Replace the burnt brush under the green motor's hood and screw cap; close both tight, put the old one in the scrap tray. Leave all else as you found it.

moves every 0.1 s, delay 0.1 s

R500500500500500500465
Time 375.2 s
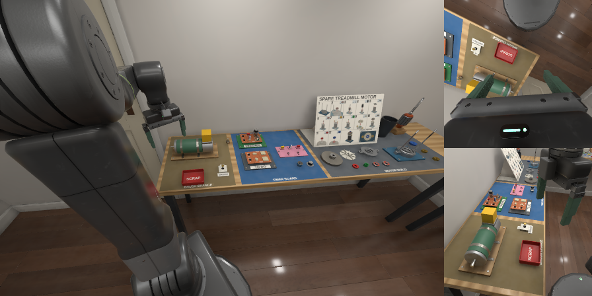C542 R450599367500600500418500442110e463511281

R503502505500502500500
R507505514500504500500
R512509527500507500500
R517513538500509500500
R520516543500511500500
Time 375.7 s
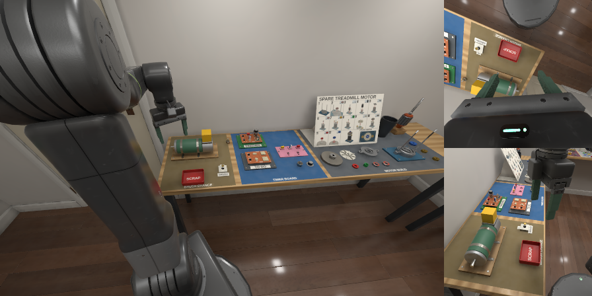C542 R454602375500600500414500449075e462511287

R521516544500512500500
R521516544501512500500
R521516545501512499500
R521516544501511499500
R521515544501511500500
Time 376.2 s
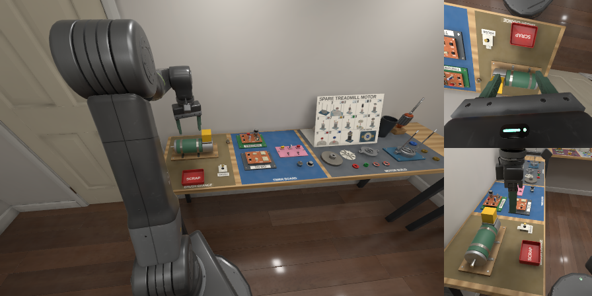C542 R465611400500600499405500469075e460518311

R521515544501512500500
R521515544500512500500
R518514537500510500500
R514510528501508500500
R508505516
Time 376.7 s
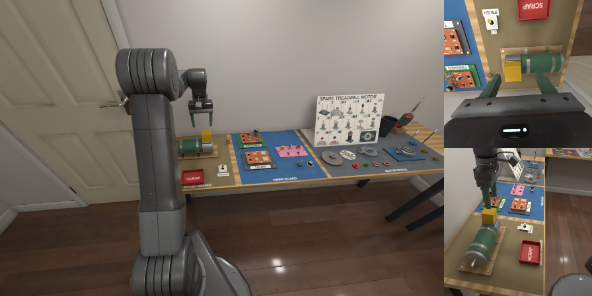C542 R476620422500600499401499488075e463530334

hold
R500499500
hold
R500499499500501500500
hold
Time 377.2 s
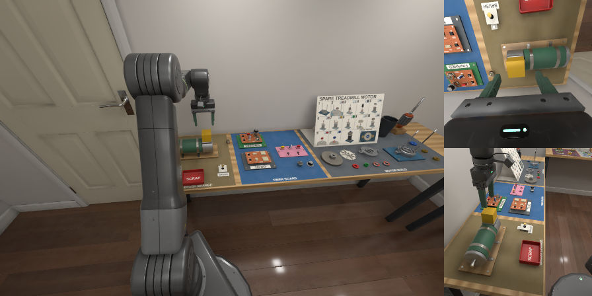C542 R477620425500600500400500491075e464533338

R500502499
R501512500
R503524502
R503537503
R503542502
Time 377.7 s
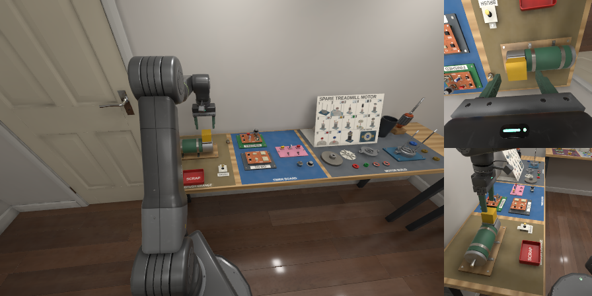C542 R478628426500600500400500492075e464535340

R501536500
R500523499
R500510498
hold
hold
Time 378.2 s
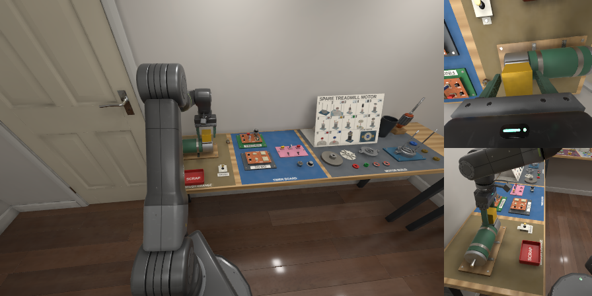C542 R479642426500600500400500491075e465540346

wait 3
R499498498
hold
R499498498
hold
hold
R500499499500499499460
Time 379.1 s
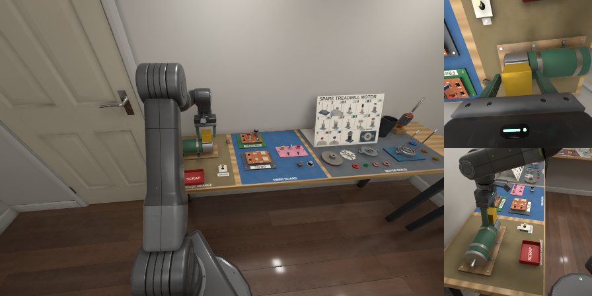C542 R479642426500600500400500492075e464539346

R500499499500499499460
R500499499500500500460
hold
R500499498501500500460
R500499498501500500490
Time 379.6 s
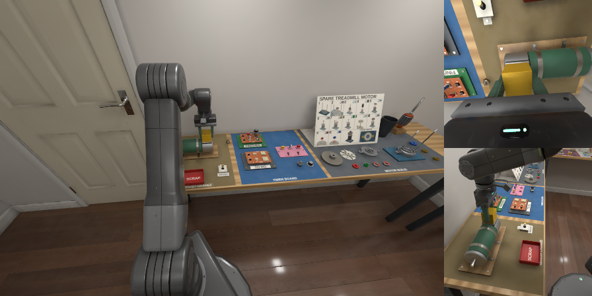C542 R479641426500600500400500491050e464539346

R500499498500500500490
R500496498500500500490
R500491498
R500480498
R500466498
R505464500
R513468501
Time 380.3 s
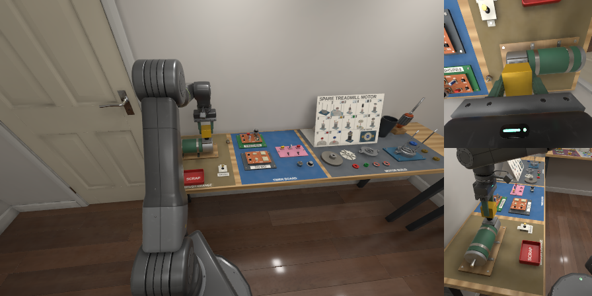C542 R479632426500600500400500491050e464537343

R527477502
R541486503
R547502503
R543517503
R533532502
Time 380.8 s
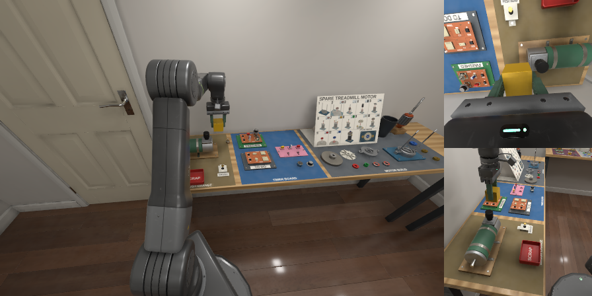C542 R497626428500600500400500491050e472537343

R523543501
R514551500
R509553500
R505550499
R503546499
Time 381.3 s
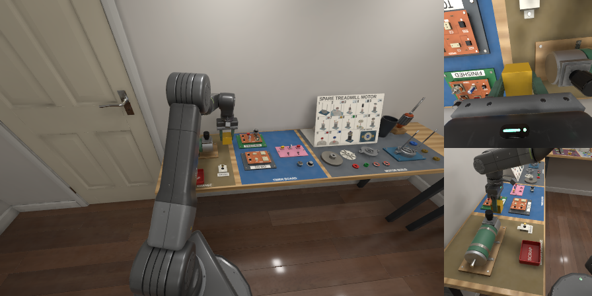C542 R507654429500600499400500491050e479549354

R501536499
R500523499
R499510498
hold
R500500499
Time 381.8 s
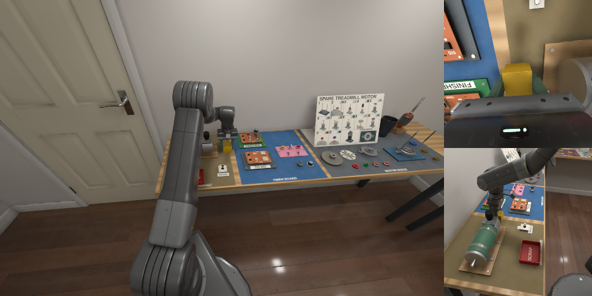C542 R507665429500600500400500491050e480554358

hold
R500499499
hold
R500499499500500500518
hold
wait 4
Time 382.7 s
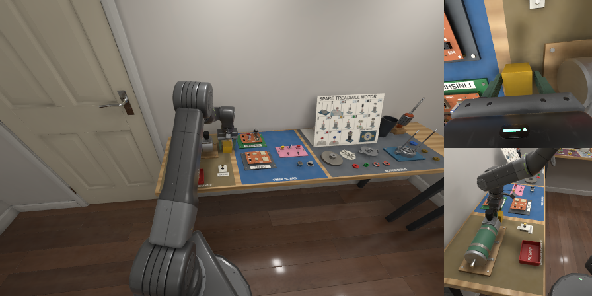C542 R508666429500600500400500491068e480554358

R499496499
R499486499
R500475499501502500500
R500464499501512500500
R499459498500523500500
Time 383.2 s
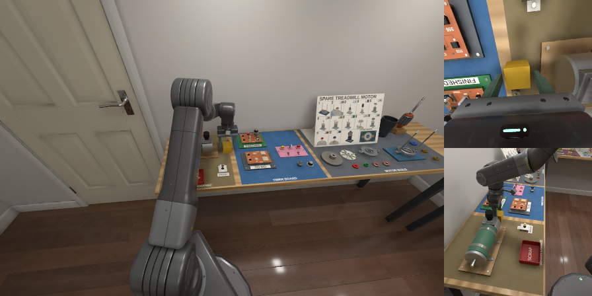C542 R507659429500600500400500494068e479551356

R497459499500537500500
R496462498500548500500
R492463498500553500500
R488464498500553500500
R481468497500553500500
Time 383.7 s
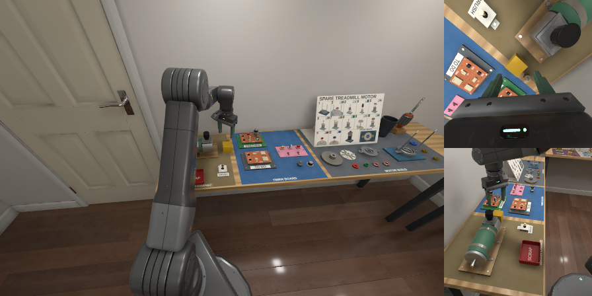C542 R505638429500600500426500567068e477543349

R476473497500554500500
R469482496500554500500
R465492496500553500500
R463498495501553500500
R465501495501552500500
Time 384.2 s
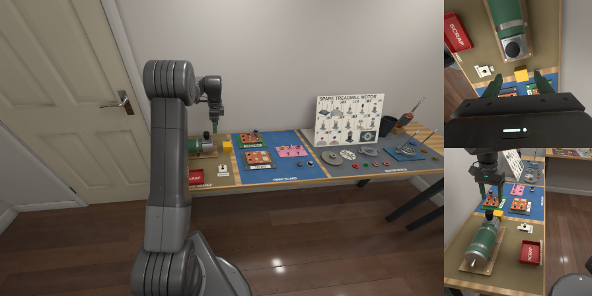C542 R488628427501600500525500597068e468536343

R471505496500543501500
R480508497500532501500
R490506498500517500500
hold
hold
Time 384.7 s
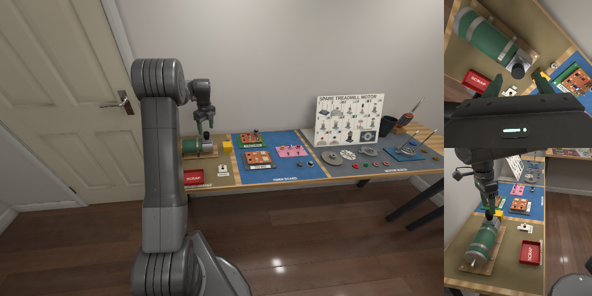C542 R479631426500600500567500574068e464536342

hold
hold
R500509499501500500478
R500518499
R500521499
R500517498
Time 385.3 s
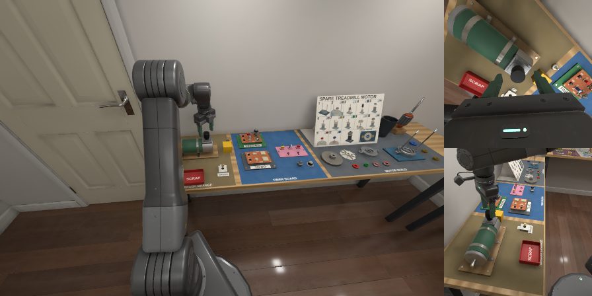C542 R479636426500600500567499574068e464537343

R500510498
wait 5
R499499499500500500460
R499499499500500500460
R500499499500500500460
hold
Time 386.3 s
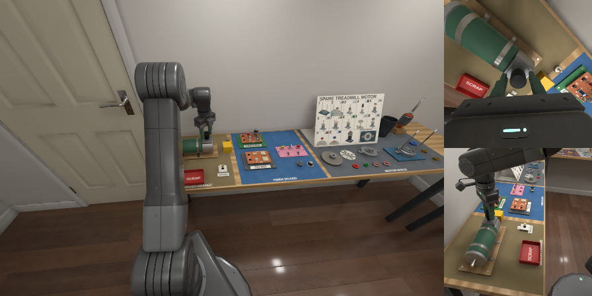C542 R479640426500600500567500574041e464539345

R500499499500500500460
hold
R500499499500495500500
R500499499500486500500
R500499499500474500500
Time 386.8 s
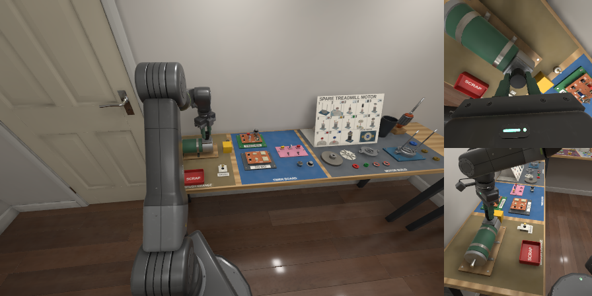C542 R479640426500600500563500578032e464539345

R500499499500462500500
R500499499500453500500
R500499499500447500500
R500499499500443500500
R500499499500442500500
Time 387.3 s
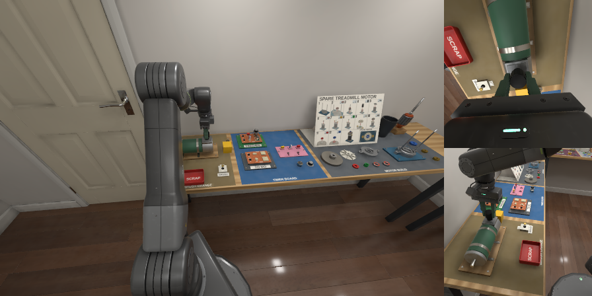C542 R479640426500600500488500599032e464539345

R500499499500442500500
R500499499500442500500
R500499499500442500500
R500499499500442500500
R500499499500442500500
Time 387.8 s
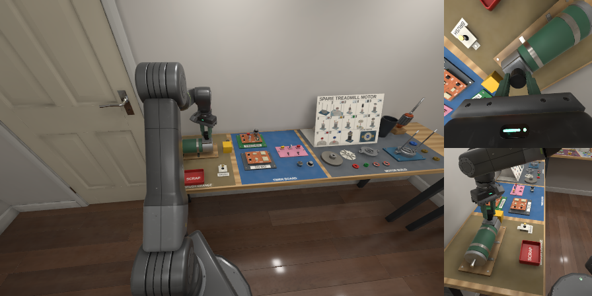C542 R479640426500600500407500537032e465539345

R500499499500443500500
R500499499500443500500
R500498499500442500500
R500498499500442500500
R500498499500442500500
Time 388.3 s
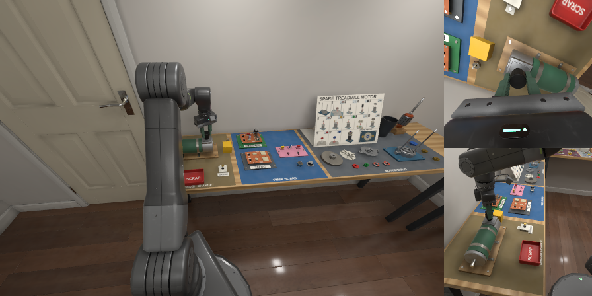C542 R479640426500600500423500436032e465539345

R500497499500442500500
R500497499500442500500
R500496499500442500500
R500496499501442500500
R500496499501442500500
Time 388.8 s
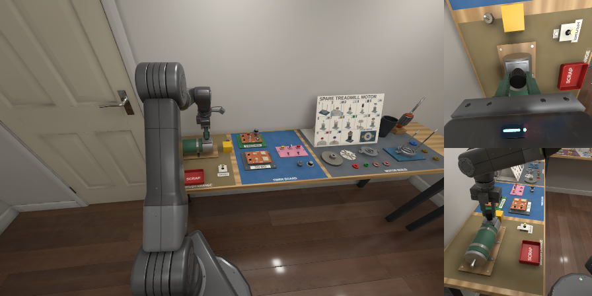C542 R479640426500600500519500402032e464539345

R500496499500442500500
R500496499500455500500
R500496499500478500500
hold
hold
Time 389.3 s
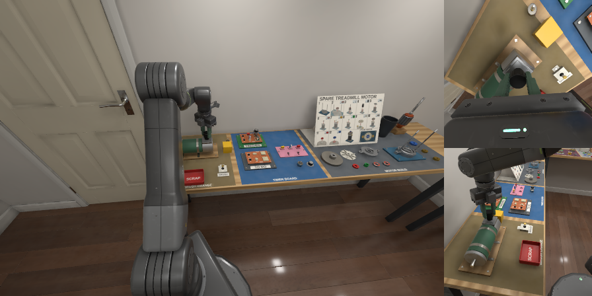C542 R479640426500600500580500440032e464539345

R500499499500500500500
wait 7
R500499499500500500511
hold
hold
hold
hold
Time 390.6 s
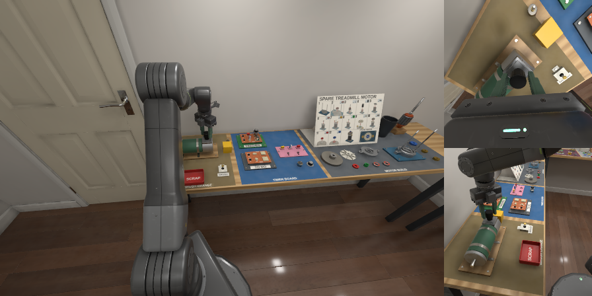C542 R479640426500600500580500440043e464539345

R499499498500515500500
R499499498501539500500
R499499499501554500500
R500499499500558500500
R500499499500559500500
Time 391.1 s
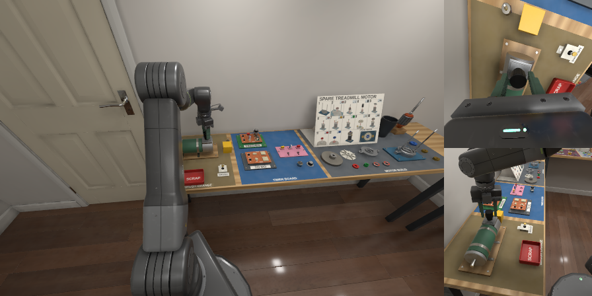C542 R479640426500600500533500406043e464538345

R500499498500559500500
R500499498500559500500
R500499499500559500500
R500499499500559500500
R499499499500558500500
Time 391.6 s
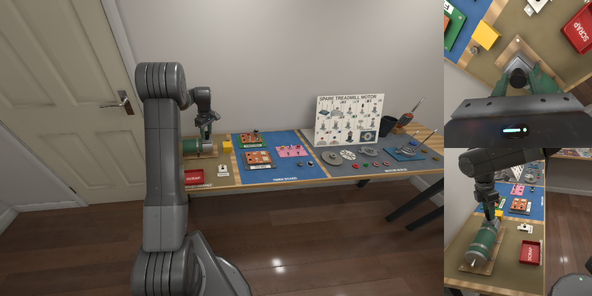C542 R479640426500600500431500427043e464539345

R499499499500558500500
R500499499500559500500
R500499499500559500500
R500499498500559500500
R500499498501559500500
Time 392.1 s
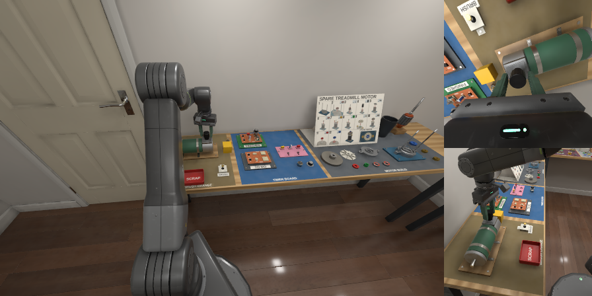C542 R479640426500600500404500527043e464539345

R500498499501559500500
R500498499500559500500
R500499499500559500500
R500499499500558500500
R499499499501558500500
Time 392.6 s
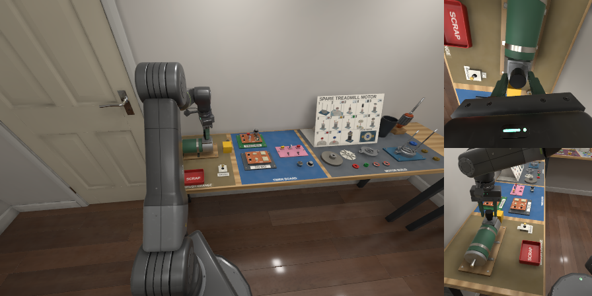C542 R479640426500600500480500598043e464539345

R499499499501559500500
R500499498500559500500
R500499498500544500500
R500499499500520500500
hold
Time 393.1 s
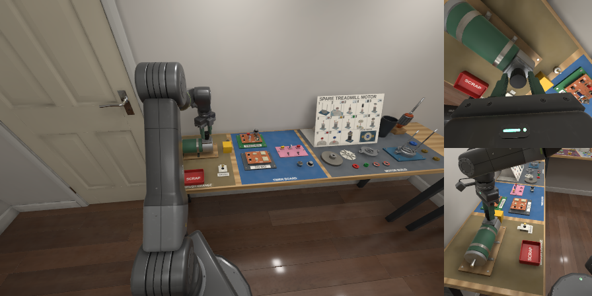C542 R479640426500600500566500575043e464539345

hold
R500499499501500500460
R500499499501500500460
R500499498500500500460
hold
R500499499500500500462
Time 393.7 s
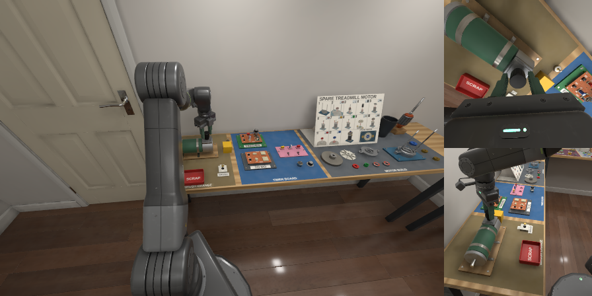C542 R479640426500600500567500574037e464539345

hold
hold
R499499499500485500500
R499499499500461500500
R499499499500446500500
R500499499500442500500
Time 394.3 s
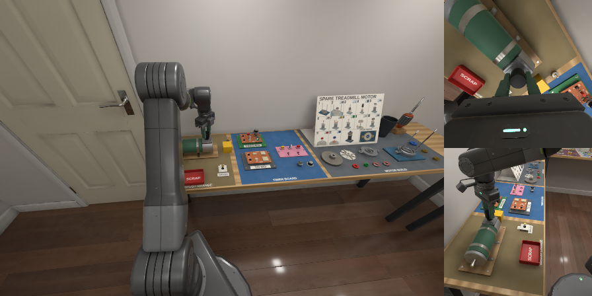C542 R479640426500600500536500593032e464539345

R500499499500441500500
R500499499500441500500
R499499499500441500500
R499499499500441500500
R499499499500441500500
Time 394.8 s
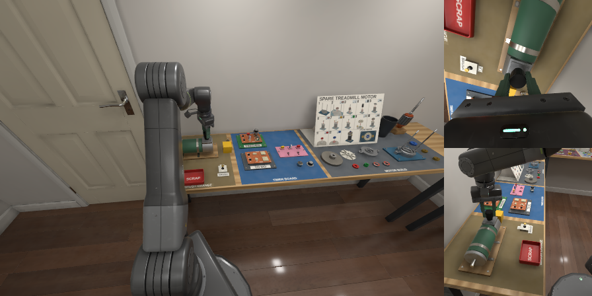C542 R479640426500600500442500582032e464539345

R499499499500441500500
R500499499500441500500
R500499499500441500500
R500499499500442500500
R500499499500442500500
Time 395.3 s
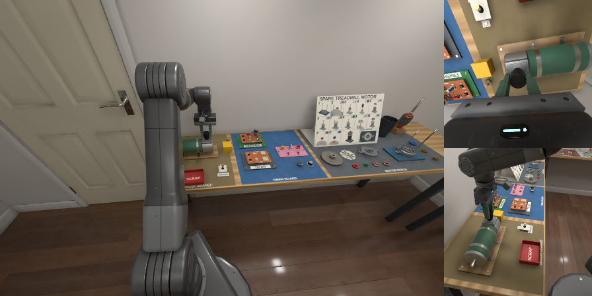C542 R479640426500600500401500486032e464539345

R499498499500441500500
R499498499500441500500
R500497499500441500500
R500497499500441500500
R500497499500441500500
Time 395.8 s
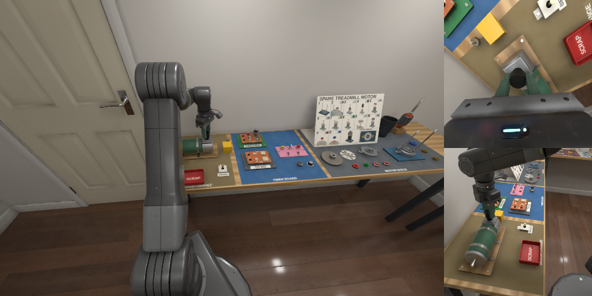C542 R479640426500600500466500406032e464539345

R500496499500441500500
R500496499500441500500
R500496499500441500500
R500496499500456500500
R500496499500480500500
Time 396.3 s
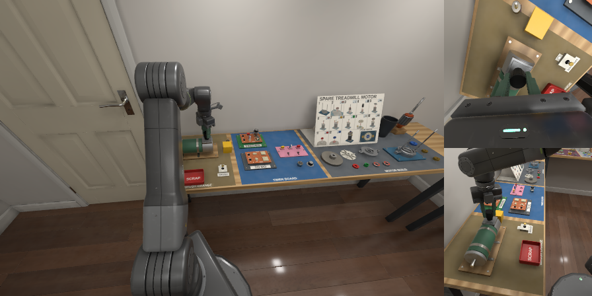C542 R479639426500600500568500426032e464538345

hold
hold
R500499499
hold
R500499499500500500500
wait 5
R500499499500500500511
hold
hold
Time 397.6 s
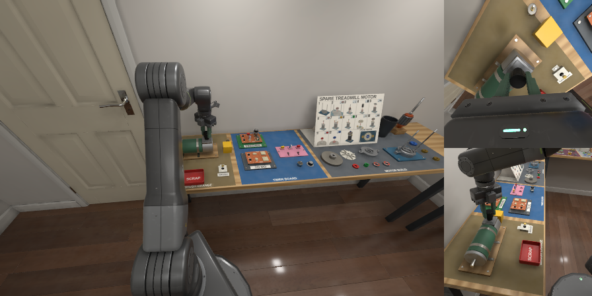C542 R479639426500600500580500439032e464539345

hold
R500499499500501500500
R499499498501517500500
R499499498501540500500
R500499499500554500500
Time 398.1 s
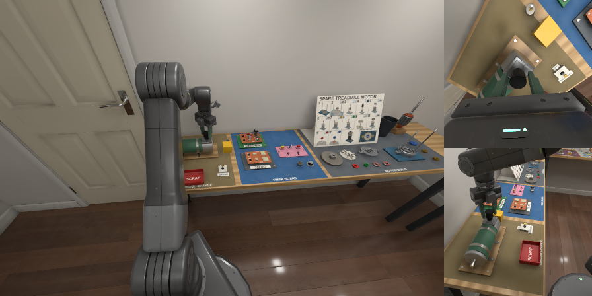C542 R479640426500600500573500432043e464539345

R500499499500558500500
R500499499500559500500
R499499498500559500500
R500499499500559500500
R500499499500559500500
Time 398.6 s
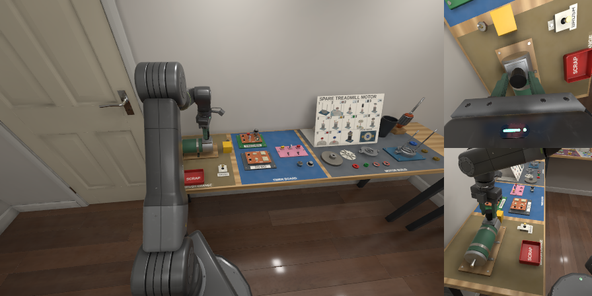C542 R479639426500600500477500403043e464539345

R500499499500559500500
R500499498500559500500
R500499499500559500500
R500499499501559500500
R499499499501558500500
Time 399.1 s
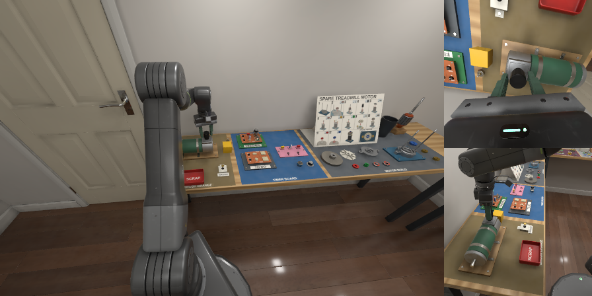C542 R479639426500600500403500476043e464539345

R499499498500558500500
R500499498500559501500
R500499499500559500500
R500499499500559500500
R499499499500559500500
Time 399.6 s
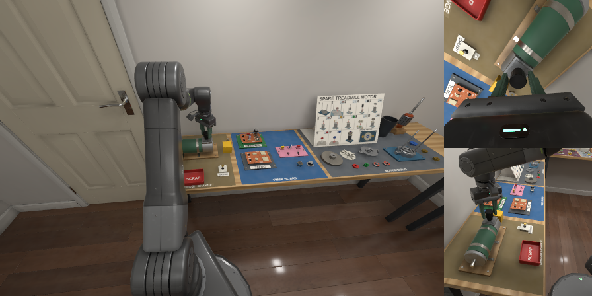C542 R479640426500600500433500575043e464538345

R500499499501559500500
R500499499501559500500
R500499499500558500500
R500499498500558500500
R500499499500542500500
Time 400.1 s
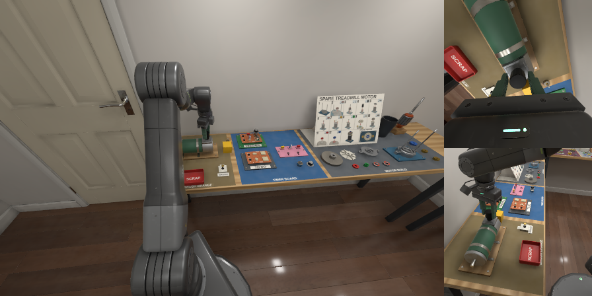C542 R479640426500600500535500594043e464539345

R500498499501518500500
R500499499
R500499498500500500500
hold
R499499499500500500460
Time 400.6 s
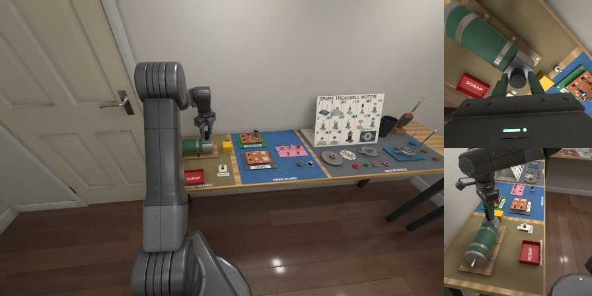C542 R479640426500600500567500574043e464539345

R499499499500500500460
R500499499500500500460
hold
R500499499500499500490
R500499499501482500490
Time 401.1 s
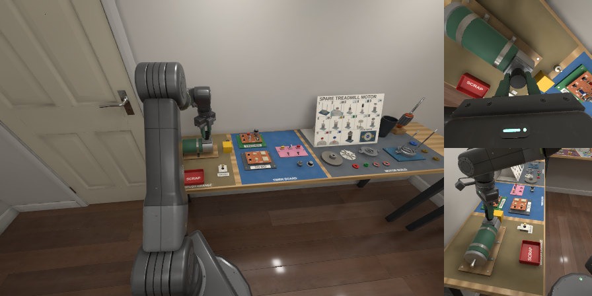C542 R479640426500600500567500574032e464539345

R500499499501459500490
R500499499500445500500
R500499499500442500500
R500499499500442500500
R500499499500441500500
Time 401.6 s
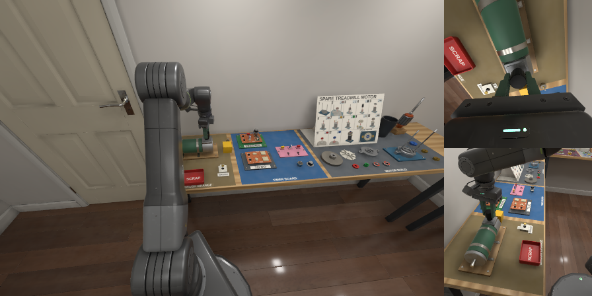C542 R479640426500600500502500600032e464539345

R500499499500441500500
R500499499500441500500
R500499499500441500500
R500499499500441500500
R500499499500441500500
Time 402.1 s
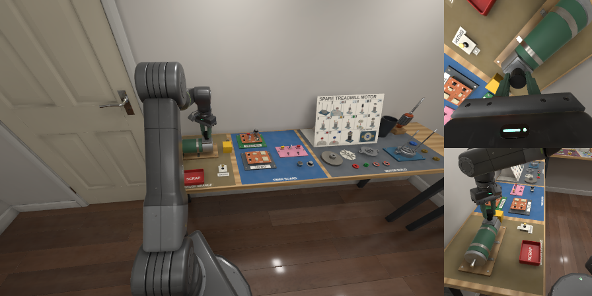C542 R479639426500600500412500548032e464539345

R500499499500441500500
R500499499500441500500
R500498499500441500500
R500498499500441500500
R499498499500441500500
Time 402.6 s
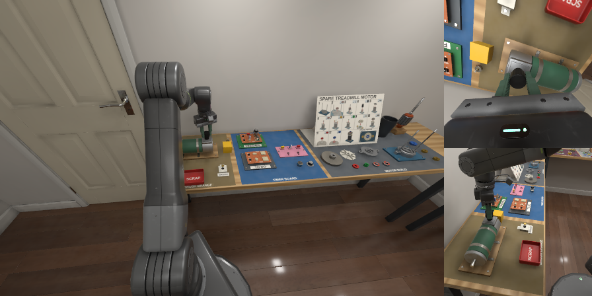C542 R479639426500600500417500444032e464538345

R499497499500441500500
R499497499500441500500
R499496499500441500500
R499496499500441500500
R499496499500442500500
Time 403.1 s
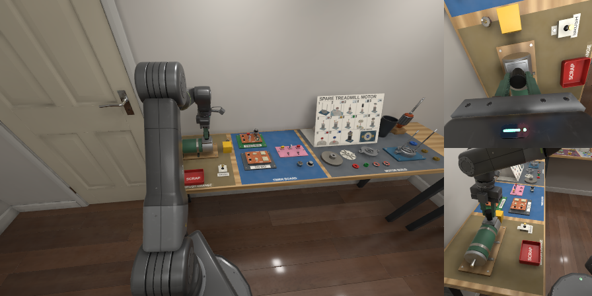C542 R479639426500600500511500401032e464538345

R500496499500442500500
R500496499500458500500
R500496499500482500500
hold
hold
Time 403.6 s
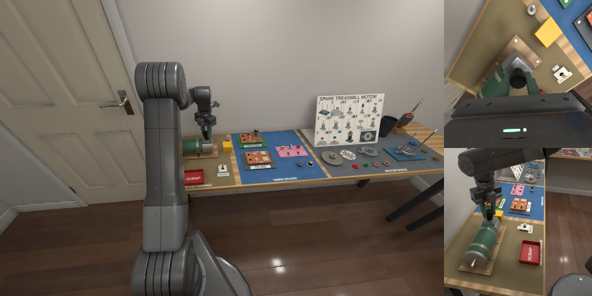C542 R479639426500600500580500439032e464538345

R500499499
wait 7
R500499499500500500511
hold
hold
hold
R500499498500501500500
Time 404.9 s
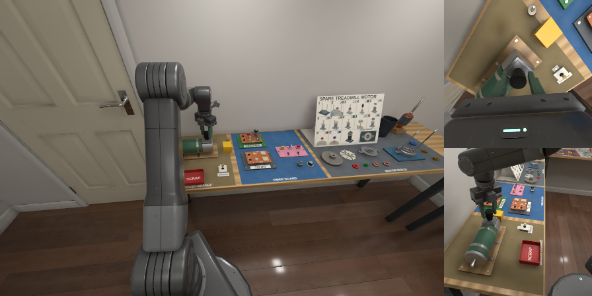C542 R479639427500600500580500439043e465539345

R499499498500519500500
R499499498500543500500
R499499499500556500500
R500499499500558500500
R500499499500558500500
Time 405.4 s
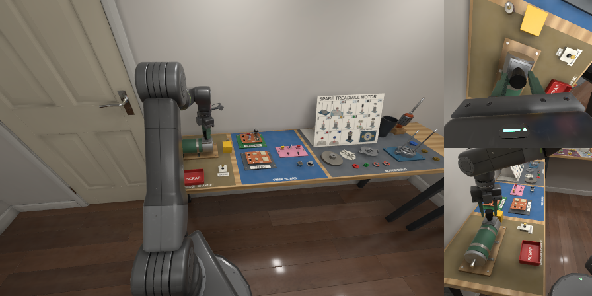C542 R479639426500600500539500408043e464539345

R500499499500559500500
R500499499500559500500
R500499498500559500500
R500499498500559500500
R499498499500559500500
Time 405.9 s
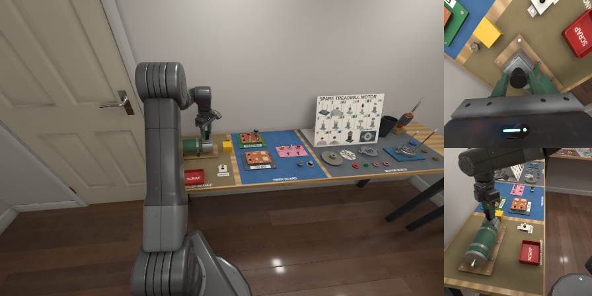C542 R479639426499600500436500423043e465538345

R499499499500558500500
R500499499500558500500
R500499499500559500500
R500499499500559500500
R500499499500559500500
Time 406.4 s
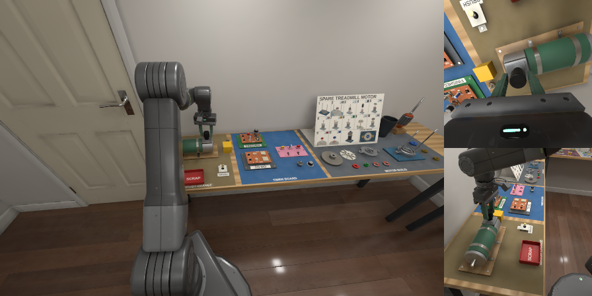C542 R479639426500600500402500521043e464538345

R500499498500559500500
R500499498500559500500
R499499499500559500500
R499499499500559500500
R500499499501558500500
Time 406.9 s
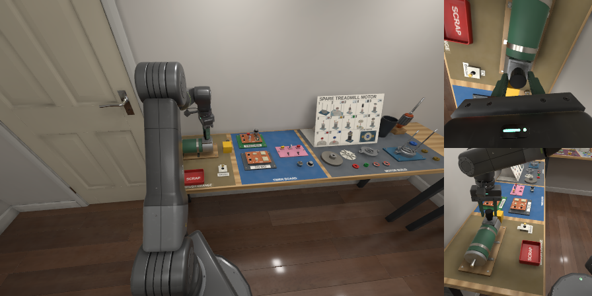C542 R479639426500600500473500596043e464539345

R500499499501558500500
R500498499500557500500
R500499499500540500500
hold
R500499498500503500500
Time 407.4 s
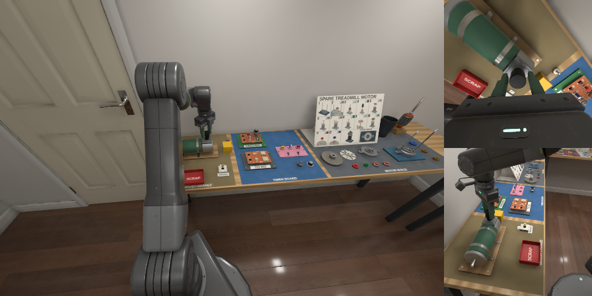C542 R479639426500600500565500576043e464539345

hold
R500499499500500500460
R500499499501500500460
R500499499501500500460
R499499499500500500465
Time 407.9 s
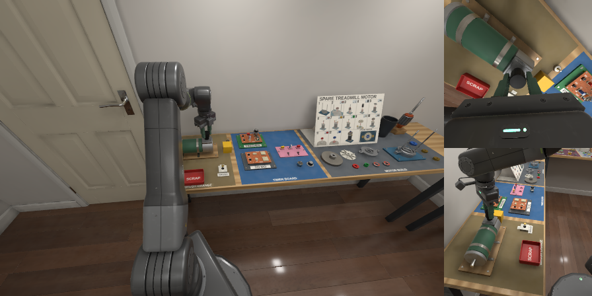C542 R479639426500600500567500574032e464538345

R500499499500498500500
R500499499500480500500
R500498499500457500500
R500498499500445500500
R500498499500442500500
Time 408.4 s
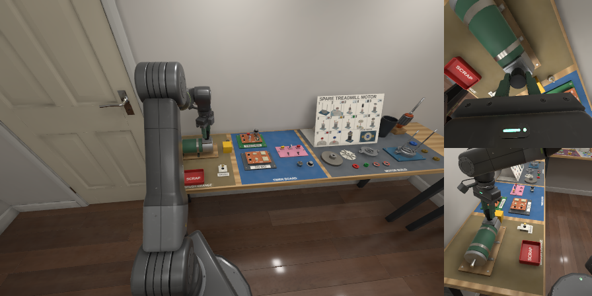C542 R479639426500600500532500595032e464538345

R500498499500441500500
R500498499500441500500
R500498499500441500500
R500498499500441500500
R500498499500441500500
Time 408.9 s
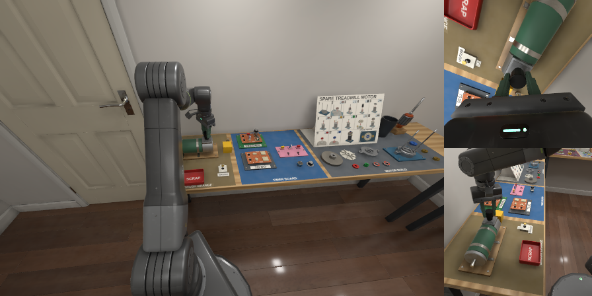C542 R479639426500600500431500572032e464538345

R500498499500441500500
R500498499500441500500
R500498499500441500500
R500498499500441500500
R500498499500441500500
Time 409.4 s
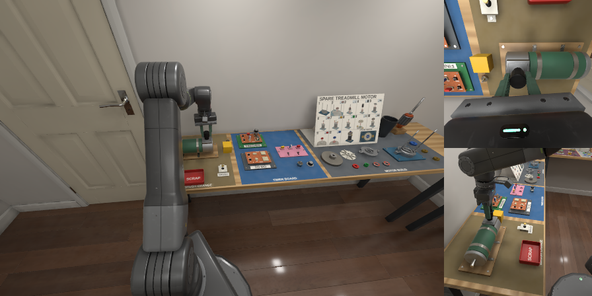C542 R479639426500600500404500472032e465538345

R500498499500441500500
R500497499500441500500
R500497499500441500500
R500496499500441500500
R500496499500441500500
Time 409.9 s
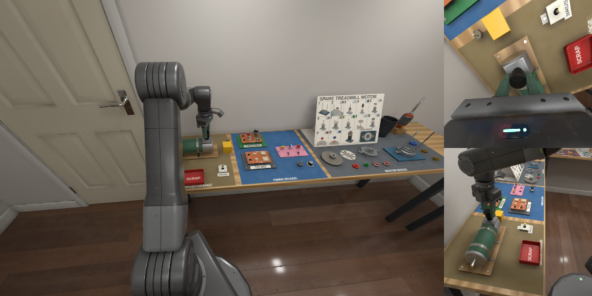C542 R479639426500600500481500402032e465538345

R500496499500442500500
R500496499500442500500
R500496499500443500500
R500496499500460500500
R499499498500483500500
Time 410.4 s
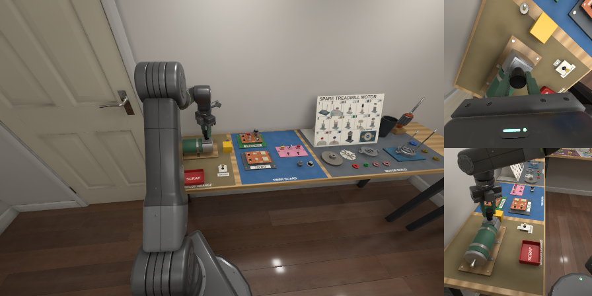C542 R479638426500600500575500434032e464538345

hold
hold
R500488499500508500500
R500478497500517500500
R501475489500530500500
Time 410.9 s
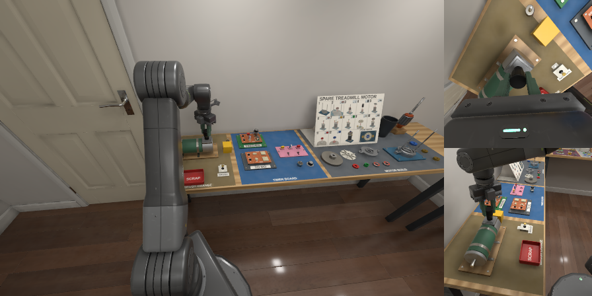C542 R479635426500600500575500434032e464538344

R502479480500542500500
R503486471500550500500
R503494466500553500500
R503506465500554500500
R502516469500554500500
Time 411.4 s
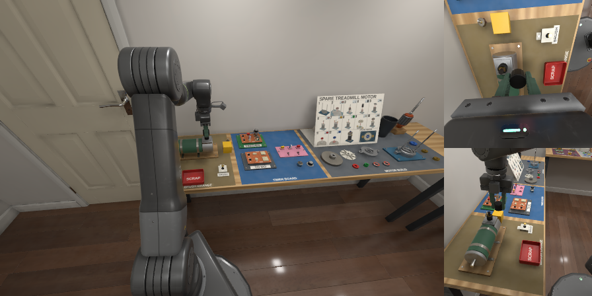C542 R480628414500600500501500400032e465529333

R502525476500554500500
R501531482500554500500
R501534488500554500500
R500536491500553500500
R500537494500548500500
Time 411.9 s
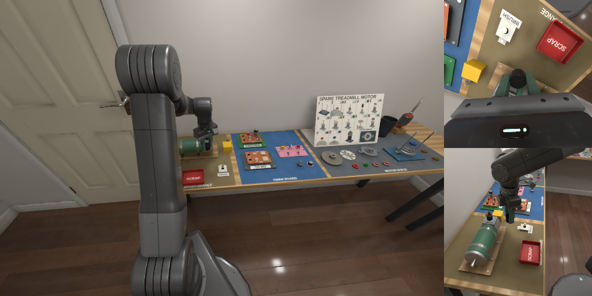C542 R481644404500600500416500445032e465528331

R500537495500540500500
R500539497500524500500
R500540497500509500500
R500531498
R500518499
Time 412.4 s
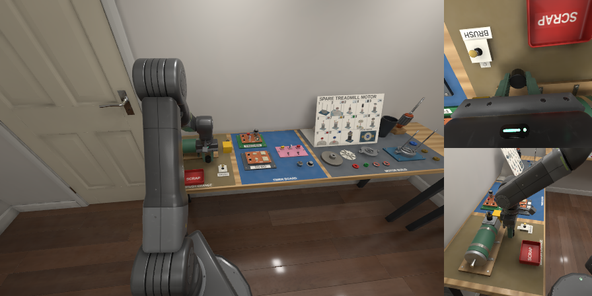C542 R481665402500600499400500491032e465536342

R499507499
hold
hold
R500500499500500500514
hold
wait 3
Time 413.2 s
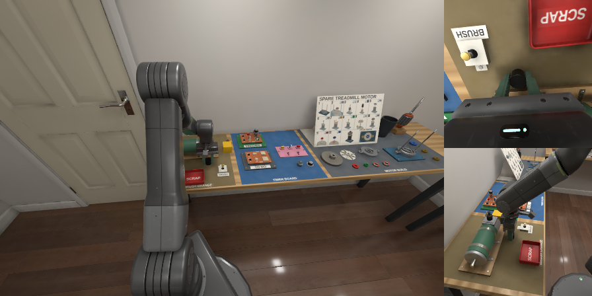C542 R481668402500600500400500491032e465538345

hold
R500496498
R500486498
R499473499
R499458500
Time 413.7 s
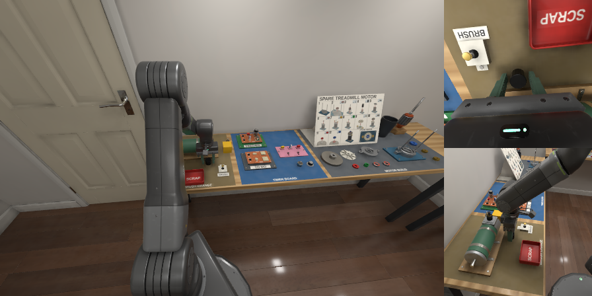C542 R481666402500600500400500491046e465537344

R500448501
R500444504
R499446509
R498452518
R497460526
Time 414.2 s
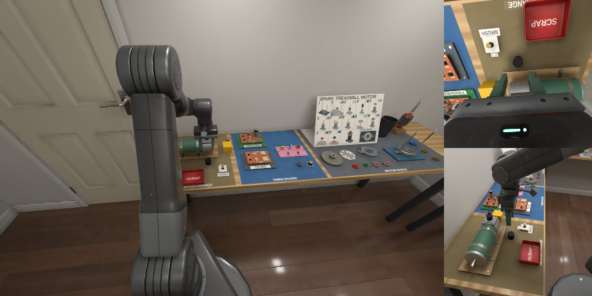C542 R481638405500600500400500491046e465527330

R496477537
R495493544
R496505537
R497509524
R498506511
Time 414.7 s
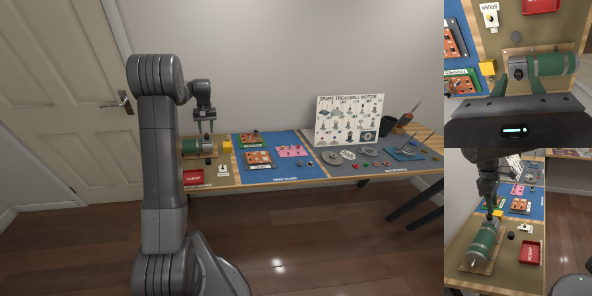C542 R479631423500600499400500491046e465534340

hold
hold
hold
R500506499501500500480
R500512499
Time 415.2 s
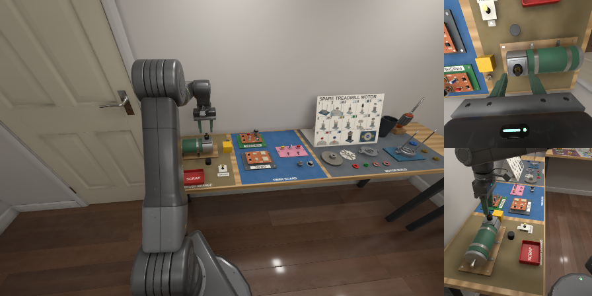C542 R479632426500600500400500491046e464537343

R500514498
R500511498
R500506499
hold
R500499499
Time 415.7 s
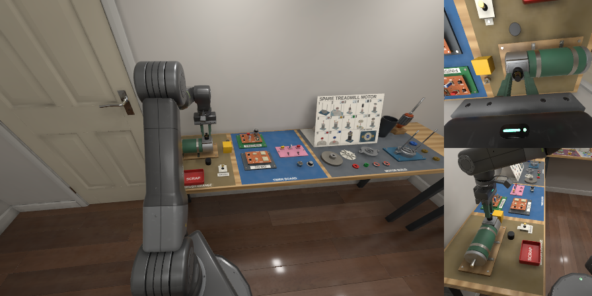C542 R479638426500600500400500491026e464538344

hold
hold
hold
R500499499500500500474
hold
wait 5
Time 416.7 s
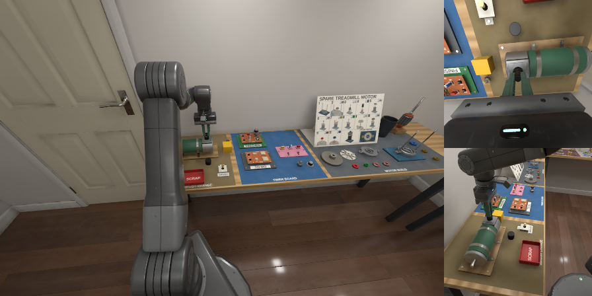C542 R479638426500600500400500491011e464538345

hold
R500495499
R500490499
R500483498
R499476497
R496476488
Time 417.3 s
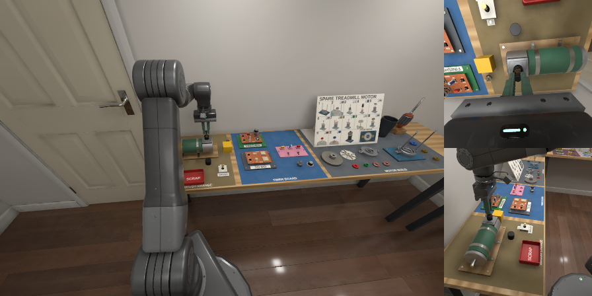C542 R479633426500600500400500491011e464537343

R492482474
R488489461
R486493453
R485496450
R484499449
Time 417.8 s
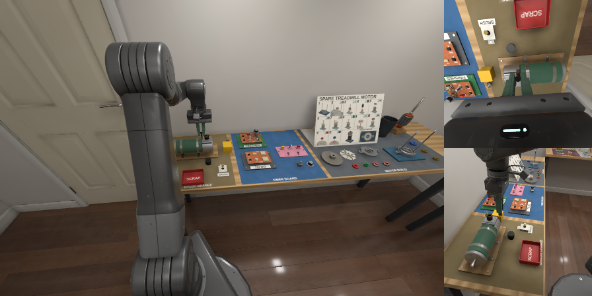C542 R473626409500600501400500491011e463527329

R484503449
R485508450
R486517454
R488528460
R490538469
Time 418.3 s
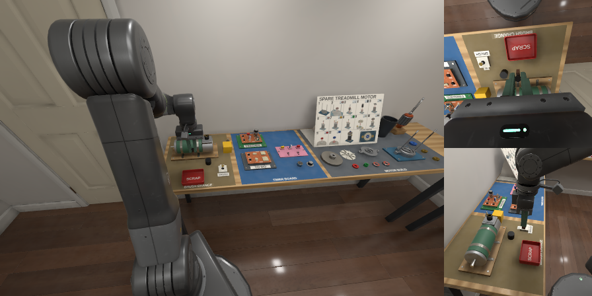C542 R465634382500600500400500491011e460517310

R493544478
R496542487
R498534494
R499522497
hold
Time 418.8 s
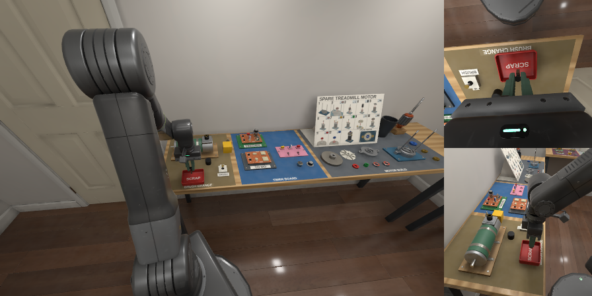C542 R463653375500600500400500491011e457521319

R500501499
hold
hold
hold
R500510499
R500520499
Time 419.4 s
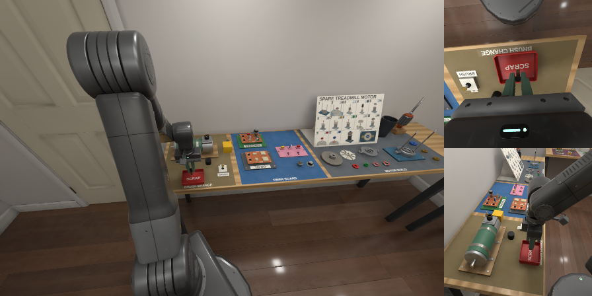C542 R463654376500600500400500491011e457522320

R500521499
R500515500
R500507499
R500502499
hold
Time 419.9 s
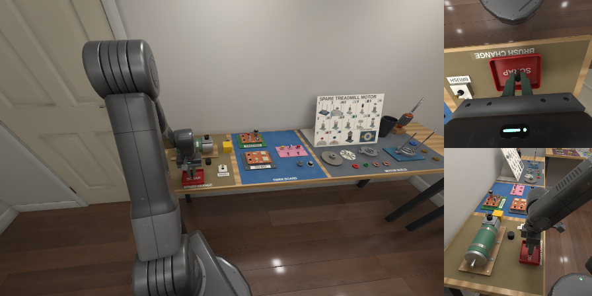C542 R463662375500600500400500491011e456525326

hold
R500500499500500500519
hold
hold
hold
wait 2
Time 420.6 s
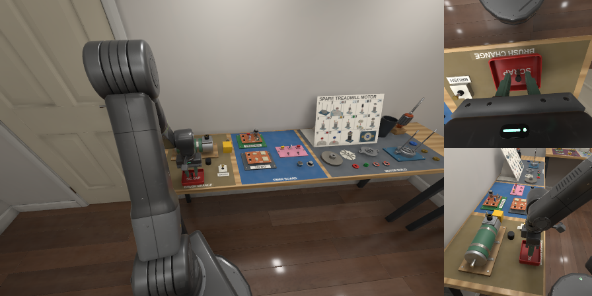C542 R463663375500600500400500491030e456526327

R500493499
R500483499
R505477501
R513475504
R525480508
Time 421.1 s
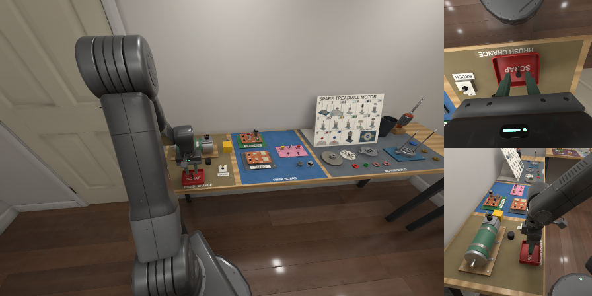C542 R464656376500600500400500490030e458522321

R538486513
R546493516
R548498517
R548502516
R547506516
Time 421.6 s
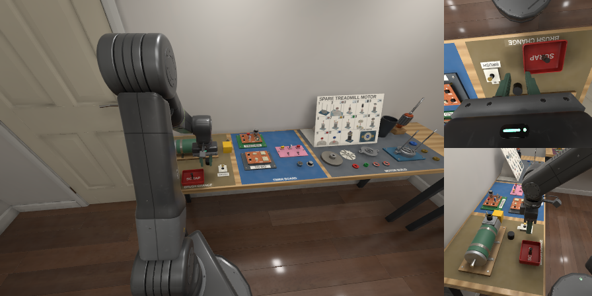C542 R483651383500600500400500491030e467523323

R538511513
R524515508
R511513503
hold
hold
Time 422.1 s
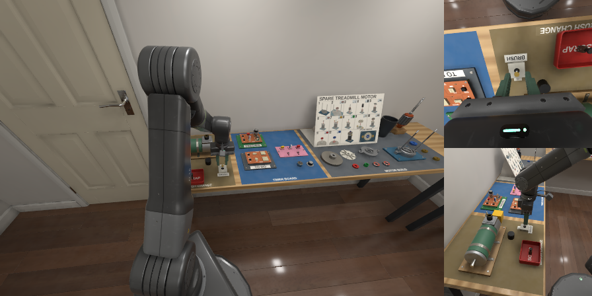C542 R500656389500600500400500491030e475529332

R500499499
hold
hold
R500506501
R501513502
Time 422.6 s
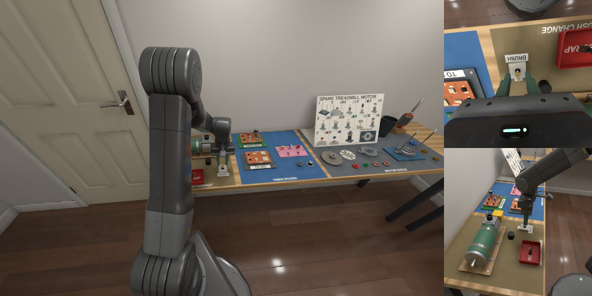C542 R501657389500600500400500491030e475529332

R501515502
R500513500
R499507499
hold
hold
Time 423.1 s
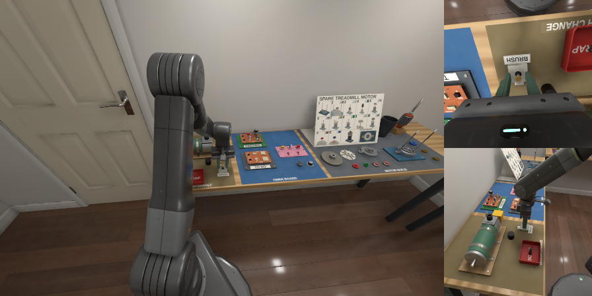C542 R501663390500600500400500491030e476532337

R500499499500500500469
hold
hold
hold
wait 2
R500498499
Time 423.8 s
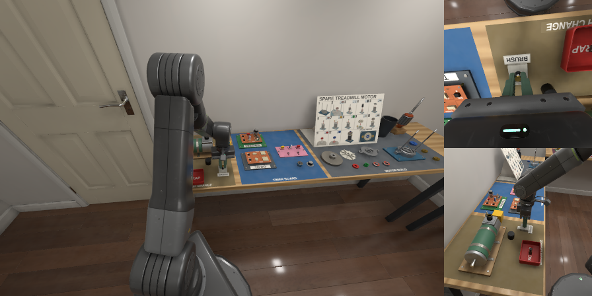C542 R501663390500600500400500491011e476532337

R500491499
R500482499
R499475499
R499474499
R500482499
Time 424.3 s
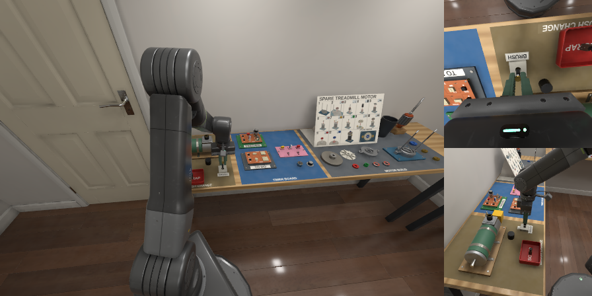C542 R501655390500600500400500491011e475529333

R500493499
hold
hold
hold
R499489500
R499477501
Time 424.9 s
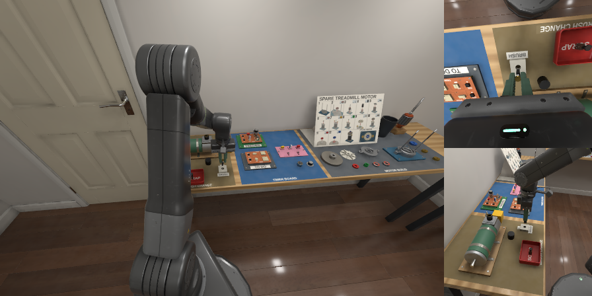C542 R501652390500600500400500491011e475528330

R497465504
R493458509
R487458518
R483465527
R479477535
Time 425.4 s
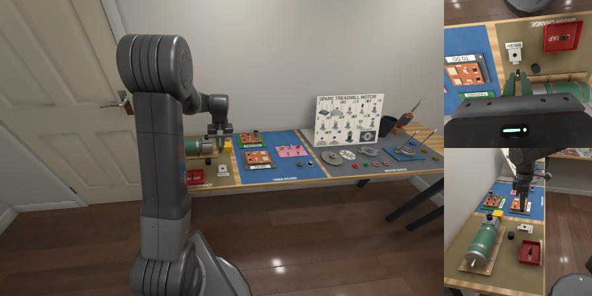C542 R496631398500600500400500491011e472523324

R475486539
R474494541
R474499541501500501500
R475504539
R478506534
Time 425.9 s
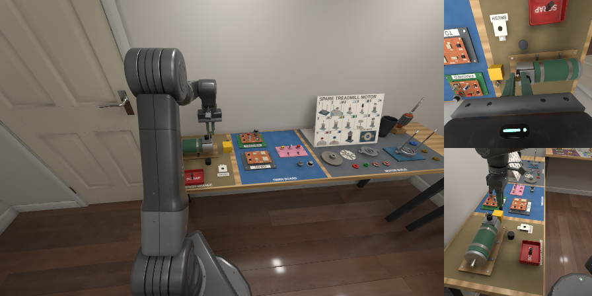C542 R484628418500600500400500491011e468530334

R485509522
R493509511
R498505503
hold
hold
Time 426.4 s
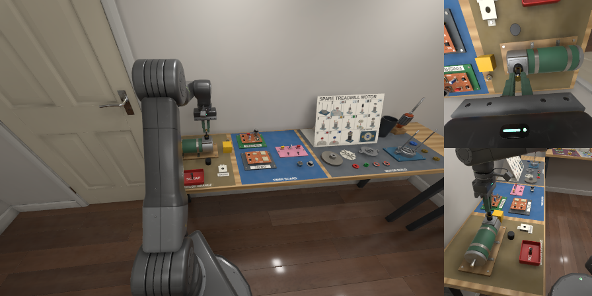C542 R479632426499600500400499491011e465536343

R500500498
R500501498
R500502499
R500503499
R500505499
R499505498
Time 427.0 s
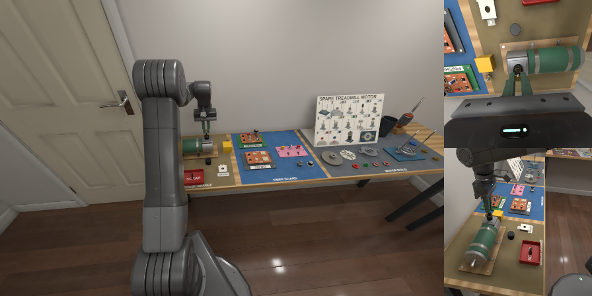C542 R479633426499600500400499491011e465537343

R499505498
R500505499
R500505499
R500505499
R500504498
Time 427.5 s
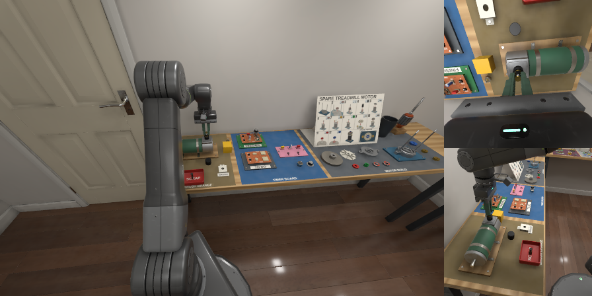C542 R479637426499600500400499491011e465538344

R500504498
hold
hold
R500499499
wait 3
R500499499501500500540
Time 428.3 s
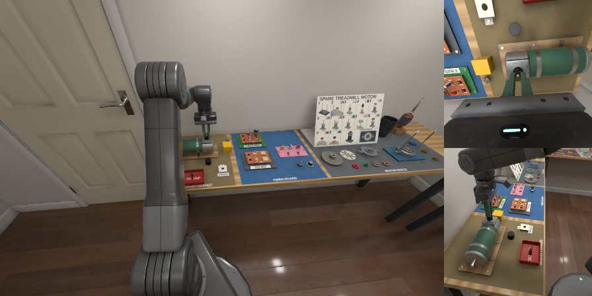C542 R479638426499600500400499491011e465538345

R500499499500500500540
R500499499500500500540
R500499499500500500539
hold
hold
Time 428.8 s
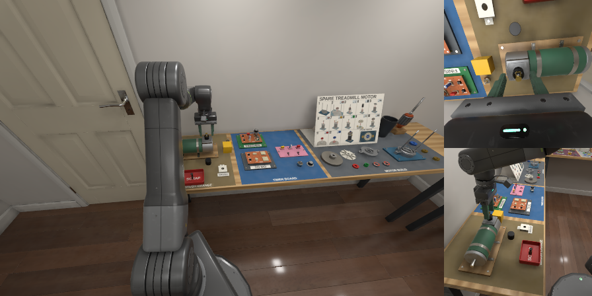C542 R479638426499600500400499491051e465538345

hold
hold
R499497499
R499489498
R500481496
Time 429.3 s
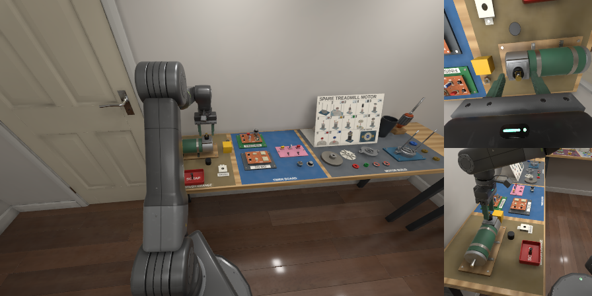C542 R479638426499600500400499491056e465538344

R502479484500500499500
R503484470
R503493460
R503505457
R503523462
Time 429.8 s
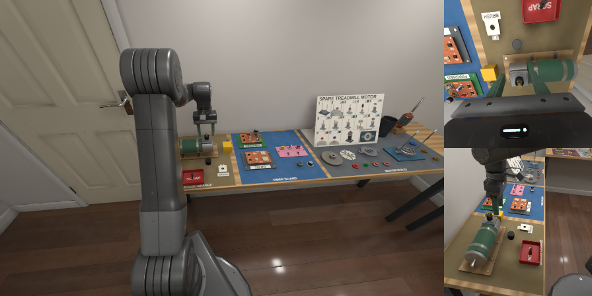C542 R480631414500600500400500491056e465530334

R502538471
R501548482
R500550489
R500542494
R500530497
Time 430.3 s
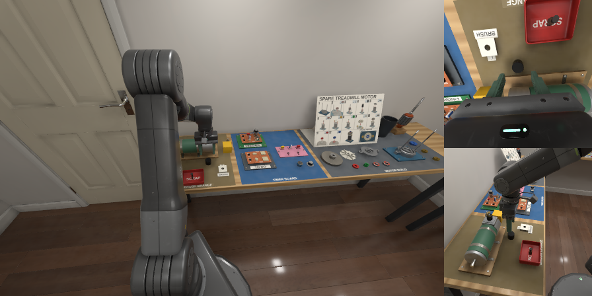C542 R481653402500600500400500491056e465530335

R500515498
R500504499
hold
hold
R500509499
R500519499
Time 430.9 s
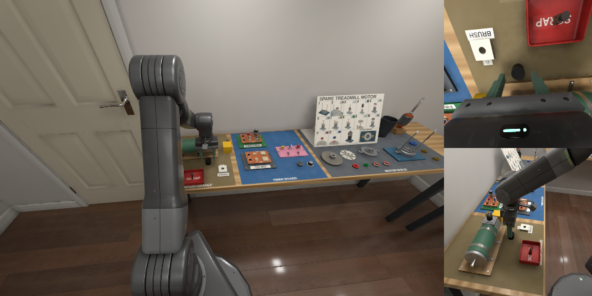C542 R481659402500600500400500491056e465534340

R499521499
R499517499
R500510499
hold
hold
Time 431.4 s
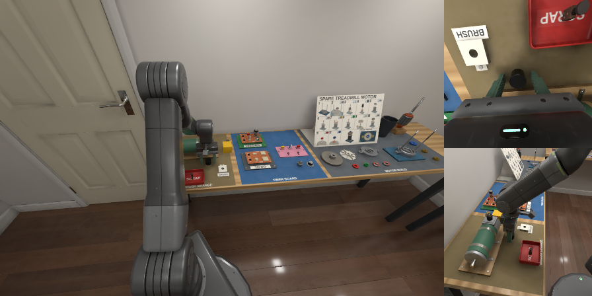C542 R481668402500600500400500491056e465538345

hold
R499499499500500500460
R499499499500500500460
R500499499501500500460
hold
R500499498500500500500
R500499498500500500463
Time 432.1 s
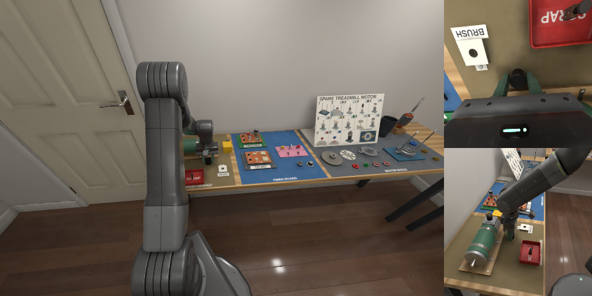C542 R481668402500600500400500491032e465538345

R500499499
hold
R499492499
R499481499
R500468499500498500500
R500459500500493500500
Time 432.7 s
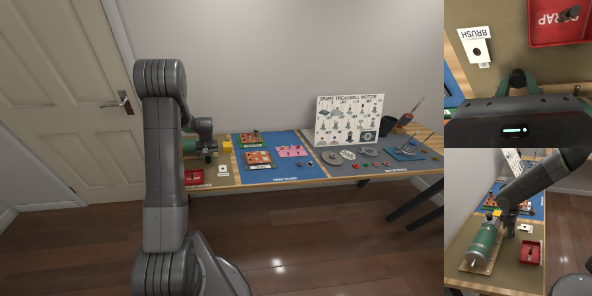C542 R481663402500600501400500490032e465536342

R500456501500480500500
R499460502500462500500
R499465504500449500500
R499467506500445500500
R499468509500444499500
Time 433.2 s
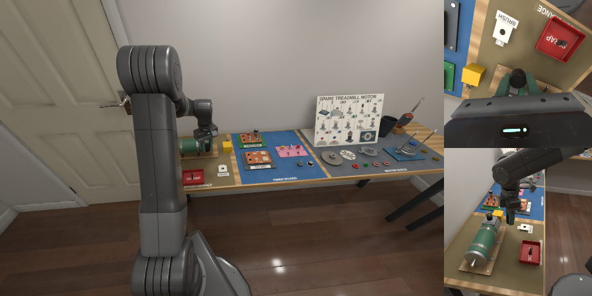C542 R481642404499600500424500435032e466528332

R499469512500444499500
R498475518500444500500
R497483525500444500500
R496491530500444500500
R496497531501444500500
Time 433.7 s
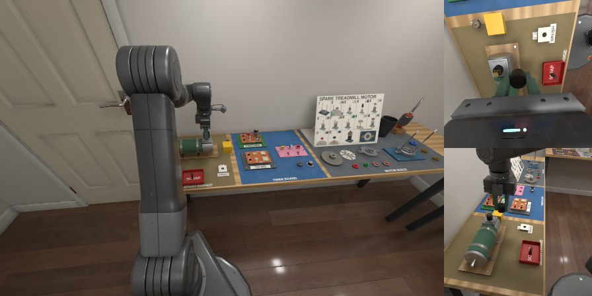C542 R480629414500600500518500402032e465528332

R497503528501449500500
R497509522501459500500
R498509513500472500500
hold
R500500500501497500500
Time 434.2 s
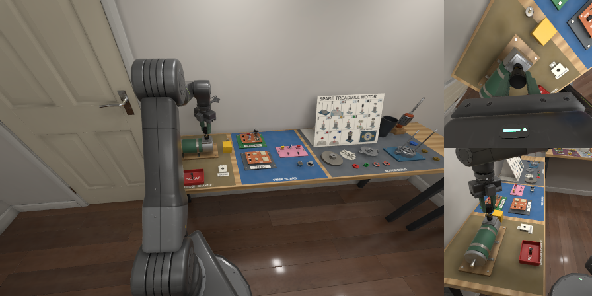C542 R479633426500600499580500439032e464536342

hold
R500499498
R500503498
R500512499
R500517499
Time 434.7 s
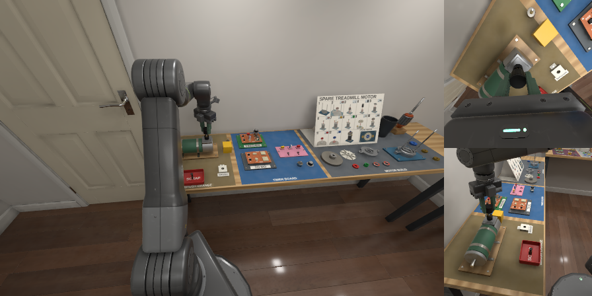C542 R479634426500600500580500440032e464536343

R500515499
R500508498500506500500
R500502499500517500500
R500501499501532500500
R500501499501546500500
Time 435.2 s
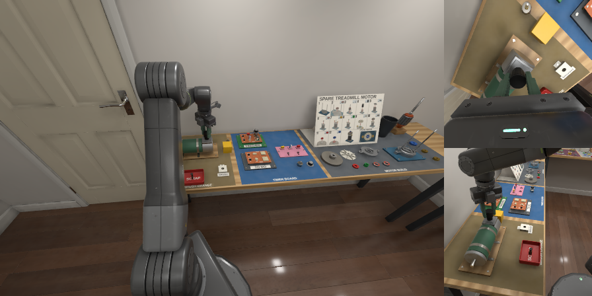C542 R479639426500600500568500427032e465538345

R500501499500554500500
R500501499500556500500
R500501499500557500500
R500501499500557500500
R500501499500557500500
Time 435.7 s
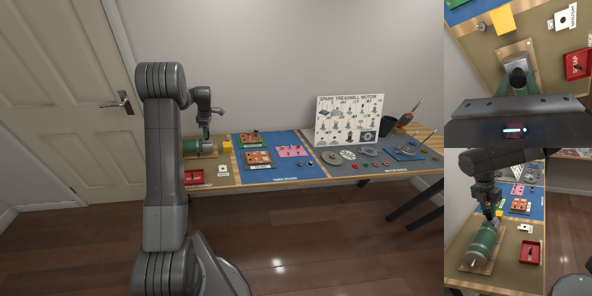C542 R479639426500600500477500403032e465539345

R500501499500557500500
R500501499500557500500
R500501499500557500500
R500501499500557500500
R500501499500557500500
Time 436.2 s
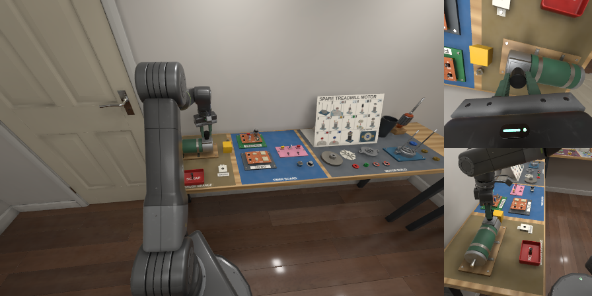C542 R479639427500600500404500471032e464539345

R500501499500557500500
R500501499500557500500
R500501499500557500500
R500501499500557500500
R500501499500557500500
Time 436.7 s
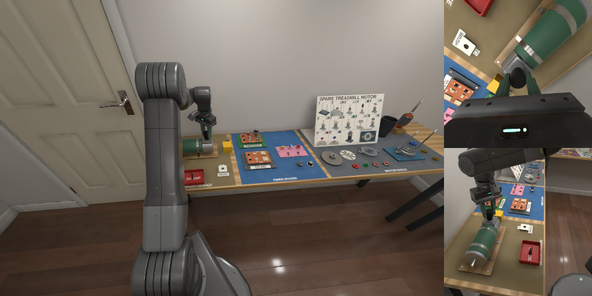C542 R479639427500600500427500568032e464539345

R500501499500557500500
R500501499500557500500
R500501499501557500500
R500501499501557500500
R500501499500557501500
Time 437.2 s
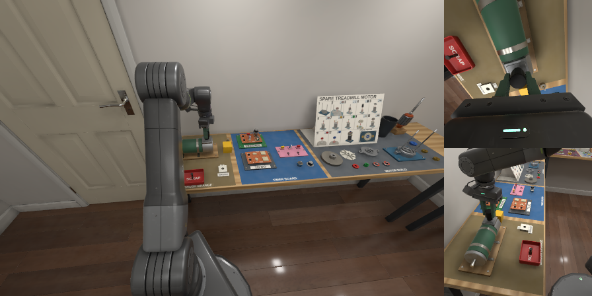C542 R479639426500600500522500597032e464539345

R500501499501544500500
R500501499501522500500
hold
hold
R500499499500500500500
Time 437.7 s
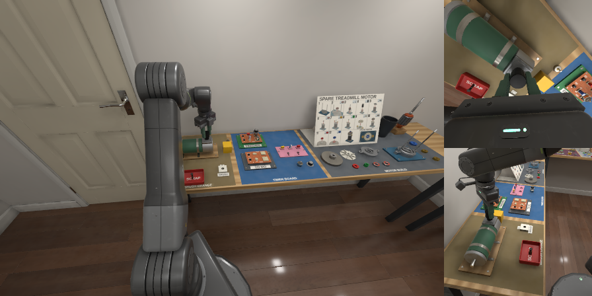C542 R479639426500600500567500575032e465539345

hold
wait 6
R500499499500500500511
hold
hold
hold
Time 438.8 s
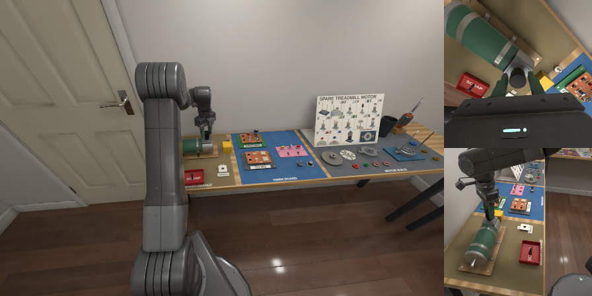C542 R479639426500600500567500575043e464539345

hold
R499499498501486500500
R499499499501462500500
R499499499500446500500
R500499499500442500500
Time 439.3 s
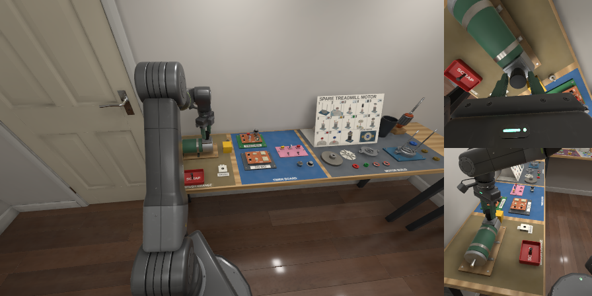C542 R479639426500600500536500593043e464538345

R500499499500441500500
R500499499500441500500
R500499499500441500500
R500499498500442500500
R500499498500442500500
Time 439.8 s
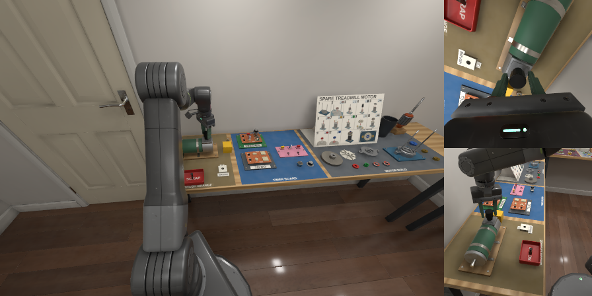C542 R479639426500600500434500575043e465539345

R499499499501441500500
R499499499501441500500
R500499499500441499500
R500499499500441499500
R500499499500441500500
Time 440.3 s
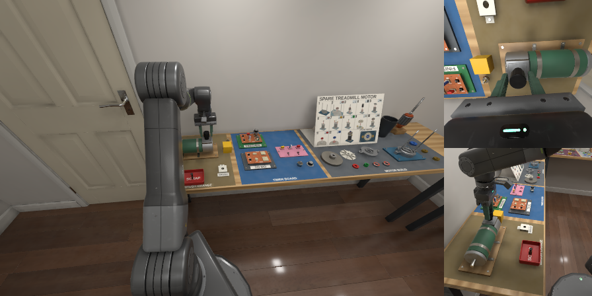C542 R479640426500600500406500465043e464538345

R500499498500441500500
R500499498500441500500
R499499499500442500500
R500499499501442500500
R500499499501441500500
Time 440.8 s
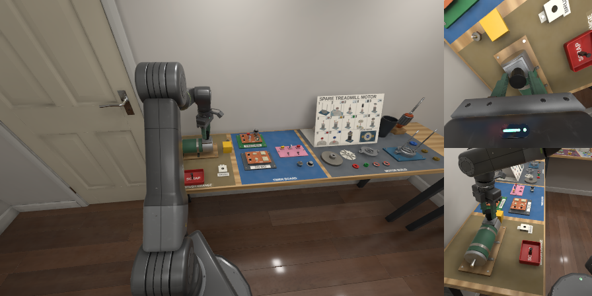C542 R479640426500600500476500403043e464539345

R500499499500441499500
R500499499500441499500
R500499499500441500500
R500499498500457500500
R500499499500480500500
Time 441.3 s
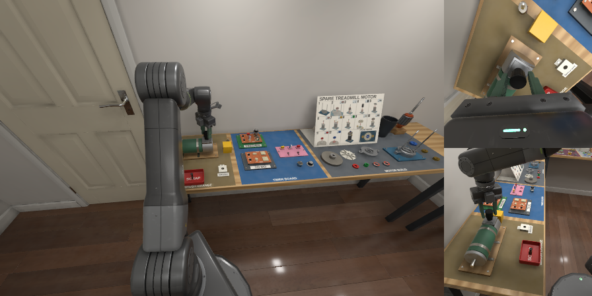C542 R479639426500600500574500433043e464539345

hold
R500499499
R499499498501500500460
R499499499501500500460
R500499499500500500460
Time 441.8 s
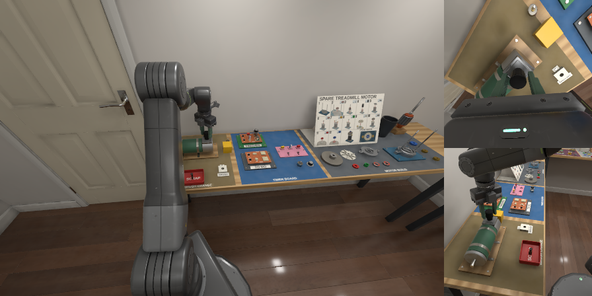C542 R479640426500600500580500440043e464538345

hold
R500499499500500500468
hold
R500499499500501500500
R500499499500516500500
R500499499500539500500
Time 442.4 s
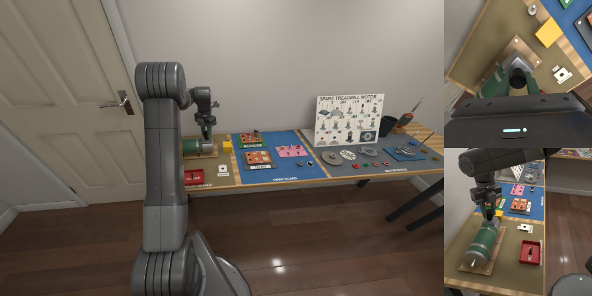C542 R479640426500600500578500438032e464538345

R500499499500553500500
R500499499500558500500
R500499499500559500500
R500499499500559501500
R500499499500559501500
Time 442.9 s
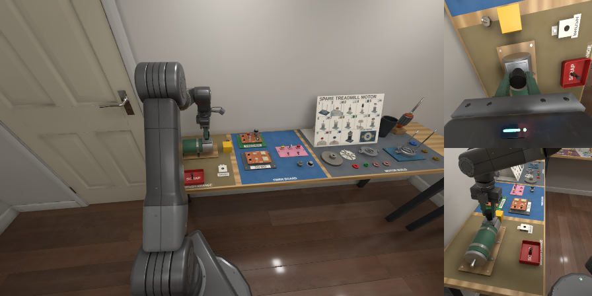C542 R479640426500600500490500400032e464539345

R500499499500559500500
R500499499500559501500
R500499499501559501500
R500499499500559500500
R500499499500559501500
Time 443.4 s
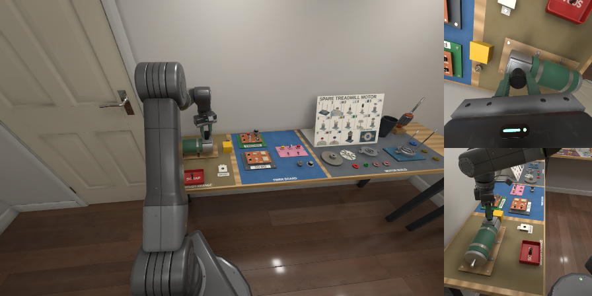C542 R479640426500600500407500463032e464539345

R500499499501558501500
R500499499501558500500
R500499499501559500500
R500499499501559501500
R500499499501559500500
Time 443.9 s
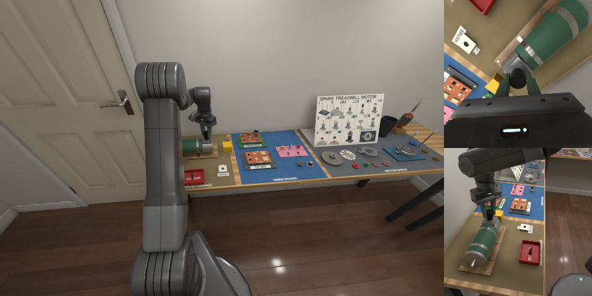C542 R479640426500600500432500573032e464539345

R500499499501559500500
R500499499501559500500
R500499499501559500500
R500499499501559500500
R500499499501558500500
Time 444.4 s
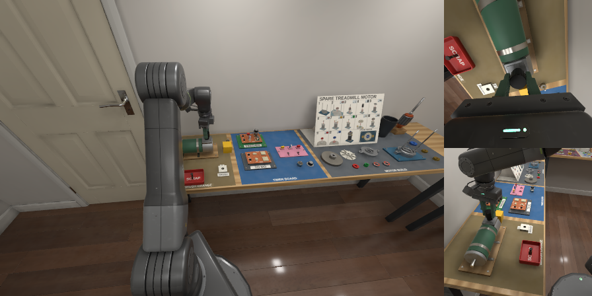C542 R479640426500600500523500597032e464539345

R500499499501543500500
R500499499501521500500
hold
hold
R500499499500499500511
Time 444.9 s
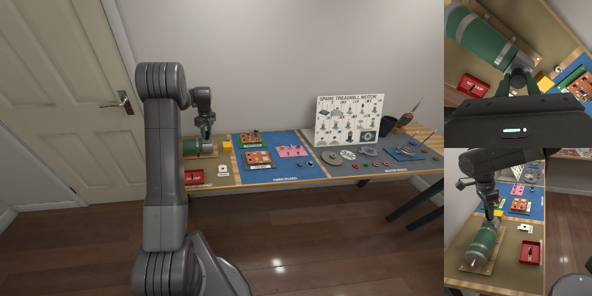C542 R479640426500600500567500574032e465539345

hold
R500499499501500500500
hold
hold
R499499499500485500500
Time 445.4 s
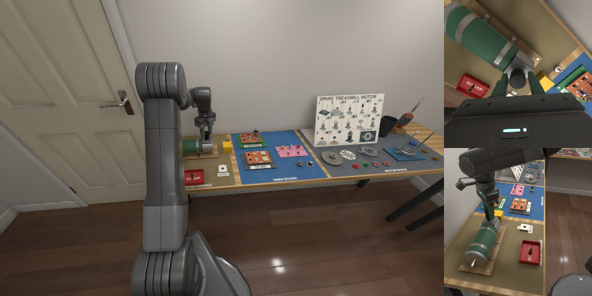C542 R479640426500600500567500574043e465539345

R499499499500461499500
R500499498500446499500
R500499498500442500500
R500499499500441500500
R500499499500441500500
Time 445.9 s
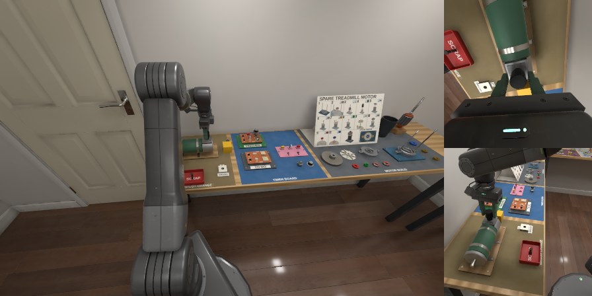C542 R479640426500600500482500598043e464539345

R500499499500441500500
R500499499500441500500
R500499499500441500500
R500499498500442500500
R500499498500442500500
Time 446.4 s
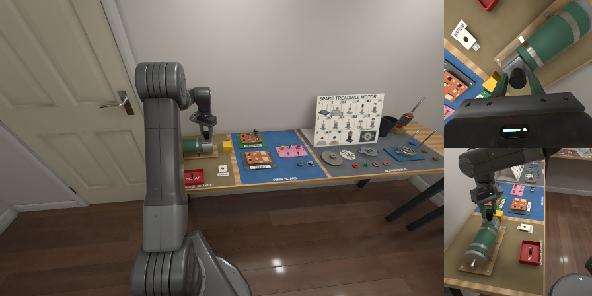C542 R479640426500600500405500530043e465539345

R499499499501441500500
R499499499501441500500
R500499499500441499500
R500499499500441499500
R500499499500441500500
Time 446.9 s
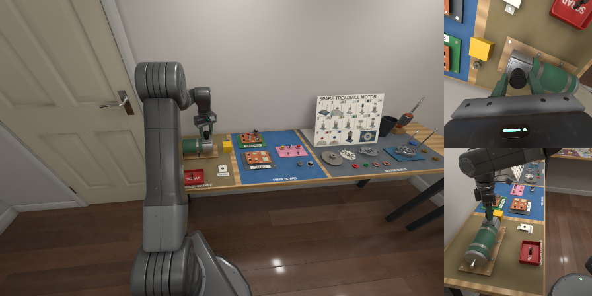C542 R479640426500600500422500437043e464538345

R500499498500441500500
R500499499500442500500
R499499499500442500500
R500499499501441500500
R500499499501441500500
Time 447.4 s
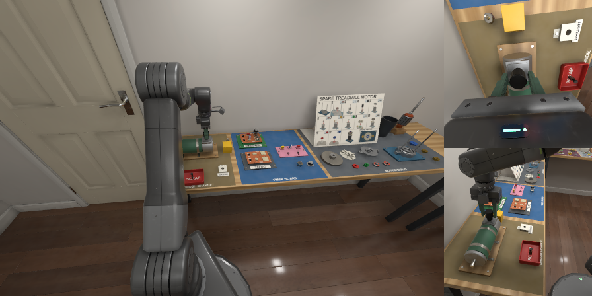C542 R479640426500600500519500402043e465539345

R500498498500441499500
R500499499500456499500
R499499499500480500500
R500499499
hold
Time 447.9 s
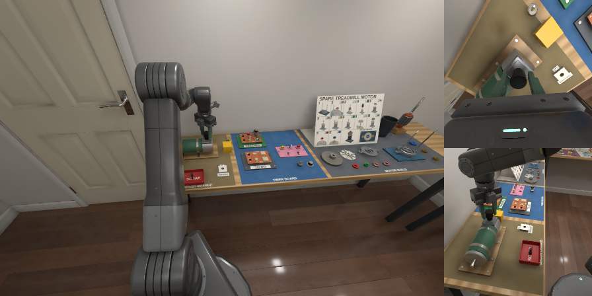C542 R479640426500600500580500440043e464539345

R500499499501500500460
R500499499501500500460
R500499498500500500460
hold
R499499498500501500490
R499499498500515500490
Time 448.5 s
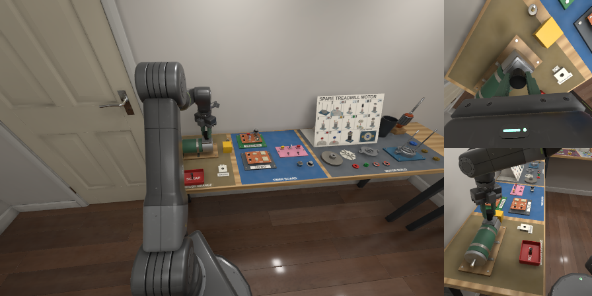C542 R479640426500600500580500440032e464539345

R499499498500538500490
R500499499500554500500
R500499499500559501500
R499499499500559501500
R499499499500559501500
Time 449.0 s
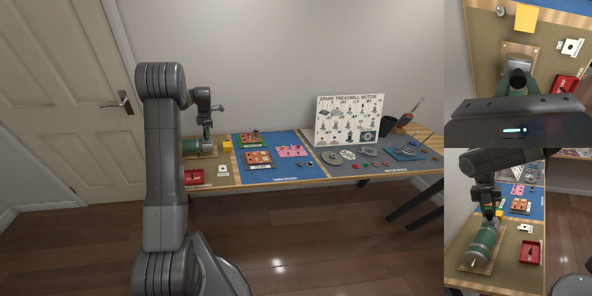C542 R479640426500600500523500403032e464538345

R499499499500559501500
R499499499500559501500
R499499499500559501500
R499499499500559501500
R499499499501559501500
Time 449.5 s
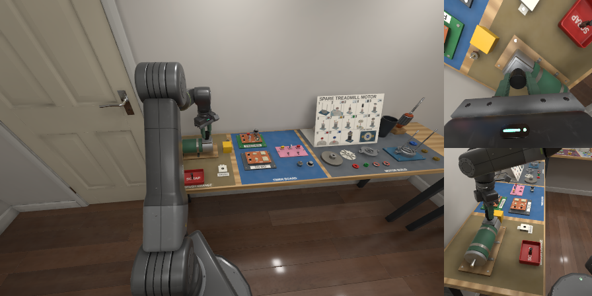C542 R479640426500600500424500435032e464539345

R499499499501559501500
R500499499501559501500
R500499499501559501500
R500499499501559501500
R500499499501559501500
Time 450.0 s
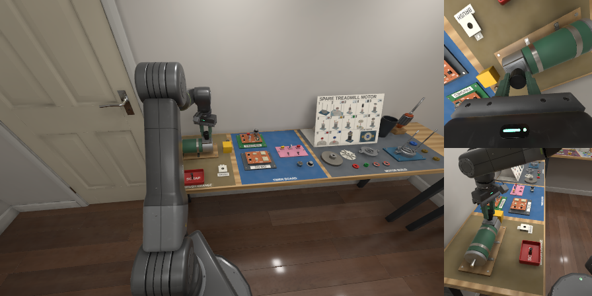C542 R479640426500600500407500537032e464539345

R500499499501559500500
R500499499501559500500
R500499499501559500500
R500499499501559500500
R500499499501558500500
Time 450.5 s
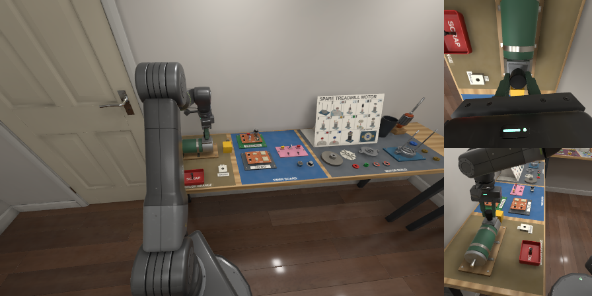C542 R479640426500600500491500600032e464539345

R500499499501558500500
R500499499501544500500
R500499499501521500500
hold
hold
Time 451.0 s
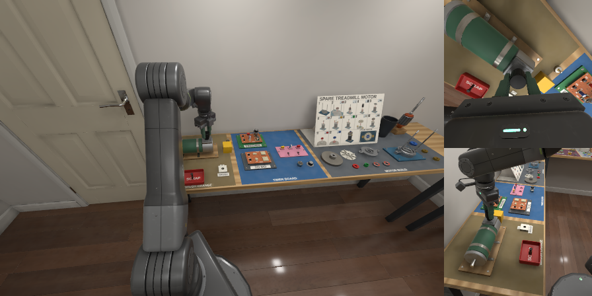C542 R479640426500600500567500574032e464539345

R500499499501500500511
hold
hold
hold
hold
hold
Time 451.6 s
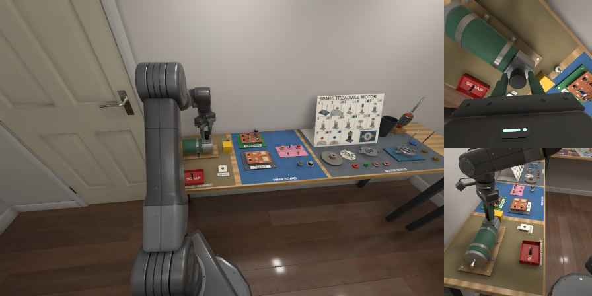C542 R479640426500600500567500574043e464539345

R500499499500494500500
R500499499500473500500
R500499498500452499500
R500499498500443499500
R499499499500442500500
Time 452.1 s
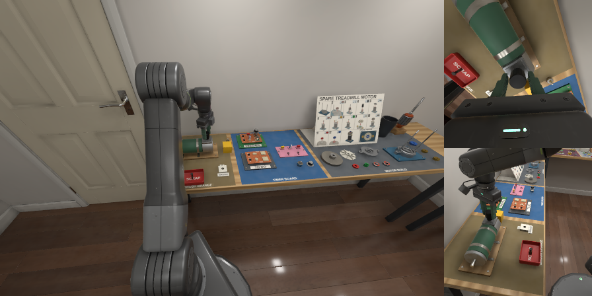C542 R479640426500600500515500599043e464539345

R500499499500441500500
R500499499500441500500
R500499499500441500500
R500499499500441500500
R500499499500441500500
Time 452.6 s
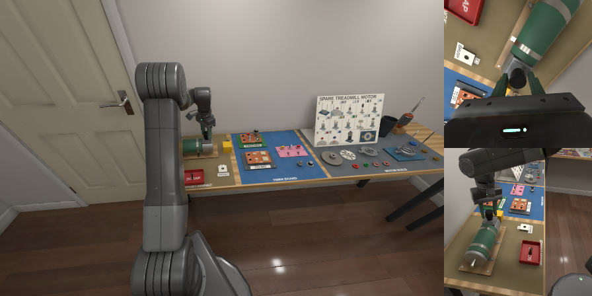C542 R479640426500600500426500567043e464539345

R499499498500442500500
R499499498500442500500
R500499499501441500500
R500499499501441500500
R500499499500441499500
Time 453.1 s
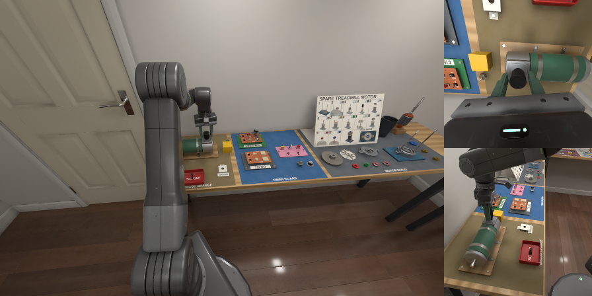C542 R479640426499600501406500466043e465539345

R500499499500441499500
R500499499500441500500
R500499498500441500500
R499499498500442500500
R499499499501442500500
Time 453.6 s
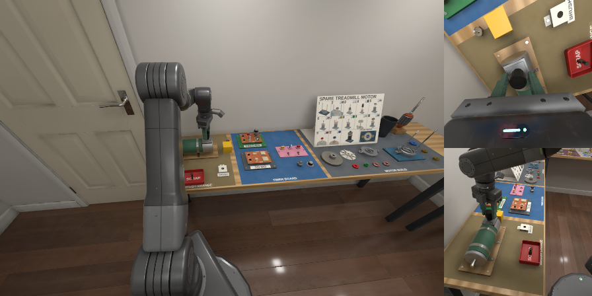C542 R479640426500600500487500401043e465539345

R500499499501441500500
R500498499500441499500
R500498499500447499500
R500499499500468500500
hold
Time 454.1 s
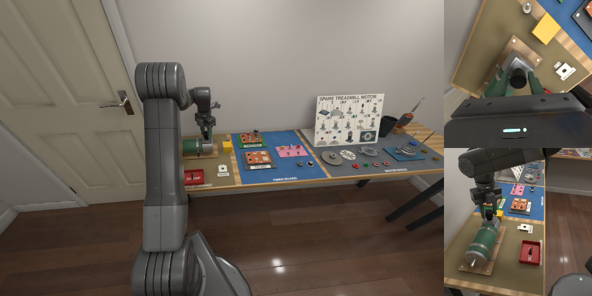C542 R479640426500600500577500436043e464539345

R500499499500498500500
hold
hold
R500499498501500500460
R500499498501500500460
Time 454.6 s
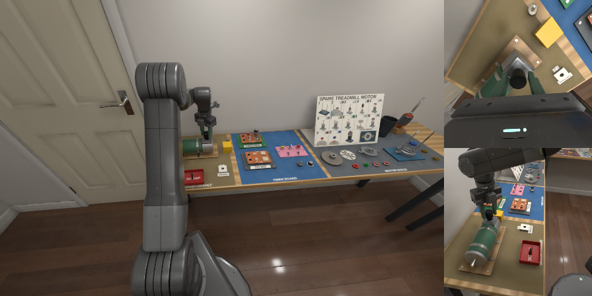C542 R479640426500600500580500440043e464539345

R500499499500501500460
hold
R499499499500500500465
hold
R500499499500505500500
R500499499500527500500
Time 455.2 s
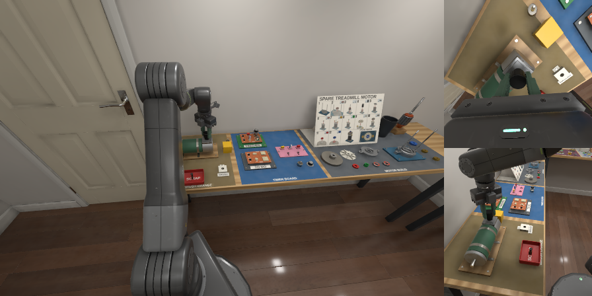C542 R479640426500600500580500439032e464539345

R500499499500548501500
R500499499500558501500
R499499499500559500500
R499499499500560501500
R499499499500560501500
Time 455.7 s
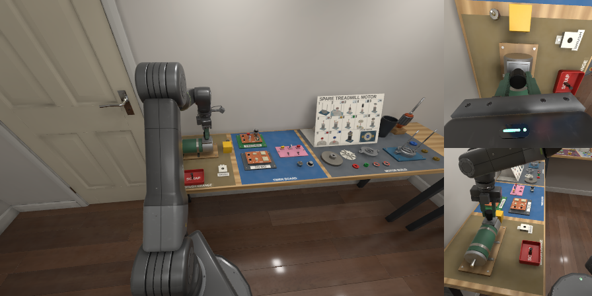C542 R479640426500600500511500401032e464539345

R500499499500560500500
R500499499501559501500
R500499499501559501500
R500499499500560500500
R500499499500560500500
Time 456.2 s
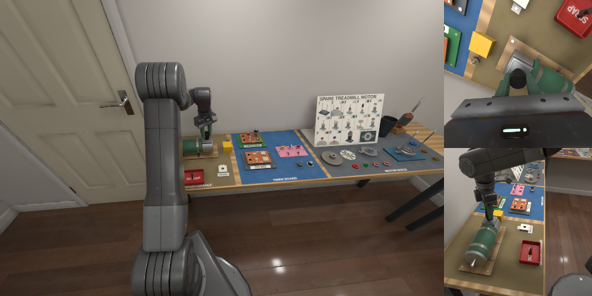C542 R479640426500600500411500455032e464539345

R500499499501560501500
R500499499501560500500
R500499499500560500500
R500499499501559501500
R500499499501559500500
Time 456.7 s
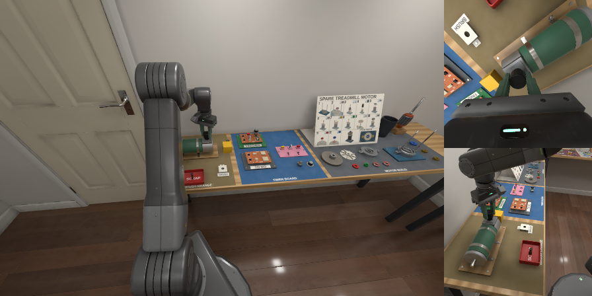C542 R479640426500600500414500551032e464539345

R500499499500560500500
R500499499501559500500
R500499499501554500500
R500499499500548500500
R500499499501542500500
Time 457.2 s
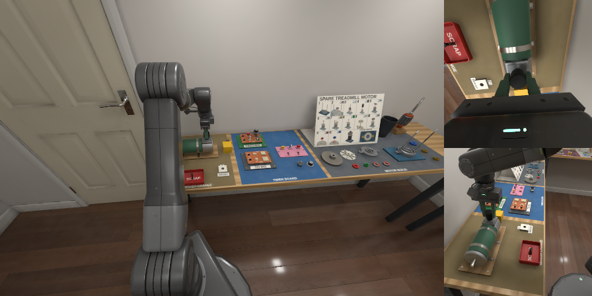C542 R479640426500600500503500600032e464539345

R500499499501537500500
R500499499500530500500
R500500499500523500500
R499500499501513500500
hold
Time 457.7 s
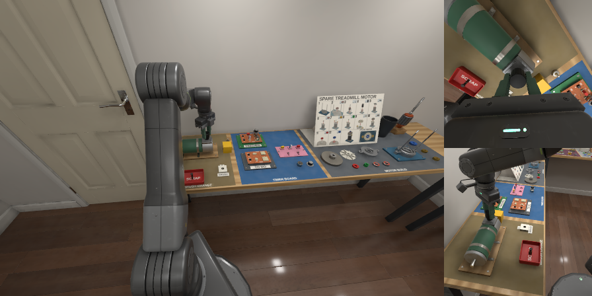C542 R479640426500600500559500581032e464539345

hold
R500499499500500500500
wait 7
R500499499500500500540
R500499499500500500540
R500499499500500500540
R500499499500500500540
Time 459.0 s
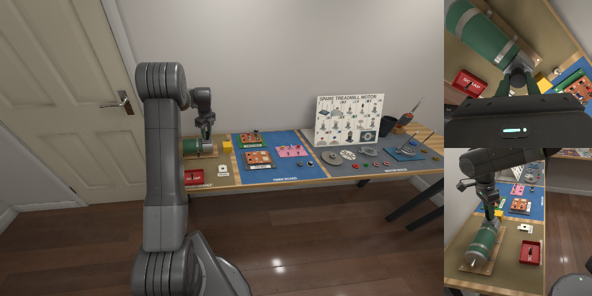C542 R479640426500600500562500579032e465539345

R500499499500500500540
R500499498500500500521
hold
R499492499501496500500
R499482500501490500500
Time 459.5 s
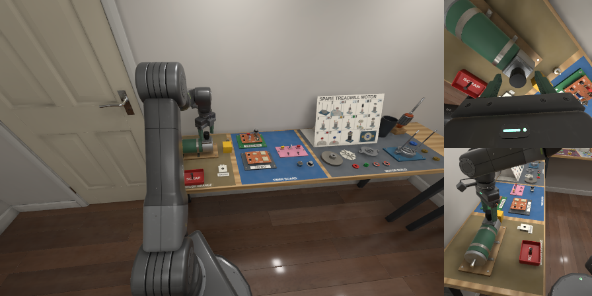C542 R479640426500600500561500579072e465539345

R503476500500477500500
R510476500500464500500
R521482501500456500500
R529488501500452500500
R534495502500450500500
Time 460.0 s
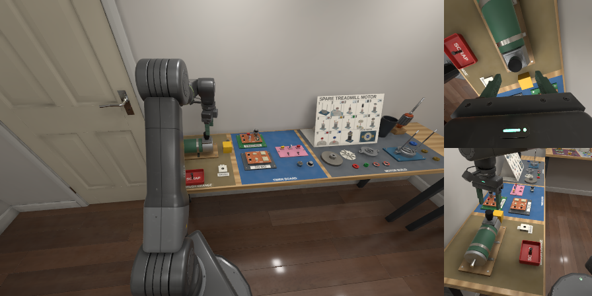C542 R485630427500600501508499600073e467536342

R535499502500450499500
R534507502500450499500
R530515501500449500500
R524523501500449500500
R517529501501449500500
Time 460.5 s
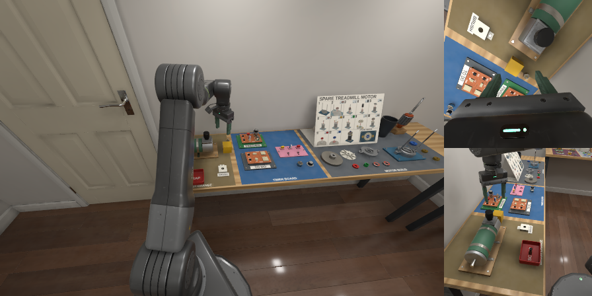C542 R503634428499600500424500565073e475540346

R512532500501449499500
R507533499500450499500
R503531499500464499500
R502526499501484500500
R501516499500496500500
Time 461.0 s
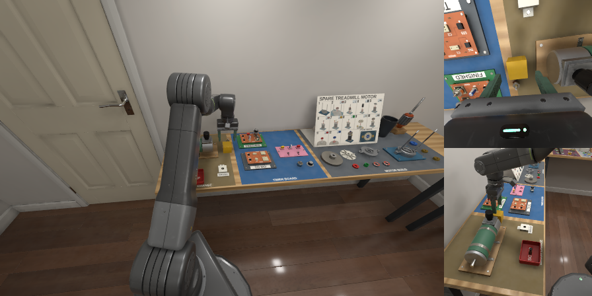C542 R507651429500600500400500492073e479547352

R500506498500499500500
R499500499
hold
hold
R500504499
R500510499
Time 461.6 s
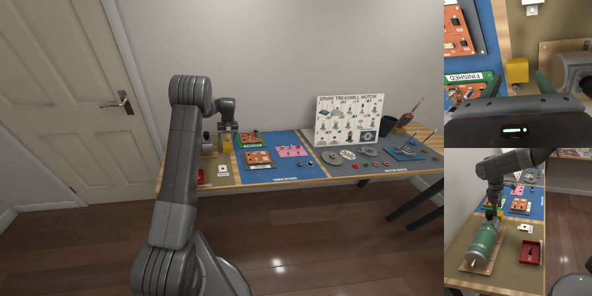C542 R507654429500600500400500491073e479549354

R500518499
R500522499
R500520499
R500515499
R500508499
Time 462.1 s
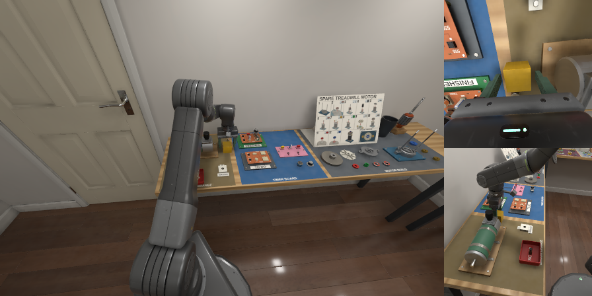C542 R508664429500600500400500491073e480554357

hold
hold
R500499499500500500460
R500499499500500500460
R500499499500500500460
hold
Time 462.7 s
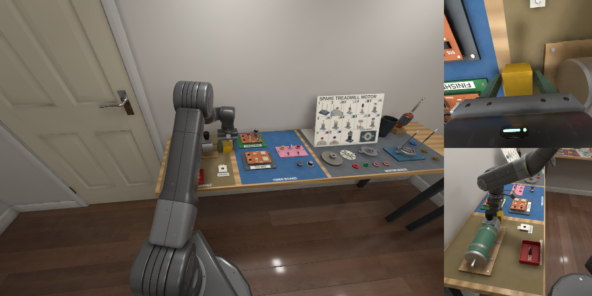C542 R508666429500600500400500491073e480554358

R499499499500500500460
R499499499500500500490
R500499499500500500490
R500491498500500500490
R500481498
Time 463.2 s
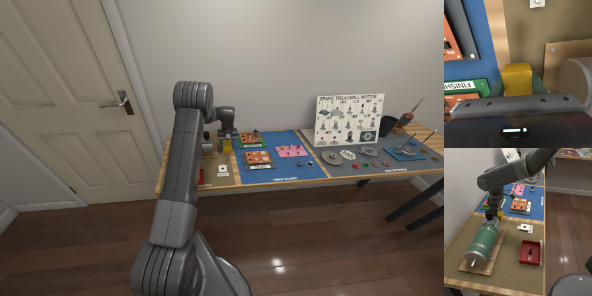C542 R508666429500600500400500491050e480554358

R499467499
R498456499
R496450499
R494449498
R488450498
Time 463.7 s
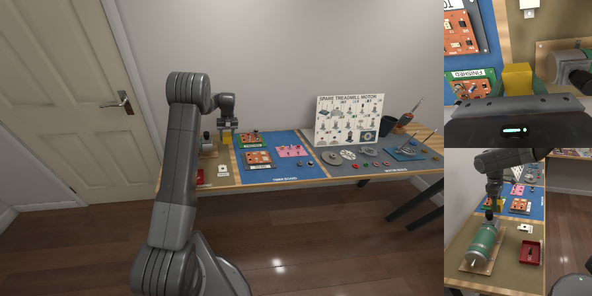C542 R506645429500600500400500491050e478546351

R482452497
R473462496
R465474496
R457488495
R454497495
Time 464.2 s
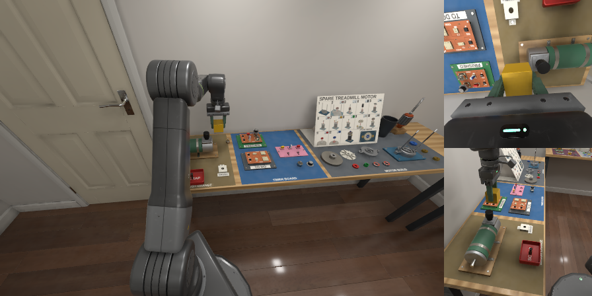C542 R493626428500600500400500491050e472537343

R462505495
R476508497
R489508498
R496503499
hold
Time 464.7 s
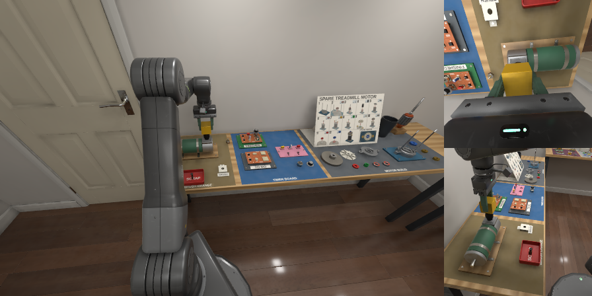C542 R479629427500600500400500491050e465536342

hold
R500510498501500501500
R501521498502500502500
R502526497503500503500
R501523498503500503500
R500516498502500502500
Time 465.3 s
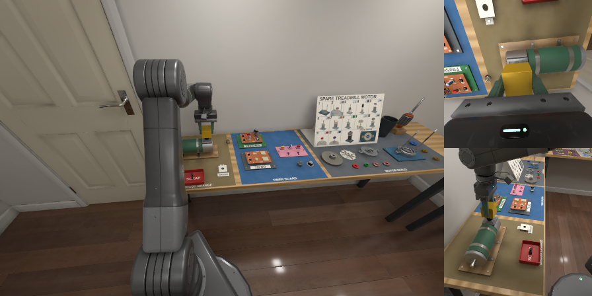C542 R479638426496600503400497491050e466537343

R500508499
R498502500
R497501501
R497501501499500499500
R498501500498500498500
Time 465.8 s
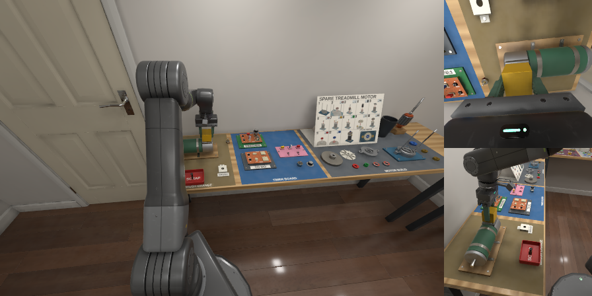C542 R479641426495600504401496491050e466538344

R499500500498500497500
R500501499498500497500
R500503499
R500506499
R500508499
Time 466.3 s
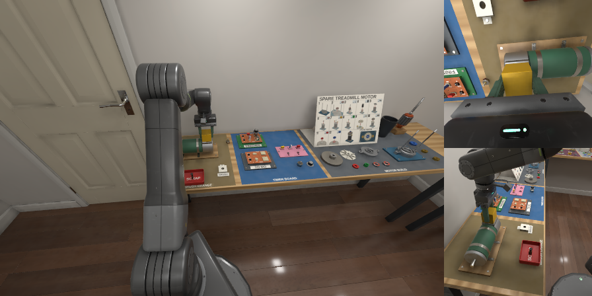C542 R479641427500600500400500491050e464539346

R500511499
hold
hold
R500506499
R500503499
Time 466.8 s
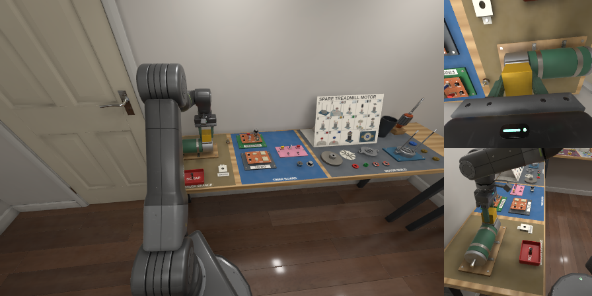C542 R479642427500600500400500491050e464540347

R500500499
R500498499
R500497499
hold
hold
R500499498
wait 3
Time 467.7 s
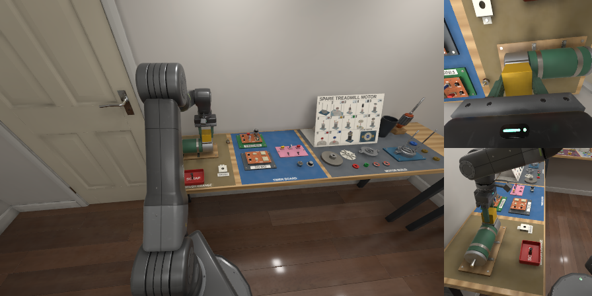C542 R479642426500600500400500491050e464539346

R500499499500500500525
hold
hold
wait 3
R499495498
R499485498
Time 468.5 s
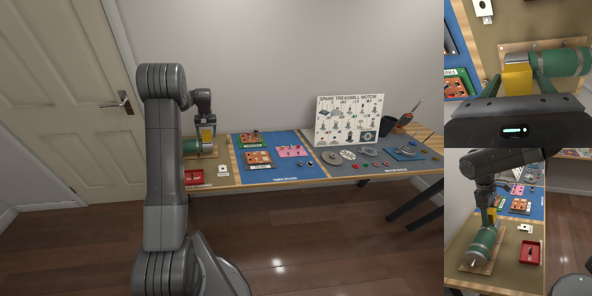C542 R479642426500600500400500491075e464539345

R500472498
R500460497
R501456491
R502460479
R503468472
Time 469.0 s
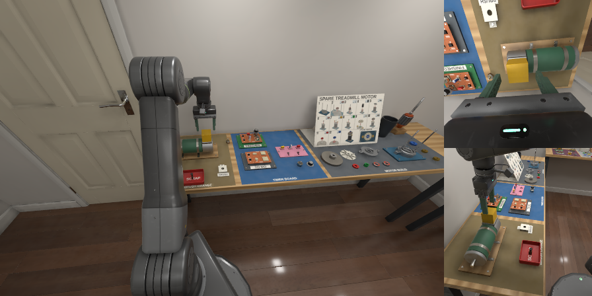C542 R479626425500600500400500491075e465534339

R502478472
R501488479
R500495489
hold
R500499499
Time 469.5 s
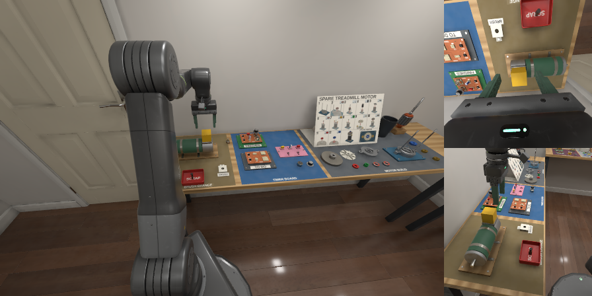C542 R480616414500600500400500491075e465526328

hold
hold
hold
hold
hold
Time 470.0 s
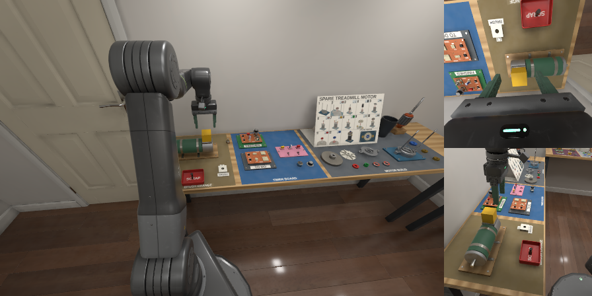C542 R480616414500600500400500491075e465526328

hold
hold
hold
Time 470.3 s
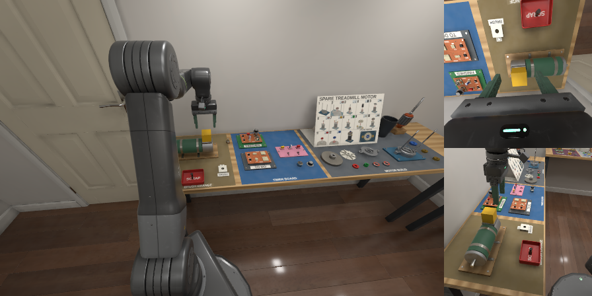C542 R480616414500600500400500491075e465526328

hold
hold
hold
hold
hold
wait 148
done
